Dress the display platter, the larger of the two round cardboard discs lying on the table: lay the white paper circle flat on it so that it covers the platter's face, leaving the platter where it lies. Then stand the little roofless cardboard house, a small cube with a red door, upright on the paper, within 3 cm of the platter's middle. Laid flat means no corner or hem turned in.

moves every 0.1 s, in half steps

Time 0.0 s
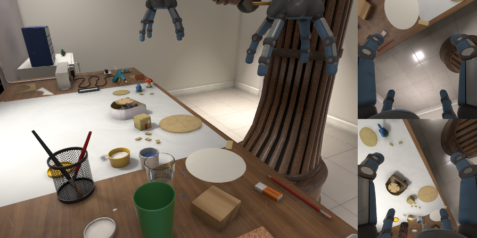C524 R483519522500600500565500424195t500390679i609500679m500609679r391500679e580485539 L571530403500600500435500576196t500610679i610500679m500390679r390500679e589467506

R502498501 L502498501
Li503500499r497500499
Li513500495r487500495
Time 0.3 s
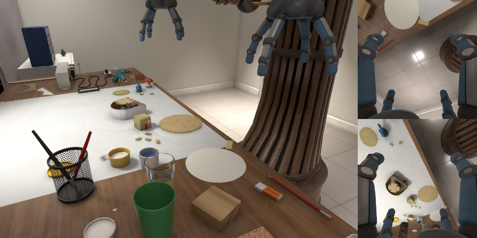C524 R483519522500600500565500424195t500390679i609500679m500609679r391500679e580485539 L571530403500600500435500576196t500610679i610500679m500390679r390500679e589467506

Li523500489r477500489
Li529500483r471500483
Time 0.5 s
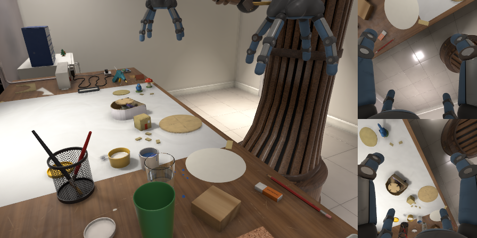C524 R483519522500600500565500424195t500390679i609500679m500609679r391500679e580485539 L571530403500600500435500576196t500610679i622500674m500390679r378500674e589467506

Li523500484r477500484
Lr487500490
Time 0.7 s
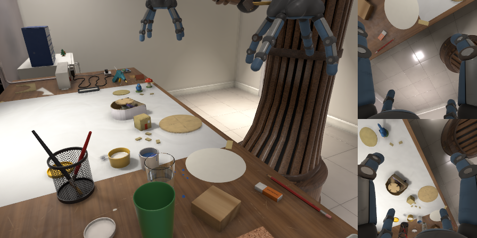C524 R483519522500600500565500424195t500390679i609500679m500609679r391500679e580485539 L571530403500600500435500576196t500610679i640500663m500390679r360500663e589467506

Li506500495r495500495
Li505500496r496500496
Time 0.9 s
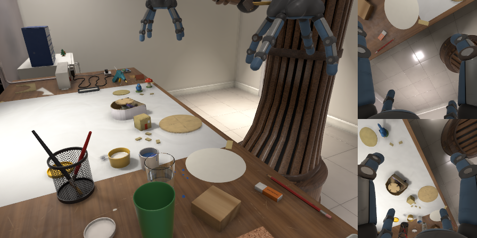C524 R483519522500600500565500424195t500390679i609500679m500609679r391500679e580485539 L571530403500600500435500576196t500610679i644500659m500390679r357500660e589467506

Li503500497m500501500r497500497
L496498500500490500500t500494500m500506500
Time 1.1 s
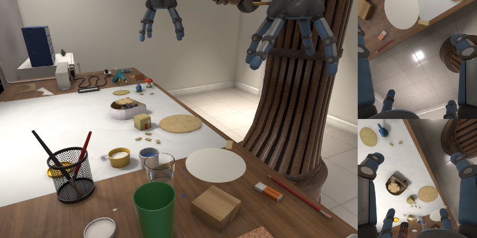C524 R483519522500600500565500424195t500390679i609500679m500609679r391500679e580485539 L571530403500600500435500576196t500610679i645500658m500390679r358500661e589467506

L486496496500476500500t500488500m500512500
L475496491500468500500t500488500m500512500
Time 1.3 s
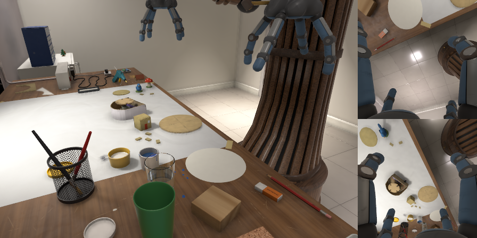C524 R483519522500600500565500424195t500390679i609500679m500609679r391500679e580485539 L570530403500600500429500570187t500603679i643500661m500397679r357500661e588465505

L464496489500464500500t500491500m500511500
L456494487499464502500t500494500m500511500r497500497
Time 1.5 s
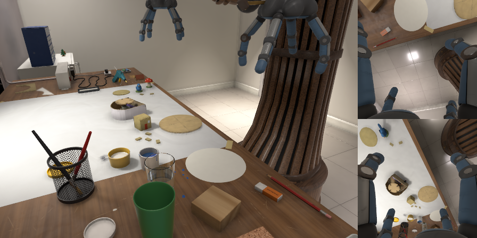C524 R483519522500600500565500424195t500390679i609500679m500609679r391500679e580485539 L564530401500600501418500557169t500595679i642500661m500406679r357500660e586462503

L450492485499466502500t500495500m500511500
L447492483500466500500t500495500m500511500
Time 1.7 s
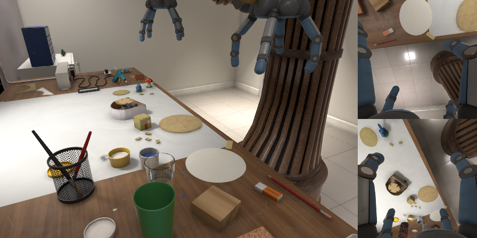C524 R483519522500600500565500424195t500390679i609500679m500609679r391500679e580485539 L558529399500600501411500545159t500592679i642500661m500413679r358500661e584458501

L442492480498464499500t500493500m500511500
L442492480497464501500t500492500m500511500
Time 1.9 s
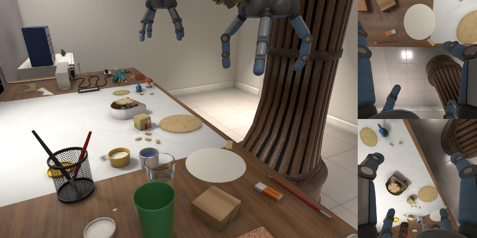C524 R483519522500600500565500424195t500390679i609500679m500609679r391500679e580485539 L552529396501600501405501532148t500587679i642500661m500420679r358500661e582454497

L442492482498466503500t500492500m500511500
L447490483499466502500t500492500m500505500
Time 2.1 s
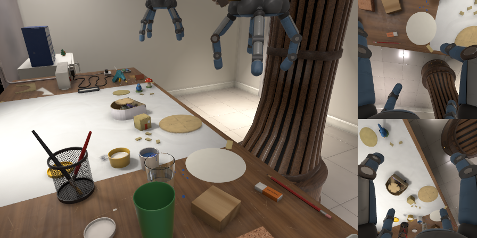C524 R483519522500600500565500424195t500390679i609500679m500609679r391500679e580485539 L547528395501600500403501523139t500583679i642500661m500425679r358500661e580451494

L450492485499466502500t500492500m500504500e489462458
L455494486499466502500t500492500
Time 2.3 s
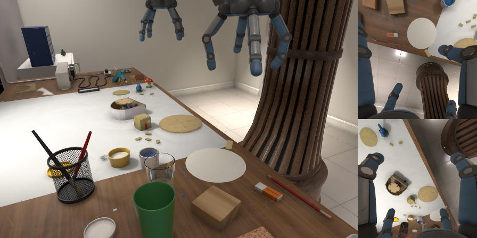C524 R483519522500600500565500424195t500390679i609500679m500609679r391500679e580485539 L540528392501600501400501506130t500577679i642500661m500428679r358500661e579446490

L457494485499466502500t500503500m500501500
L463494488499464502500t500497500i502500498m500512499r497500498
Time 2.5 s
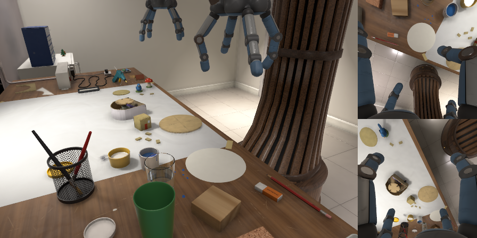C524 R483519522500600500565500424195t500390679i609500679m500609679r391500679e580485539 L535527391501600501400501492129t500577679i642500661m500428679r358500661e579443486

L469492490499464502500i504500496m500501500r496500496
L472494492499466502500t500496500i504500496
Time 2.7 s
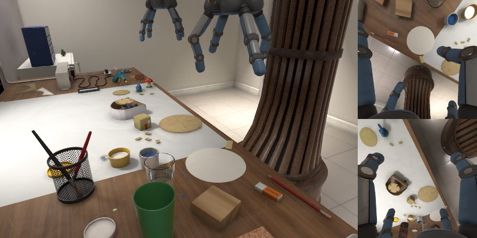C524 R483519522500600500565500424195t500390679i609500679m500609679r391500679e580485539 L532527390501600501402501482121t500574679i641500662m500434679r357500660e579441482

L475494491499466502500m500497500
L480496494499466502500t500498500i503500497m500498500
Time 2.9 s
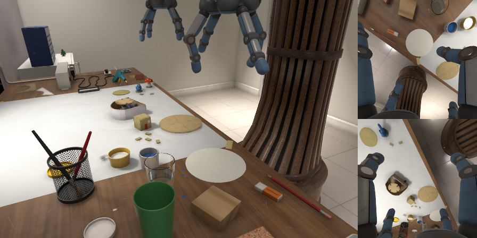C524 R483519522500600500565500424195t500390679i609500679m500609679r391500679e580485539 L529526389501600500405501469123t500573679i641500662m500430679r355500658e579439479

L486496496499464502500
L487496499499464502500i503500497
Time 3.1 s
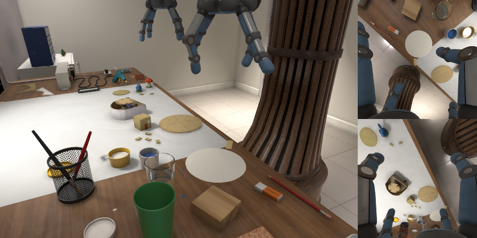C524 R483519522500600500565500424195t500390679i609500679m500609679r391500679e580485539 L527526388500600500412500453122t500572679i640500663m500430679r354500658e579438478

L489496498499466502500i503500497
L494498498500476500500i503500497
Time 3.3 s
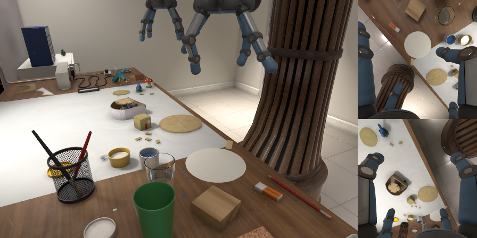C524 R483519522500600500565500424195t500390679i609500679m500609679r391500679e580485539 L525526387500600500418500442122t500571679i639500664m500430679r354500657e579437476

L500498500500490500500i503500497
Li503500497
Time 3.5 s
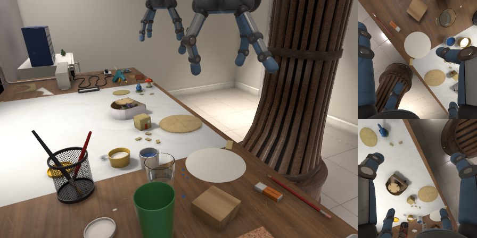C524 R483519522500600500565500424195t500390679i609500679m500609679r391500679e580485539 L525526387500600500420500440122t500571679i638500664m500430679r354500657e579437475

hold
Li505500496
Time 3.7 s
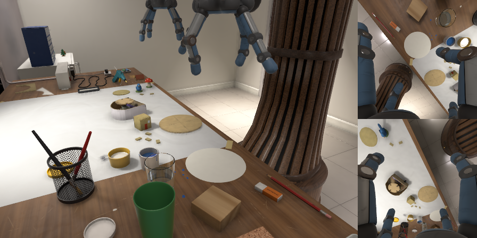C524 R483519522500600500565500424195t500390679i609500679m500609679r391500679e580485539 L525526387500600500420500441122t500571679i637500665m500430679r354500657e579437476

Li506500495
hold
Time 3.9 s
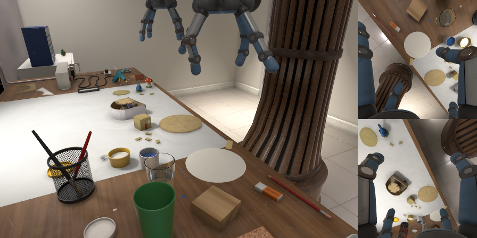C524 R483519522500600500565500424195t500390679i609500679m500609679r391500679e580485539 L525526387500600500420500441122t500571679i640500663m500430679r354500657e579437476

L504496505i505500496
L506496506i505500496
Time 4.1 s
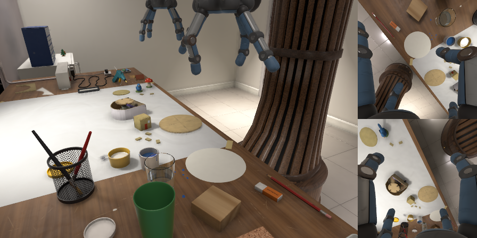C524 R483519522500600500565500424195t500390679i609500679m500609679r391500679e580485539 L525526387500600500420500441122t500571679i641500662m500430679r354500657e579437476

Li505500496
Li504500496
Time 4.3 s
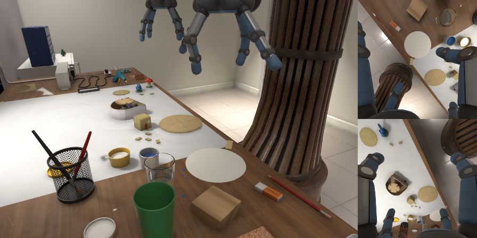C524 R483519522500600500565500424195t500390679i609500679m500609679r391500679e580485539 L525526388500600500420500441122t500571679i644500660m500430679r354500657e579437477

hold
Li502500498
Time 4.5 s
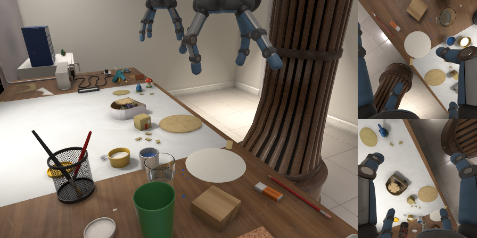C524 R483519522500600500565500424195t500390679i609500679m500609679r391500679e580485539 L525526388500600500420500441122t500571679i645500658m500430679r354500657e579437477

R502504501 L502502501
R503514502e495512497 L503512502e502506485
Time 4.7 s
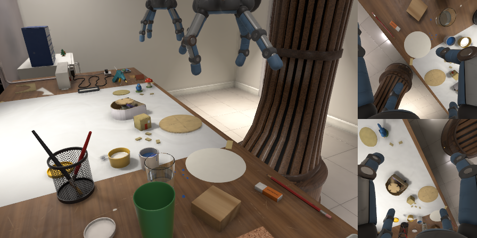C524 R483520522500600500565500424195t500390679i609500679m500609679r391500679e580485539 L525527387500600500419500441122t500571679i646500657m500430679r354500657e579437476

R503524502e496524495 L503522502e501518487
R502532501e494532494 L503532502e504532486
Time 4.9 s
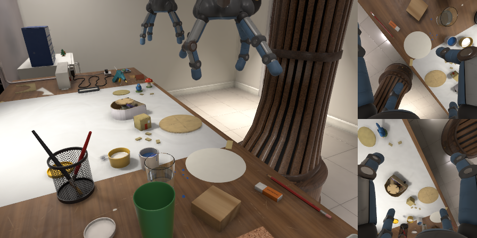C524 R483523522500600500565500424195t500390679i609500679m500609679r391500679e580488539 L525530388500600500419500441122t500571679i646500657m500430679r354500657e579439477

R500538500e495536497 L502540501e506540483
R502548501e496542500 L503550502e509546482
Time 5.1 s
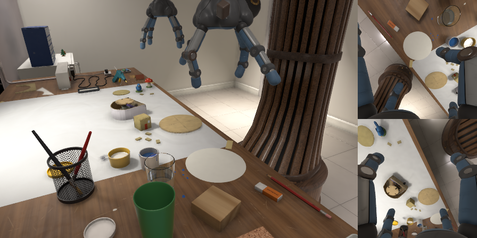C524 R483528522500600500565500424195t500390679i609500679m500609679r391500679e580493539 L525535387500600500419500441122t500571679i646500657m500430679r354500657e579444476

R503550502e497542501 L503548502e508544484
R503544502e497540498 L503542502e505542484
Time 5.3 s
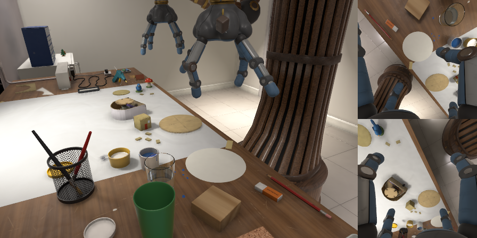C524 R483534522500600500565500424195t500390679i609500679m500609679r391500679e580498539 L525541387500600500419500441122t500571679i646500657m500430679r354500657e579449476

R502542501e495540497 L503540502e505542484
R502540501e495540497 L503540502e505542484
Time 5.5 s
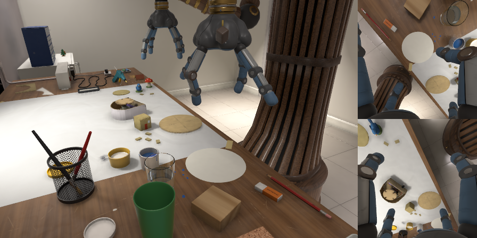C524 R483539522500600500565500424195t500390679i609500679m500609679r391500679e580503539 L526546388500600500420500441122t500571679i646500657m500430679r354500657e579454476

R502540501e495538497 L503540502e505542484
R502538501e495536497 L501538503e504538486
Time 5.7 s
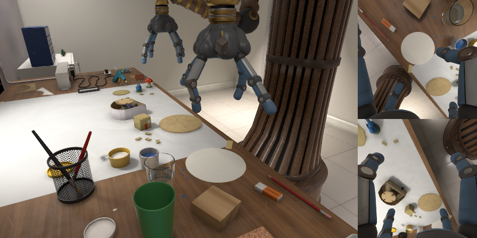C524 R483543522500600500565500424195t500390679i609500679m500609679r391500679e580507539 L525549387500600500419500441122t500571679i646500657m500430679r354500657e579459476

R502538501e495536497 L502538501e505538484
R502538501e495536497 L502536501e504538486
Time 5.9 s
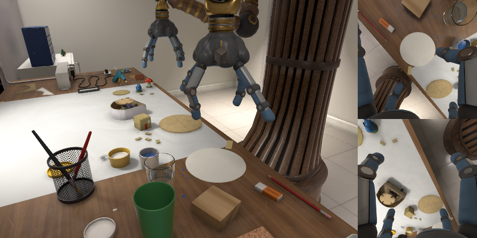C524 R483547522500600500565500424195t500390679i609500679m500609679r391500679e580512539 L525554387500600500419500441122t500571679i646500657m500430679r354500657e579463476

R502540501e495538497 L503538502e506540487
R502540501e497538498 L502540504e506542487
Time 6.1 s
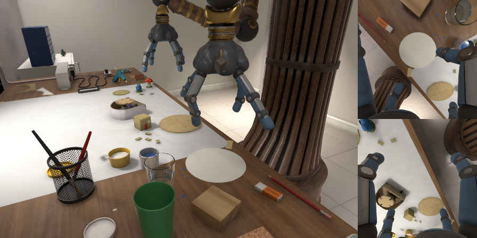C524 R483553522500600500565500424195t500390679i609500679m500609679r391500679e580516539 L525559388500600500420500441122t500571679i646500657m500430679r354500657e579467476

R502536501e495536497 L503538502e506540487
R503536502e495536497 L503536502e504538486
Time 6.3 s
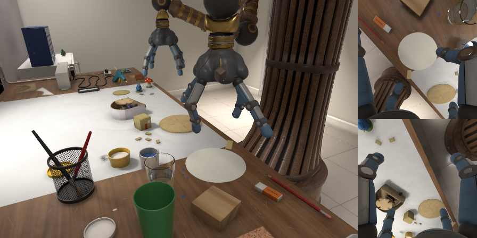C524 R483557522500600500565500424195t500390679i609500679m500609679r391500679e580521539 L525564388500600500420500441122t500571679i646500657m500430679r354500657e579472476

R503538502e495536497 L502536501e504538486
R502540501e497538498 L502540501e505540484
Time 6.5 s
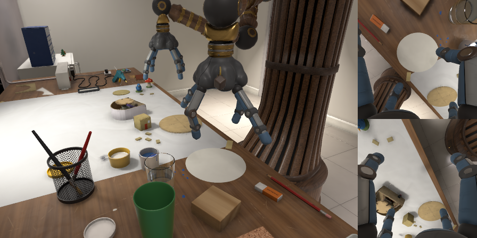C524 R483561522500600500565500424195t500390679i609500679m500609679r391500679e580525539 L525568388500600500419500441122t500571679i646500657m500430679r354500657e579476476

R502540501e495538497 L503540502e505540484
R502538501e495538497 L503538502e506540487
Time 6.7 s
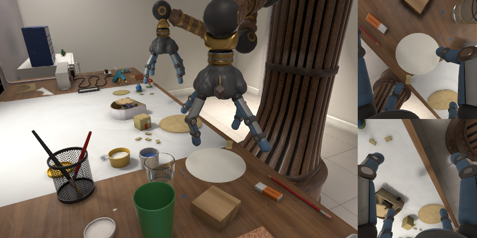C524 R483565522500600500565500424195t500390679i609500679m500609679r391500679e580530539 L525572388500600500420500441122t500571679i646500657m500430679r354500657e579481476

R502538501e495538497 L502536501e506540487
R502538501e496538495 L503538502e504540486
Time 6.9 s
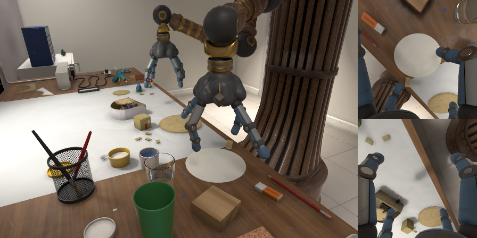C524 R483570522500600500565500424195t500390679i609500679m500609679r391500679e580534539 L525577387500600500419500441122t500571679i646500657m500430679r354500657e579485476

R502534501e494536494 L503534502e502538489
R502524501e494532491 L501524503e501532491
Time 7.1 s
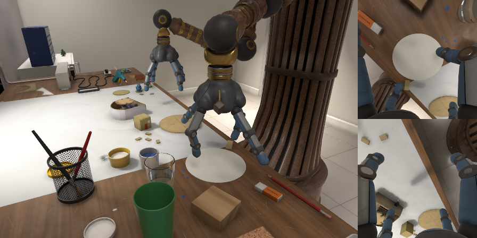C524 R483574522500600500565500424195t500390679i609500679m500609679r391500679e580539539 L525581388500600500420500441122t500571679i646500657m500430679r354500657e579490476

R502514501e494518494 L502512501e503520488
L503504502
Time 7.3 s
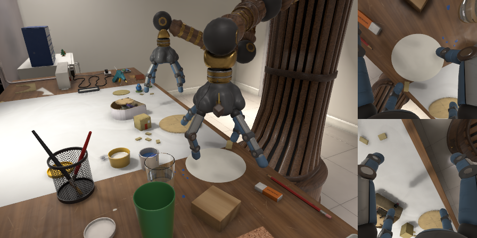C524 R483575522500600500565500424195t500390679i609500679m500609679r391500679e580541538 L525582387500600500420500441122t500571679i646500657m500430679r354500657e578492477

hold
hold
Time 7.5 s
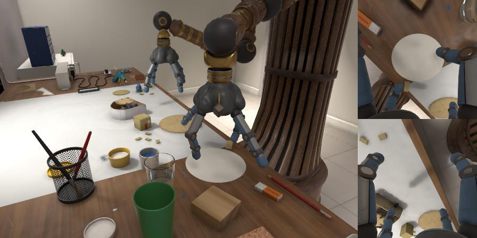C524 R483575522500600500565500424195t500390679i609500679m500609679r391500679e580541539 L525582388500600500419500441122t500571679i646500657m500430679r354500657e579492477

hold
L502502501
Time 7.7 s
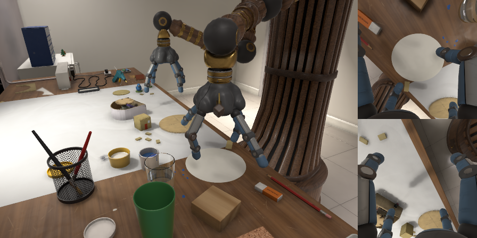C524 R483575522500600500565500424195t500390679i609500679m500609679r391500679e580541539 L525582388500600500420500441122t500571679i646500657m500430679r354500657e579492476

L502514501
R502500501 L499528502
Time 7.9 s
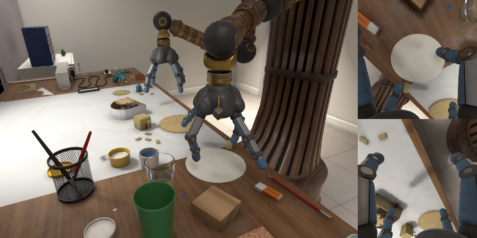C524 R483575522500600500565500424195t500390679i609500679m500609679r391500679e580541539 L525584388500600500420500441122t500571679i646500657m500430679r354500657e579493476

L499534502
L499534502
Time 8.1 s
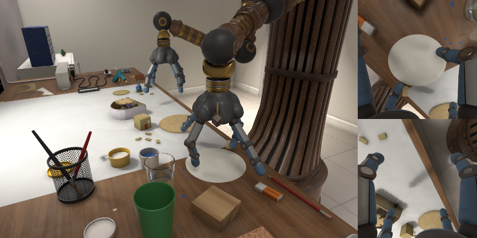C524 R483575522500600500565500424195t500390679i609500679m500609679r391500679e580541539 L525589388501600500419500441122t500571679i646500657m500430679r354500657e580494474

L502528501
L503522502
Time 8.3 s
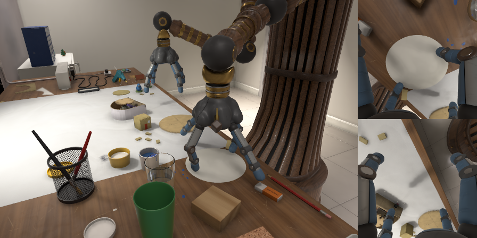C524 R483575522500600500565500424195t500390679i609500679m500609679r391500679e580541539 L525592387500600500420500441122t500571679i646500657m500430679r354500657e582496472

L503516502
L503510502
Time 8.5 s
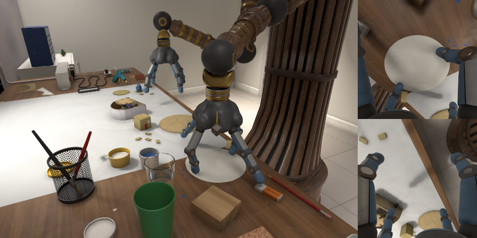C524 R483575522500600500565500424195t500390679i609500679m500609679r391500679e580541539 L525593388500600500420500441122t500571679i646500657m500430679r354500657e582497472

L502504501
hold
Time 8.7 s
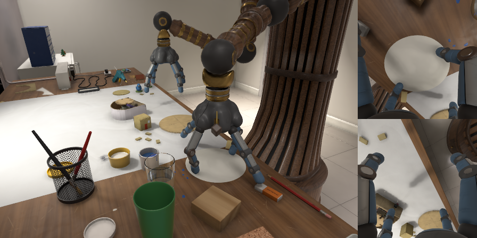C524 R483575522500600500565500424195t500390679i609500679m500609679r391500679e580541539 L525593388500600500420500441122t500571679i646500657m500430679r354500657e583496471

hold
L502504504t500497499m500503500
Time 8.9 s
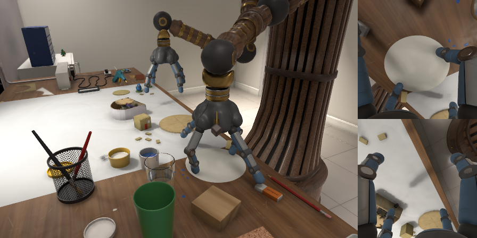C524 R483575522500600500565500424195t500390679i609500679m500609679r391500679e580541539 L525593387500600500420500441122t500571679i646500657m500429679r354500657e583496471

L501504506t500492499m500509500
Lt500488500m500512500
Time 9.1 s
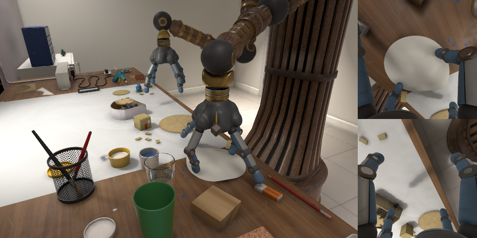C524 R483575522500600500565500424195t500390679i609500679m500609679r391500679e580541539 L525593388501600500419501441115t500566678i646500657m501432678r354500657e583496471

L502502504t500488500m499512500
Lt500489500m499512500
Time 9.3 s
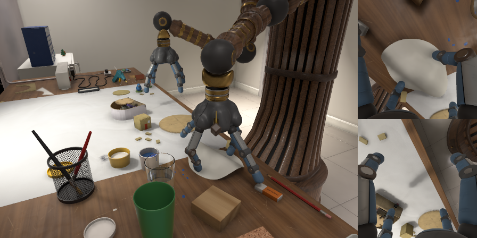C524 R483575522500600500565500424195t500390679i609500679m500609679r391500679e580541539 L524593388500600500419500441103t500560679i646500657m500438678r354500657e583496471

Lt500488500m500512500
Lt500489500m500511500
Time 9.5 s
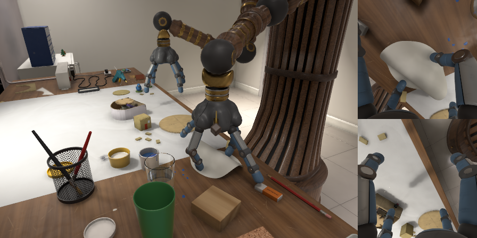C524 R483575522500600500565500424195t500390679i609500679m500609679r391500679e580541539 L524593388500600500419500441087t500552679i646500657m500445678r354500657e582497471

Lt500494500m500511500
L502498504t500496500m500504500
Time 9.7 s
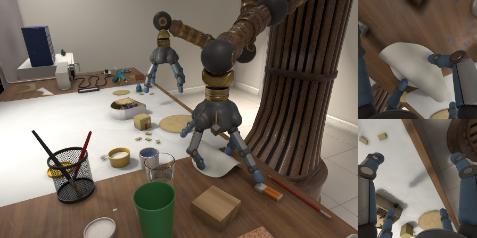C524 R483575522500600500565500424195t500390679i609500679m500609679r391500679e580541539 L524593388500600500419500441079t500548679i646500657m500450678r354500657e582497472

L503494507t500497500m500504500
L503490507t500499500m500500501
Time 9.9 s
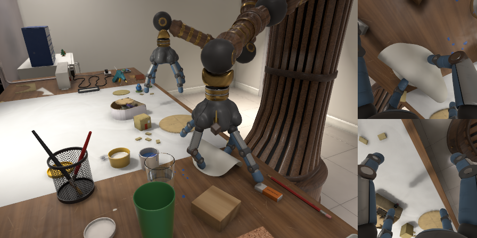C524 R483576522500600500565500424195t500390679i609500679m500609679r391500679e580541539 L524593388500600500420500441075t500546679i646500657m500452678r354500657e582497473

L501488506t500497499i497500503m500505499r502500502
Lt500494498i493500506m500510497r506500505
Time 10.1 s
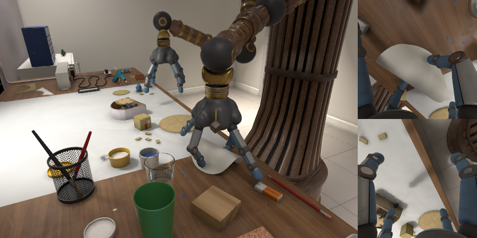C524 R483575522500600500565500424195t500390679i609500679m500609679r391500679e580541539 L524592389500600500419500441071t500545678i645500658m500454678r355500658e581497474

Lt500493498i493500506m500511497r508500506
Li492500506r508500506
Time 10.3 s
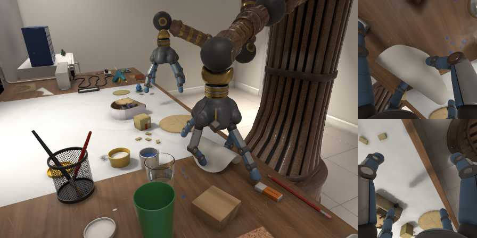C524 R483575522500600500565500424195t500390679i609500679m500609679r391500679e580541539 L524592389500600500419500441061t500541677i641500662m500460676r359500662e581496474

Lt500497500i492500506r508500506
Li492500506m500501501r508500505
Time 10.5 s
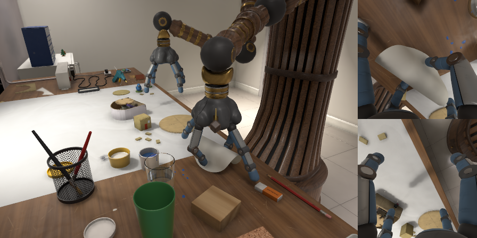C524 R483576522500600500565500424195t500390679i609500679m500609679r391500679e580541539 L524592389500600500420500441056t500538677i635500666m500463676r365500666e581496474

Lt500500501i492500505m500498501r508500505
L501496506t500501501i495500503m500497502r506500504
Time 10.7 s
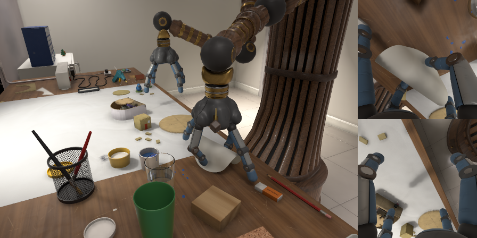C524 R483575522500600500565500424195t500390679i609500679m500609679r391500679e580541539 L524592389500600500420500441057t500538677i630500670m500463677r370500669e581496474

L496496521i499500500r501500501
L489496540t500501501i504500497m500498501r496500498
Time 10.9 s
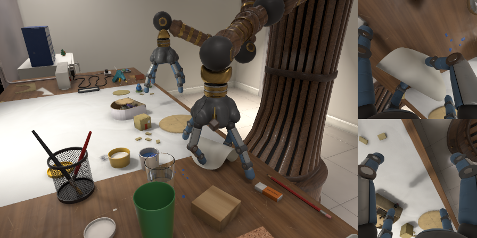C524 R483575522500600500565500424195t500390679i609500679m500609679r391500679e580541539 L524592390500600500420500441059t500539678i629500670m500461678r371500670e581497475

L481496559i507500495r493500495
L478496569i508500495m500499501r492500495e484502551
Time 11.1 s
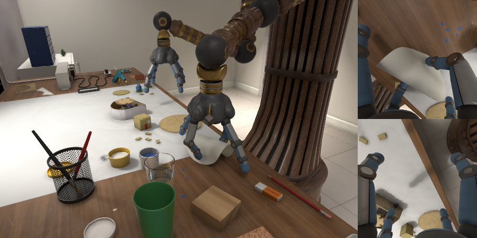C524 R483576522500600500565500424195t500390679i609500679m500609679r391500679e580541539 L521591398500600500420500441060t500540678i634500667m500460678r366500667e579498482

L477496573i507500495r493500495e485500554
L477494573i505500496r494500496e490502550
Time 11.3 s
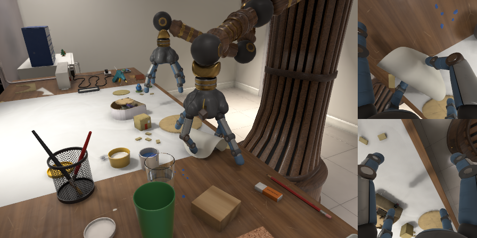C524 R483576522500600500565500424195t500390679i609500679m500609679r391500679e580542539 L518591406500600500420500441061t500540678i638500664m500459679r362500664e577498489

L477496573i504500497r496500497e492504547
L477498573r497500497e494504543
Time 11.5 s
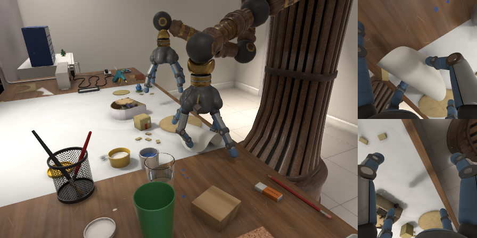C524 R483576522500600500565500424195t500390679i609500679m500609679r391500679e580541539 L515591414500600500420500441061t500540678i641500661m500459679r359500662e576498496

L477498573i502500498r498500498e493502541
L477496570i501500499
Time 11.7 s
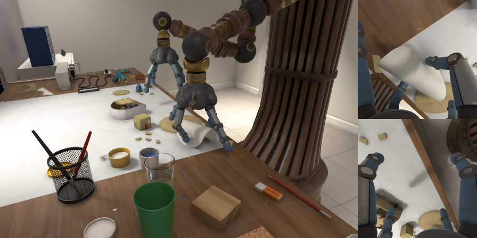C524 R483575522500600500565500424195t500390679i609500679m500609679r391500679e580541539 L513591420500600500420500441061t500540678i642500661m500459679r359500661e575499503

L477498570r498500499
L478498572
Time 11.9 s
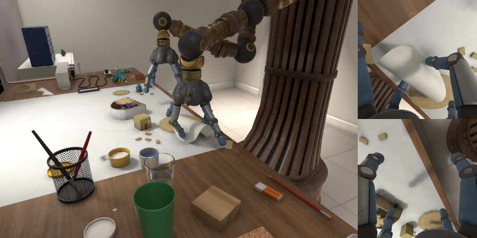C524 R483576522500600500565500424195t500390679i609500679m500609679r391500679e580541539 L510591430500600500420500441061t500540678i643500660m500459679r356500660e575499509

L477500573i501500499
L478500572
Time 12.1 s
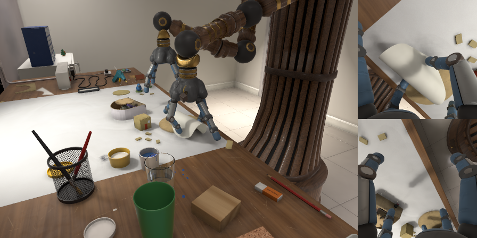C524 R483576522500600500565500424195t500390679i609500679m500609679r391500679e580541539 L507591438500600500420500441061t500540678i643500660m500459679r356500660e575500514

L478498569r499500499
L479498567
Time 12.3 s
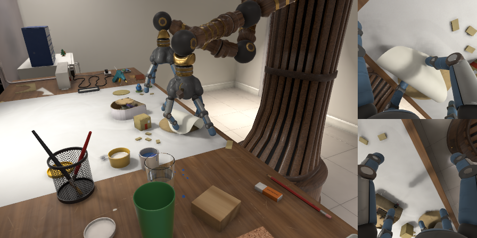C524 R483576522500600500565500424195t500390679i609500679m500609679r391500679e580541539 L504591445500600500420500441061t500540678i643500659m500459679r356500660e575500519

L481500559e498492525
L485500550r501500500
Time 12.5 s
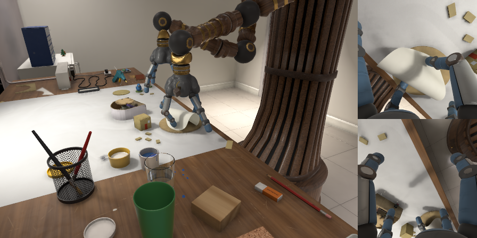C524 R483576522500600500565500424195t500390679i609500679m500609679r391500679e580541539 L502591452500600500420500441061t500540678i644500659m500459679r356500659e575500523

L489498540502500501500r501500500
L492498531
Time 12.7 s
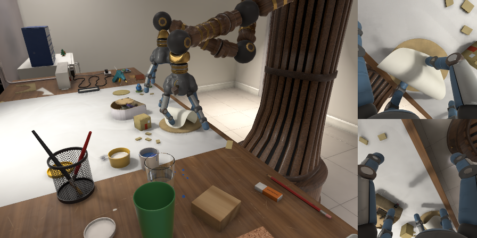C524 R483576522500600500565500424195t500390679i609500679m500609679r391500679e580541539 L501591456500600500420500440061t500540678i644500659m500459679r357500660e575499526

L497498517
Lr499500500
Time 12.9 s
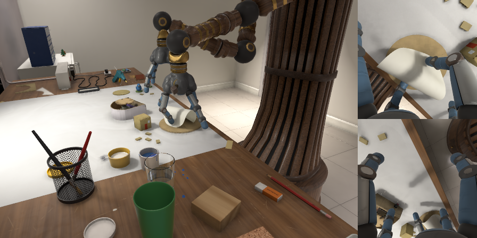C524 R483576522500600500565500424195t500390679i609500679m500609679r391500679e580541539 L500591457500600500420500440061t500540678i644500659m500459679r357500659e576499527

hold
hold
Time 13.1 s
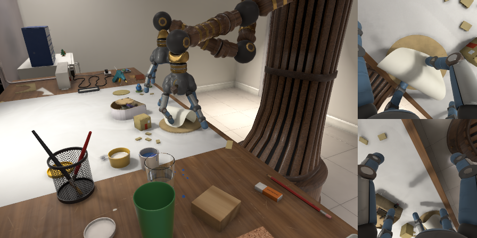C524 R483576522500600500565500424195t500390679i609500679m500609679r391500679e580541539 L500591457500600500420500441061t500540678i644500659m500459679r355500659e575499527

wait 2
Lr500500499
hold
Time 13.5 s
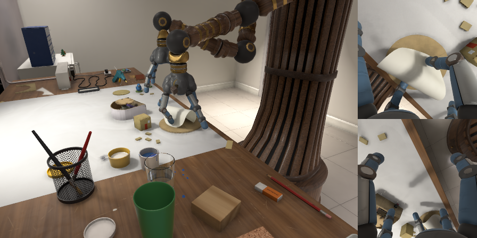C524 R483576522500600500565500424195t500390679i609500679m500609679r391500679e580541539 L500591457500600500420500441061t500540678i644500659m500459679r356500660e575499527

Lr500500499
L503498499r499500500
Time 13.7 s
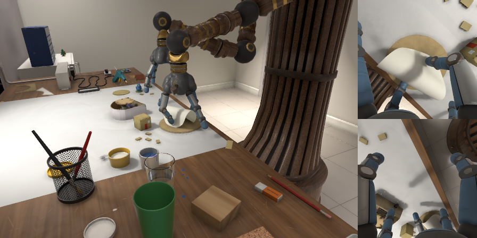C524 R483576522500600500565500424195t500390679i609500679m500609679r391500679e580541539 L500591457500600500420500441061t500540678i644500659m500459679r356500659e575499527

hold
Lm500499500
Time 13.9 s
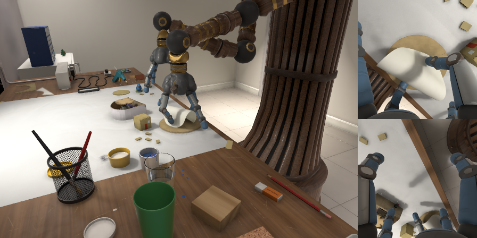C524 R483576522500600500565500424195t500390679i609500679m500609679r391500679e580541539 L500591457500600500420500441061t500540678i644500659m500459679r355500658e575499527

L503498499t500510501i501500500m500490501
Lt500528502i502500499m500473502r499500499
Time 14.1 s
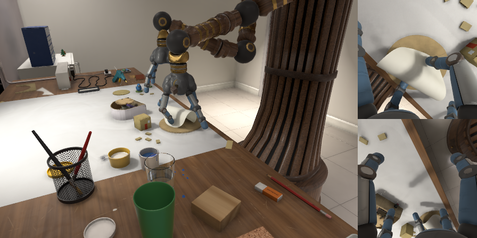C524 R483576522500600500565500424195t500390679i609500679m500609679r391500679e580541539 L500591457500600500420500441062t500540678i644500659m500459679r356500659e575499527

Lt500532501i502500498m500463500
Lt500529499i501500499m500470499r498500498
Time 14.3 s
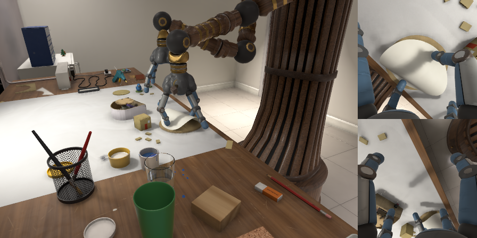C524 R483576522500600500565500424195t500390679i609500679m500609679r391500679e580541539 L500591457500600500420500441109t500564680i645500658m500436681r356500659e575499527

hold
Lt500508499i504500496
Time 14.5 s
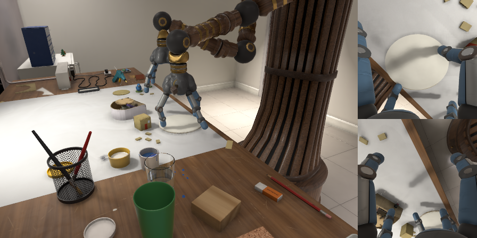C524 R483576522500600500565500424195t500390679i609500679m500609679r391500679e580541539 L500591457500600500420500441137t500578679i643500660m500422679r356500660e575499527

Li504500497r497500497
hold
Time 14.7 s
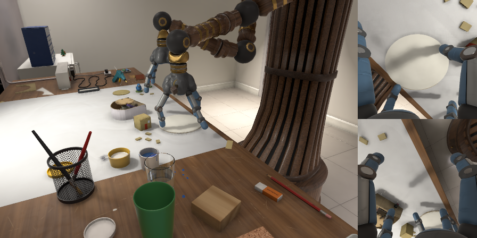C524 R483576522500600500565500424195t500390679i609500679m500609679r391500679e580541539 L500591457500600500420500441141t500580679i644500660m500420679r357500660e575499527

Li502500498
hold
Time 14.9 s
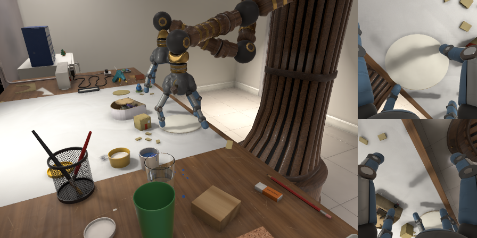C524 R483576522500600500565500424195t500390679i609500679m500609679r391500679e580541539 L500591457500600500420500441141t500581679i646500657m500420679r357500660e575499527

hold
L503482499
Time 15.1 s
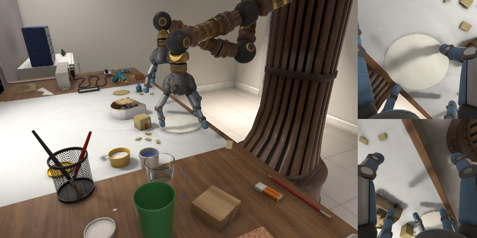C524 R483576522500600500565500424195t500390679i609500679m500609679r391500679e580541539 L500591457500600500420500441142t500581679i646500657m500420679r357500660e575499527

L503468499
L502462501
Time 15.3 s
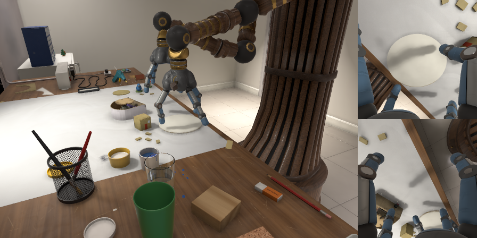C524 R483576522500600500565500424195t500390679i609500679m500609679r391500679e580541539 L500588457500600500420500441142t500581679i646500657m500420679r357500660e575498528

L504462500
L503466499
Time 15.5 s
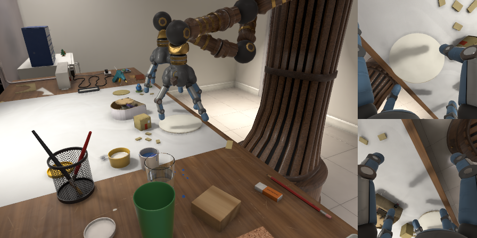C524 R483576522500600500565500424195t500390679i609500679m500609679r391500679e580541539 L500584457500600500420500441142t500581679i646500657m500420679r357500660e575497529

L503474499
L504484500
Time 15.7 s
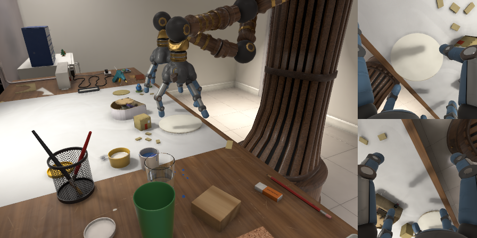C524 R483576522500600500565500424195t500390679i609500679m500609679r391500679e580541539 L500581457500600500420500441142t500581679i646500657m500420679r357500660e574496530

hold
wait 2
Lt500502500i498500502m500498500r498500498
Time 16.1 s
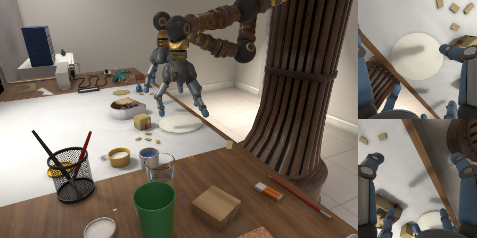C524 R483576522500600500565500424195t500390679i609500679m500609679r391500679e580541539 L500580457500600500420500441142t500581679i646500657m500420679r357500660e574495530

Lt500509502i490500508m500491501r506500505
Lt500516502i477500516m500481501r520500513
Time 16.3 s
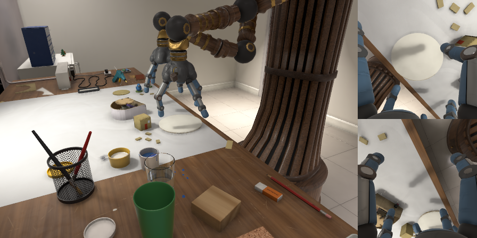C524 R483576522500600500565500424195t500390679i609500679m500609679r391500679e580541539 L500580457500600500420500441154t500587680i640500662m500414680r361500664e574495530

Lt500524500i470500518m500476500r523500514
Lt500518499i474500514m500480499r524500512
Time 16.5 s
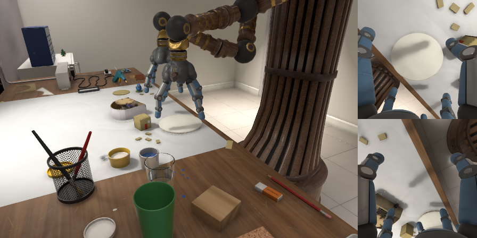C524 R483576522500600500565500424195t500390679i609500679m500609679r391500679e580541539 L500580457500600500420500441177t500598681i626500672m500401680r377500675e574495530

Lt500511498i484500507r513500504
Lt500505499
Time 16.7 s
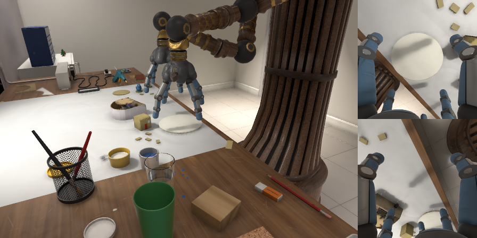C524 R483576522500600500565500424195t500390679i609500679m500609679r391500679e580541539 L500580457500600500420500441196t500609679i611500679m500390679r390500680e574495530

Lr501500499
Lt500501500
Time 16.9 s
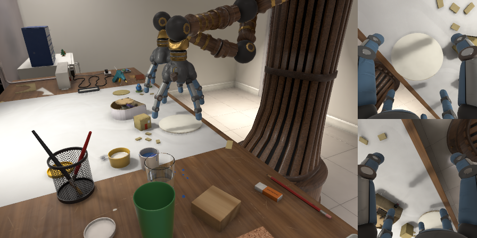C524 R483576522500600500565500424195t500390679i609500679m500609679r391500679e580541539 L500580457500600500420500441196t500611679i610500679m500390679r390500679e574495530

L498494499496504502500t500491500i494500500m500506500r506500500
L492488497492512505500t500487500i489500500m500511500r511500500
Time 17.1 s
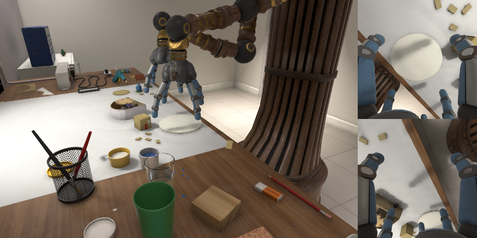C524 R483576522500600500565500424195t500390679i609500679m500609679r391500679e580541539 L499580457499600498418498443191t500605679i606500679m500394679r394500679e574496530

L483482497489516507500t500489500i489500500m500511500r511500500
L477480495486516508500t500492499i489500499m500510499r510500499
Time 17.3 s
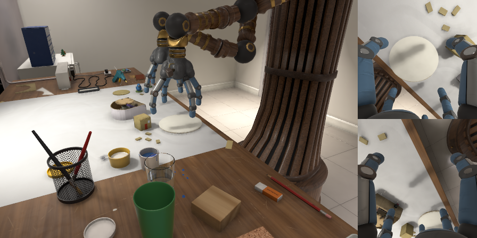C524 R483576522500600500565500424195t500390679i609500679m500609679r391500679e580541539 L497578456496600494415493448176t500598679i598500679m500402679r402500679e575496532

L472478492486518508500t500495500i489500500m500510500r511500500
L464476489486518508500t500495500i489500500m500511500r511500500e495492492
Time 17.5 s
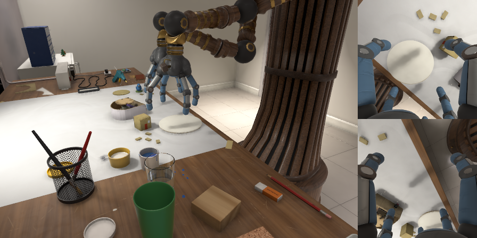C524 R483576522500600500565500424195t500390679i609500679m500609679r391500679e580541539 L494576455494599490412490453168t500594679i593500679m500407679r407500679e575496533

L455478488487518509500t500494500i488500500m500511500r512500500
L451480488487518509500t500493500i488500500m500511500r511500500
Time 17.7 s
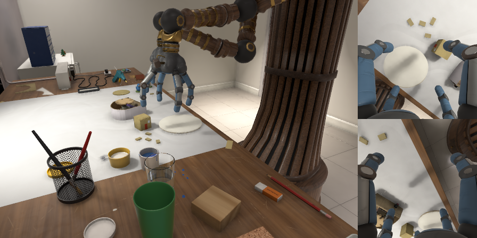C524 R483576522500600500565500424195t500390679i609500679m500609679r391500679e580541539 L487573453489598485409484462155t500590679i584500679m500415679r416500679e575495532

L450484485486516508500t500492500i488500500m500511500r511500500
L450488485487516509500t500492500i488500500m500511500r512500500
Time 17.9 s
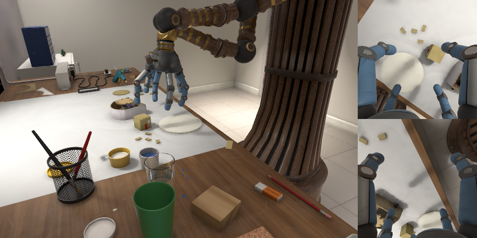C524 R483576522500600500565500424195t500390679i609500679m500609679r391500679e580541539 L481572451486597480407480468144t500585679i576500679m500422679r423500679e574495530

L452490486487518509500t500492500i488500500m500511500r512500500
L456492487486518510500t500491500i488500500m500512500r512500500
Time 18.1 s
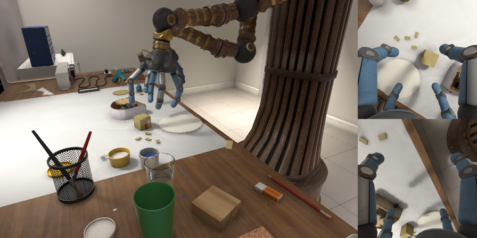C524 R483576522500600500565500424195t500390679i609500679m500609679r391500679e580541539 L476571450482596477406477476132t500580679i569500679m500429679r430500679e574494527

L460496489486518510500t500491500i489500500m500512500r511500500
L463498491487518509500t500491500i495500500m500505500r505500500
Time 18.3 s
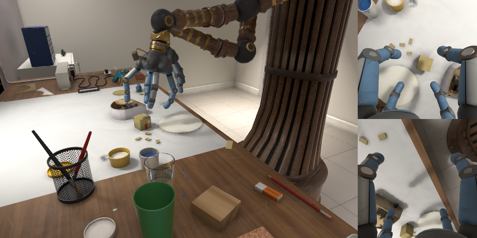C524 R483576522500600500565500424195t500390679i609500679m500609679r391500679e580541539 L471571449478594474405473484118t500574679i563500679m500436679r437500679e574495526

L466498490487518509500t500490500i496500500m500505500r505500500
L470498491486518510500t500488500m500504500
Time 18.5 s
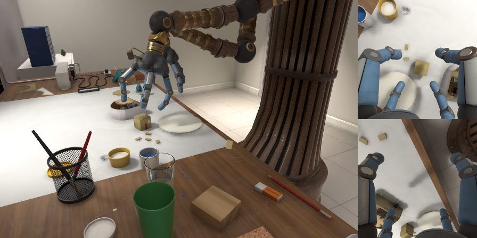C524 R483576522500600500565500424195t500390679i609500679m500609679r391500679e580541539 L467571447473592471405470492111t500567679i561500679m500437679r438500679e574495524

L475498491486518510500t500498499i493500499m500507499r507500499
L478498493487518509500t500491498i483500496m500518496r517500496
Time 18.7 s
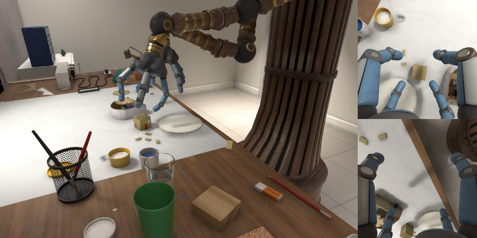C524 R483576522500600500565500424195t500390679i609500679m500609679r391500679e580541539 L463571446468589468406466500103t500564679i558500678m500442679r442500679e574497524

L482498495486518508500t500499500i499500500m500501500r501500500
L484500495486518508500t500492499i496500499m500505499r505500499e506512502
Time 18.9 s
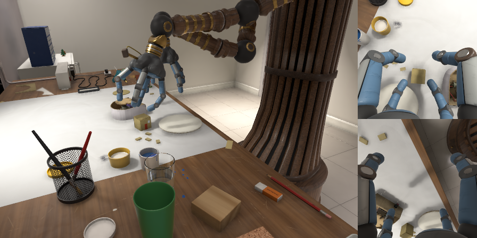C524 R483576522500600500565500424195t500390679i609500679m500609679r391500679e580541539 L461571446464587466407464508094t500560678i553500678m500447678r447500678e575498525

L490500496490514508500t500500501i509500502m500491502r491500502e502508501
L497496498i507500501
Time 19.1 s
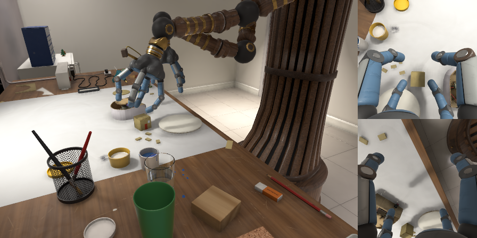C524 R483576522500600500565500424195t500390679i609500679m500609679r391500679e580541539 L459571445460585465408463513095t500559678i555500678m500444678r445500678e575500526

Lr493500501
hold
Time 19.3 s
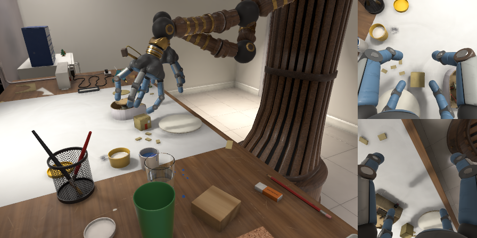C524 R483576522500600500565500424195t500390679i609500679m500609679r391500679e580541539 L459571445460585465408462513100t500560679i560500679m500441679r441500679e576500526

hold
L506514502
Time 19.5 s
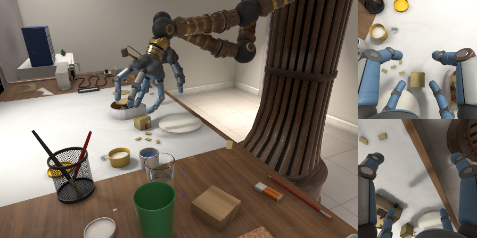C524 R483576522500600500565500424195t500390679i609500679m500609679r391500679e580541539 L459571445460585465408462513100t500560679i560500679m500440679r440500679e576500526

L507530504500502500500
L505538503
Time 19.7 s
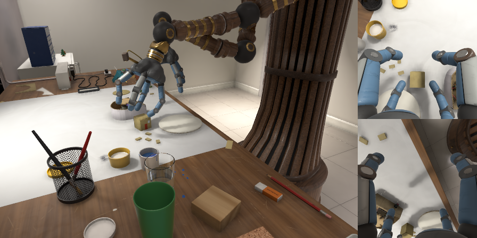C524 R483576522500600500565500424195t500390679i609500679m500609679r391500679e580541539 L460575446460585466408462514100t500560679i560500679m500440679r440500679e576501526

L504536500500502500500
L504532500
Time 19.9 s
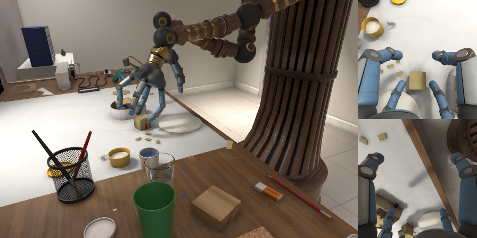C524 R483576522500600500565500424195t500390679i609500679m500609679r391500679e580541539 L460578446460585466408463514100t500560679i560500679m500440679r440500679e577503524

L504526500
L503520502
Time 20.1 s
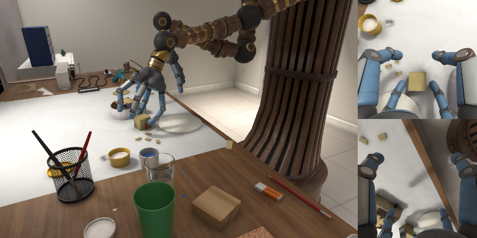C524 R483576522500600500565500424195t500390679i609500679m500609679r391500679e580541539 L460582446460585466408463515100t500560679i560500679m500440679r440500679e577504523

L504514500
hold
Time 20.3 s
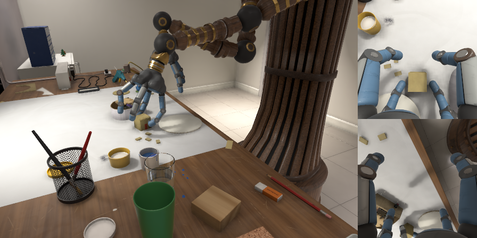C524 R483576522500600500565500424195t500390679i609500679m500609679r391500679e580541539 L460584446460585466408463514100t500560679i560500679m500440679r440500679e578504522

L503500499
hold
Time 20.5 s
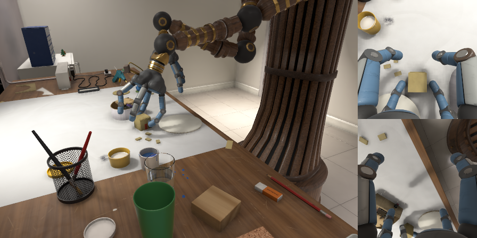C524 R483576522500600500565500424195t500390679i609500679m500609679r391500679e580541539 L460584446460585466408463515100t500560679i560500679m500440679r440500679e578505522

hold
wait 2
Le495490492
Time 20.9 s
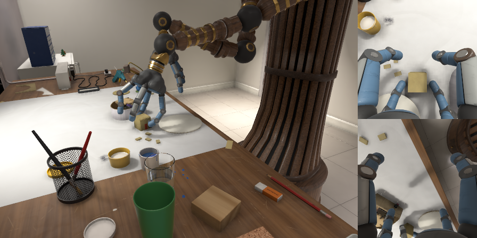C524 R483576522500600500565500424195t500390679i609500679m500609679r391500679e580541539 L460584446460585466408463515100t500560679i560500679m500440679r440500679e578504522

Le490482496
Le490478496
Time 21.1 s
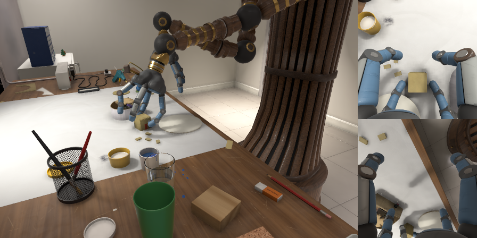C524 R483576522500600500565500424195t500390679i609500679m500609679r391500679e580542539 L460584446460585466408462515100t500560679i560500679m500440679r440500679e577503523

Le489476495
Le488474493
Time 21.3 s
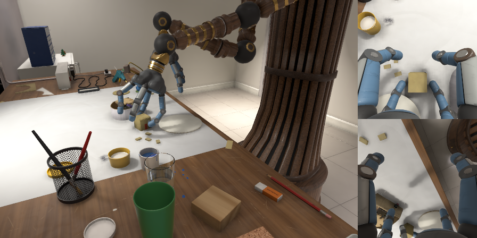C524 R483576522500600500565500424195t500390679i609500679m500609679r391500679e580541539 L460584446460585466409462515100t500560679i560500679m500440679r440500679e576500523

Le490474494
Lt500496500i496500500m500505500r504500500
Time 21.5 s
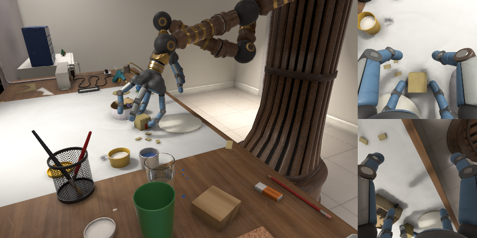C524 R483576522500600500565500424195t500390679i609500679m500609679r391500679e580541539 L460584446460585466409462515100t500560679i560500679m500440679r440500679e574498524

L504500500t500490500i490500500m500510500r510500500e496492488
L504502500t500488500i488500500m500512500r512500500e496496483
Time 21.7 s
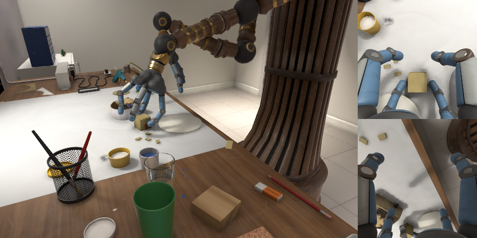C524 R483576522500600500565500424195t500390679i609500679m500609679r391500679e580541539 L460584446460585466408463515092t500555679i556500679m500444679r444500679e574497524

L503500499t500488500i488500500m500513500r512500500e501500484
Lt500488500i488500500m500513500r512500500e500500486
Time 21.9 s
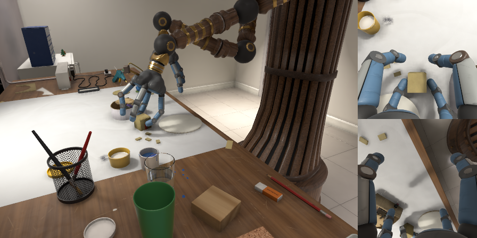C524 R483576522500600500565500424195t500390679i609500679m500609679r391500679e580541539 L460585446460585466408462515076t500547679i549500679m500452679r451500679e574497524

Lt500488500i488500500m500513500r512500500
Lt500496500i492500500m500502499r501500500
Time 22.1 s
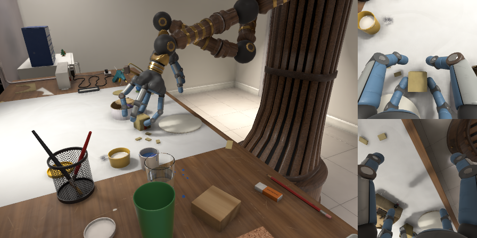C524 R483576522500600500565500424195t500390679i609500679m500609679r391500679e580541539 L460585446460585466408463515062t500539679i541500679m502458680r456501680e574496524

Lt500500499i499500499m498504498r504499498
Lt500501498i499500497m498506496r506498496
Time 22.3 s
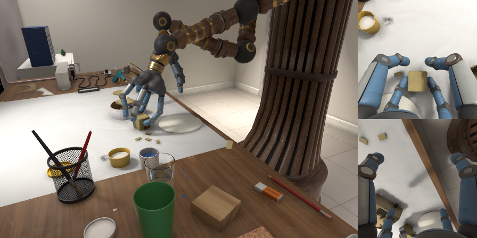C524 R483576522500600500565500424195t500390679i609500679m500609679r391500679e580541539 L460585446460585466408463515061t500539679i538500679m502458679r456502679e574496524

Li499500498r507498497
Lt500499499
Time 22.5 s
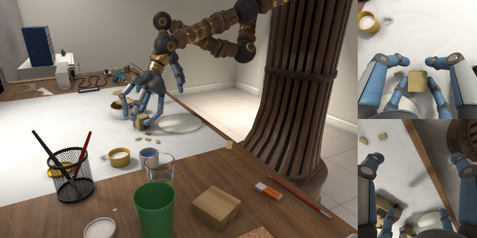C524 R483576522500600500565500424195t500390679i609500679m500609679r391500679e580541539 L460585446460585466408463515059t500538677i538500677m503460678r458503678e574496524

hold
L504490500
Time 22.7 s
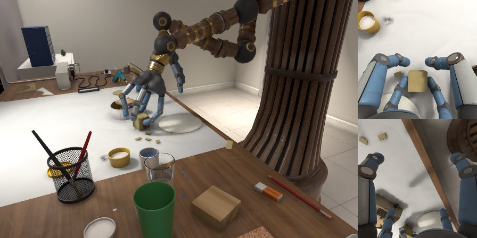C524 R483576522500600500565500424195t500390679i609500679m500609679r391500679e580541539 L460585446460585466408463515059t500538677i537500677m503460678r458503678e574496524

L506476502
L512462503
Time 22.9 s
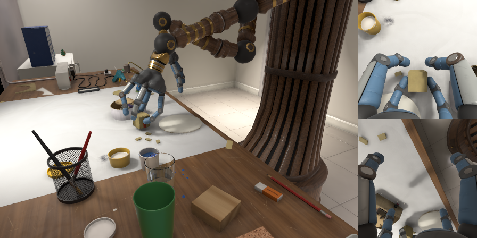C524 R483576522500600500565500424195t500390679i609500679m500609679r391500679e580541539 L460583446460585466408463515058t500538677i537500677m503460678r458503678e574496525

L524454503
L536456506
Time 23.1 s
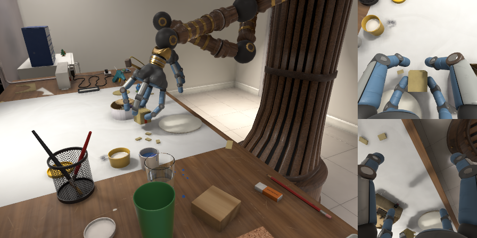C524 R483576522500600500565500424195t500390679i609500679m500609679r391500679e580541539 L462578447460585466409462515058t500538677i537500677m503460677r458503678e574494530

L541466507e502486542
L536480506e501484532
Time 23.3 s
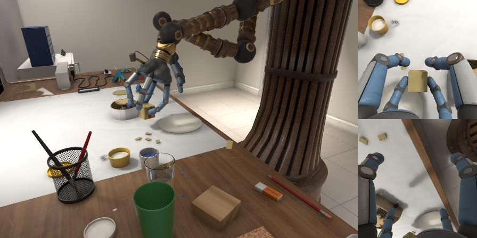C524 R483576522500600500565500424195t500390679i609500679m500609679r391500679e580541539 L465575447459585466409462515058t500538677i537500677m503460677r458503678e574493537

Le499490509
L507498500
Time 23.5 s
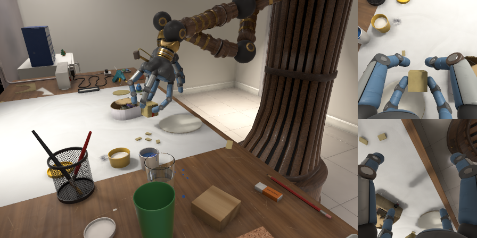C524 R483576522500600500565500424195t500390679i609500679m500609679r391500679e580541539 L468573448459585466409462515058t500538677i537500677m503460677r458503678e575491539

hold
hold
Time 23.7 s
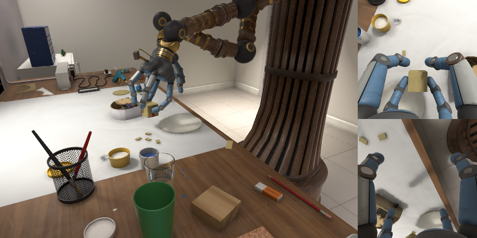C524 R483576522500600500565500424195t500390679i609500679m500609679r391500679e580541539 L468573448460585466409462515058t500538677i537500677m503460677r458503678e575491539

hold
hold
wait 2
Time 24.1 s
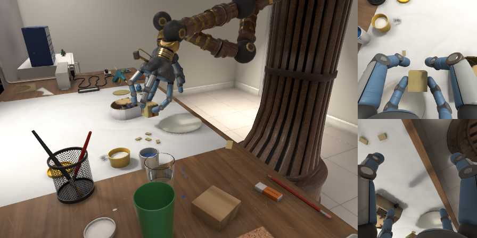C524 R483576522500600500565500424195t500390679i609500679m500609679r391500679e580541539 L468573448460585466408463515058t500538677i537500677m503460677r458503678e575491539

hold
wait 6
Le494488491
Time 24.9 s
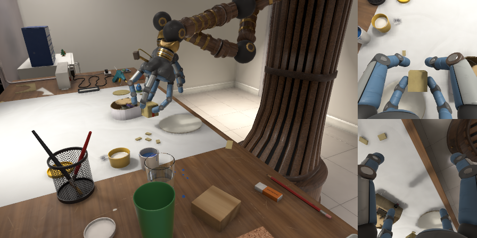C524 R483576522500600500565500424195t500390679i609500679m500609679r391500679e580541539 L468573448460585466408463515058t500538677i537500677m503460677r458503678e575491539

Le491476492
L503496499e489472491
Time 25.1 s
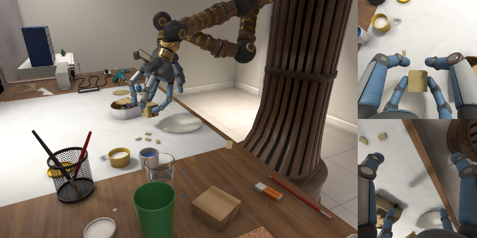C524 R483576522500600500565500424195t500390679i609500679m500609679r391500679e580541539 L468574448460585466408463515058t500538677i537500677m503460677r458503678e574489539

L507496500e492474495
L524498503e500484512
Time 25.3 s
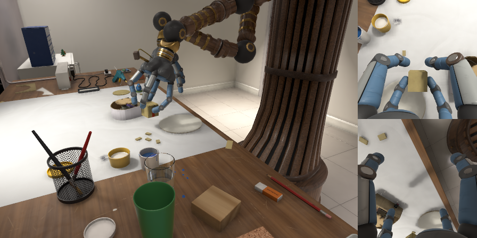C524 R483576522500600500565500424195t500390679i609500679m500609679r391500679e580541539 L469573448460585466408462515058t500538677i537500677m503460677r458503678e573486540

L544496509e505490529
L565494513e508474548
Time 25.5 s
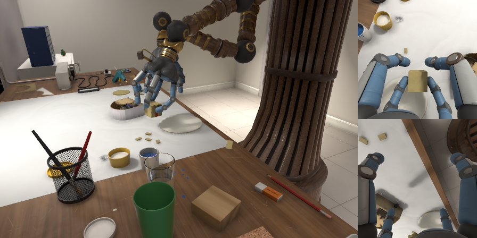C524 R483576522500600500565500424195t500390679i609500679m500609679r391500679e580541539 L473573449460585466409462515058t500538677i537500677m503460677r458503678e573484544

L579496514e506456551
L580500515e504456543
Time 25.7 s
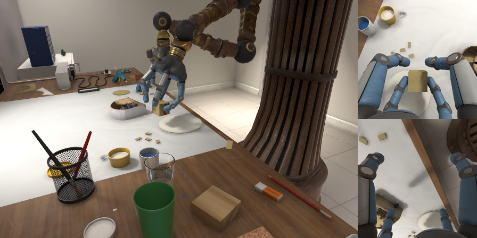C524 R483576522500600500565500424195t500390679i609500679m500609679r391500679e580541539 L481573450459585466409462515058t500538677i537500677m503460677r458503678e574479550

L577508513e505462534
L562522511e504482519
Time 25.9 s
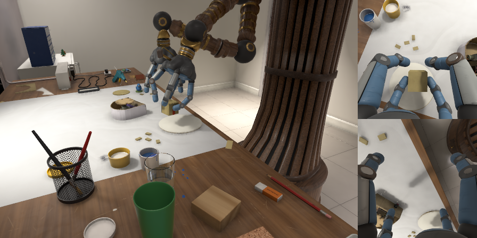C524 R483576522500600500565500424195t500390679i609500679m500609679r391500679e580541539 L489574452459585466409462515058t500538677i537500677m503460677r458503678e575475555

L545532507e501494506
L527536505e497500493
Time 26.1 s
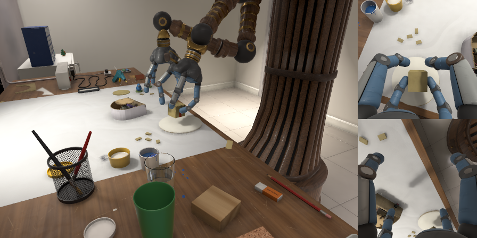C524 R483575522500600500565500424195t500390679i609500679m500609679r391500679e580541539 L493576453459585466409462515058t500538677i537500677m503460677r458503678e575474557

L513532501e494500484
L507526500500500500500e493504481
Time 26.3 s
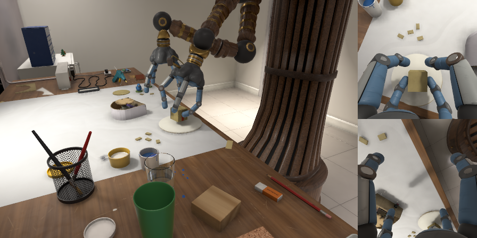C524 R483576522500600500565500424195t500390679i609500679m500609679r391500679e580541539 L496581453460585466409462515058t500538677i537500677m503460677r458503678e575474556

L504518500
L504510500
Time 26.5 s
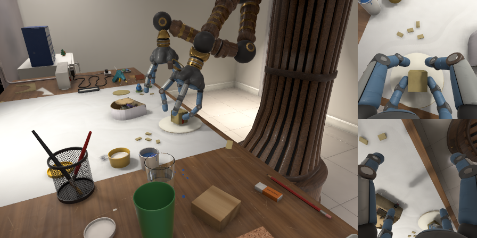C524 R483576522500600500565500424195t500390679i609500679m500609679r391500679e580541539 L496584453459585466409462515058t500538677i537500677m503460677r458503678e575475555

L503500499
hold
hold
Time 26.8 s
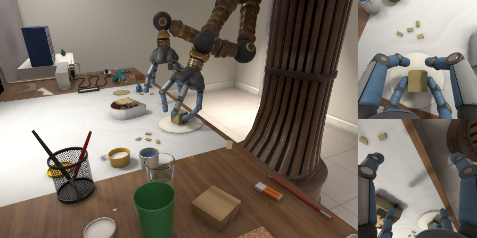C524 R483576522500600500565500424195t500390679i609500679m500609679r391500679e580541539 L496584453459585466409462515058t500538677i537500677m503460677r458503678e575475555

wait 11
Li501500500m497504499r504497499
Lt500505501i506500501m497498500r499497500
Lt500512502i513500502m497490501r492497501
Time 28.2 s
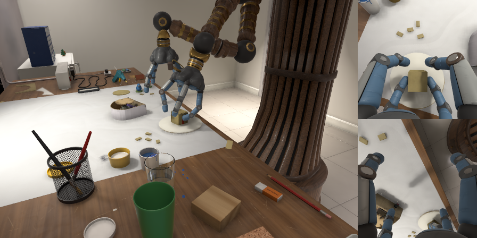C524 R483576522500600500565500424195t500390679i609500679m500609679r391500679e580541539 L496584453459585466409462515060t500539677i539500677m503460678r458503678e575475555

Lt500515502i515500502m497486501r489497501
Lm498488501r489498501
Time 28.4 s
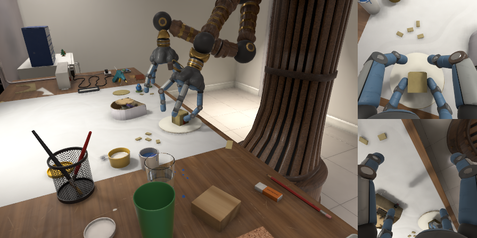C524 R483576522500600500565500424195t500390679i609500679m500609679r391500679e580541539 L496584453459585466409462515077t500549679i548500678m501452678r452500679e575475555

Lm499493500r494500500
Lm500498500
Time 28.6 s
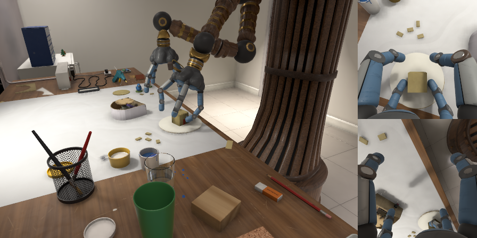C524 R483576522500600500565500424195t500390679i609500679m500609679r391500679e580541539 L496584453459585466409462515088t500553679i553500679m500446679r446500679e575475555

hold
Li501500500
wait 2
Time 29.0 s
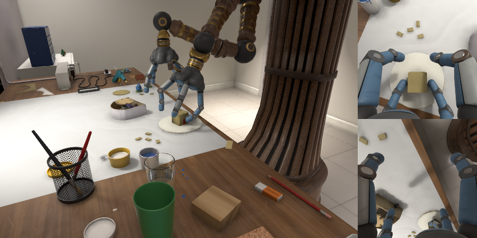C524 R483576522500600500565500424195t500390679i609500679m500609679r391500679e580541539 L496584453459585466409462515089t500554679i554500679m500446679r446500679e575475555

L503482499t500504500i504500500m500497500r497500500
L503462499t500505500i505500500m500495500r495500500
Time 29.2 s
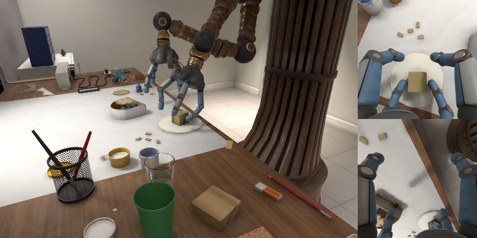C524 R483576522500600500565500424195t500390679i609500679m500609679r391500679e580541539 L496582453459585466409462515092t500556679i556500679m500444679r444500679e575474555

L504442500
L503428502
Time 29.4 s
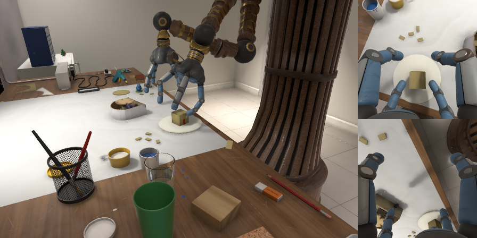C524 R483576522500600500565500424195t500390679i609500679m500609679r391500679e580541539 L496577453459585466409462515097t500558679i558500679m500442679r442500679e575471557

L505422503
L507422504
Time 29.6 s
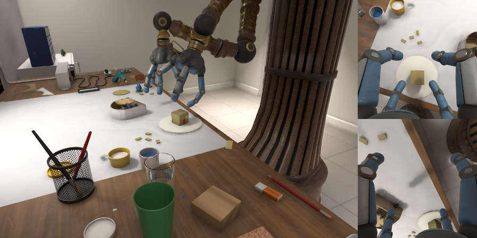C524 R483576522500600500565500424195t500390679i609500679m500609679r391500679e580541539 L496568453459585466409462515098t500559679i559500679m500441679r441500679e575465559

L510430506e501450513
L514438509e500454507
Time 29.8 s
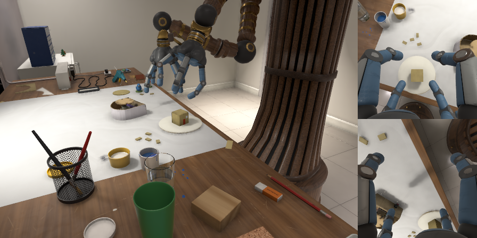C524 R483576522500600500565500424195t500390679i609500679m500609679r391500679e580542538 L497561454459585466409462515098t500559679i559500679m500441679r441500679e575460561

L513446506
L511454505
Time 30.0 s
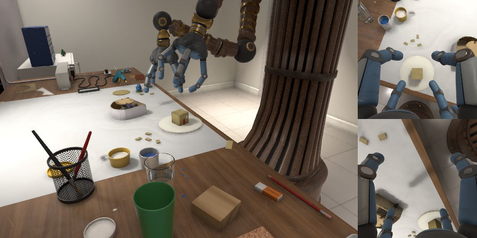C524 R483575522500600500565500424195t500390679i609500679m500609679r391500679e580541539 L498554455459585466409462515098t500559679i559500679m500441679r441500679e576455563

L508476505
hold
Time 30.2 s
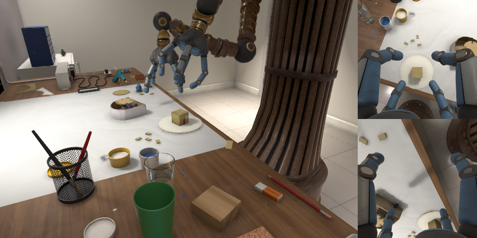C524 R483576522500600500565500424195t500390679i609500679m500609679r391500679e580541539 L499551456459585466409462515098t500559679i559500679m500441679r441500679e577453564

hold
hold
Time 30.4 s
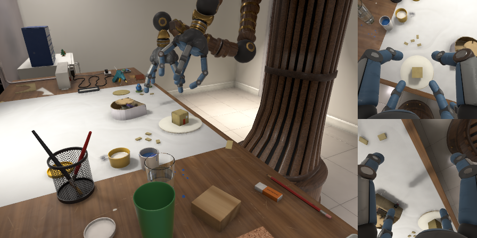C524 R483576522500600500565500424195t500390679i609500679m500609679r391500679e580541539 L499552456459585466409462515098t500559679i559500679m500441679r441500679e577453564

hold
hold
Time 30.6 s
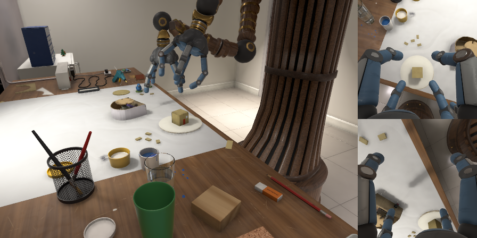C524 R483576522500600500565500424195t500390679i609500679m500609679r391500679e580541539 L499552455459585466409462515098t500559679i559500679m500441679r441500679e577453564

L503498499
hold
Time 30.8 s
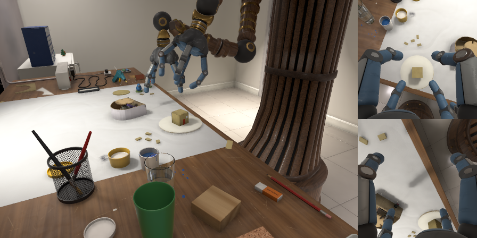C524 R483576522500600500565500424195t500390679i609500679m500609679r391500679e580541539 L499552455459585466409462515098t500559679i559500679m500441679r441500679e577453564

hold
hold
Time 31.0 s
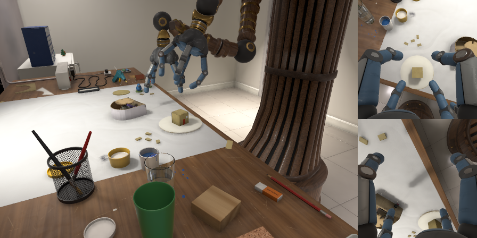C524 R483576522500600500565500424195t500390679i609500679m500609679r391500679e580541539 L499552455459585466409462515098t500559679i559500679m500441679r441500679e577453564

done
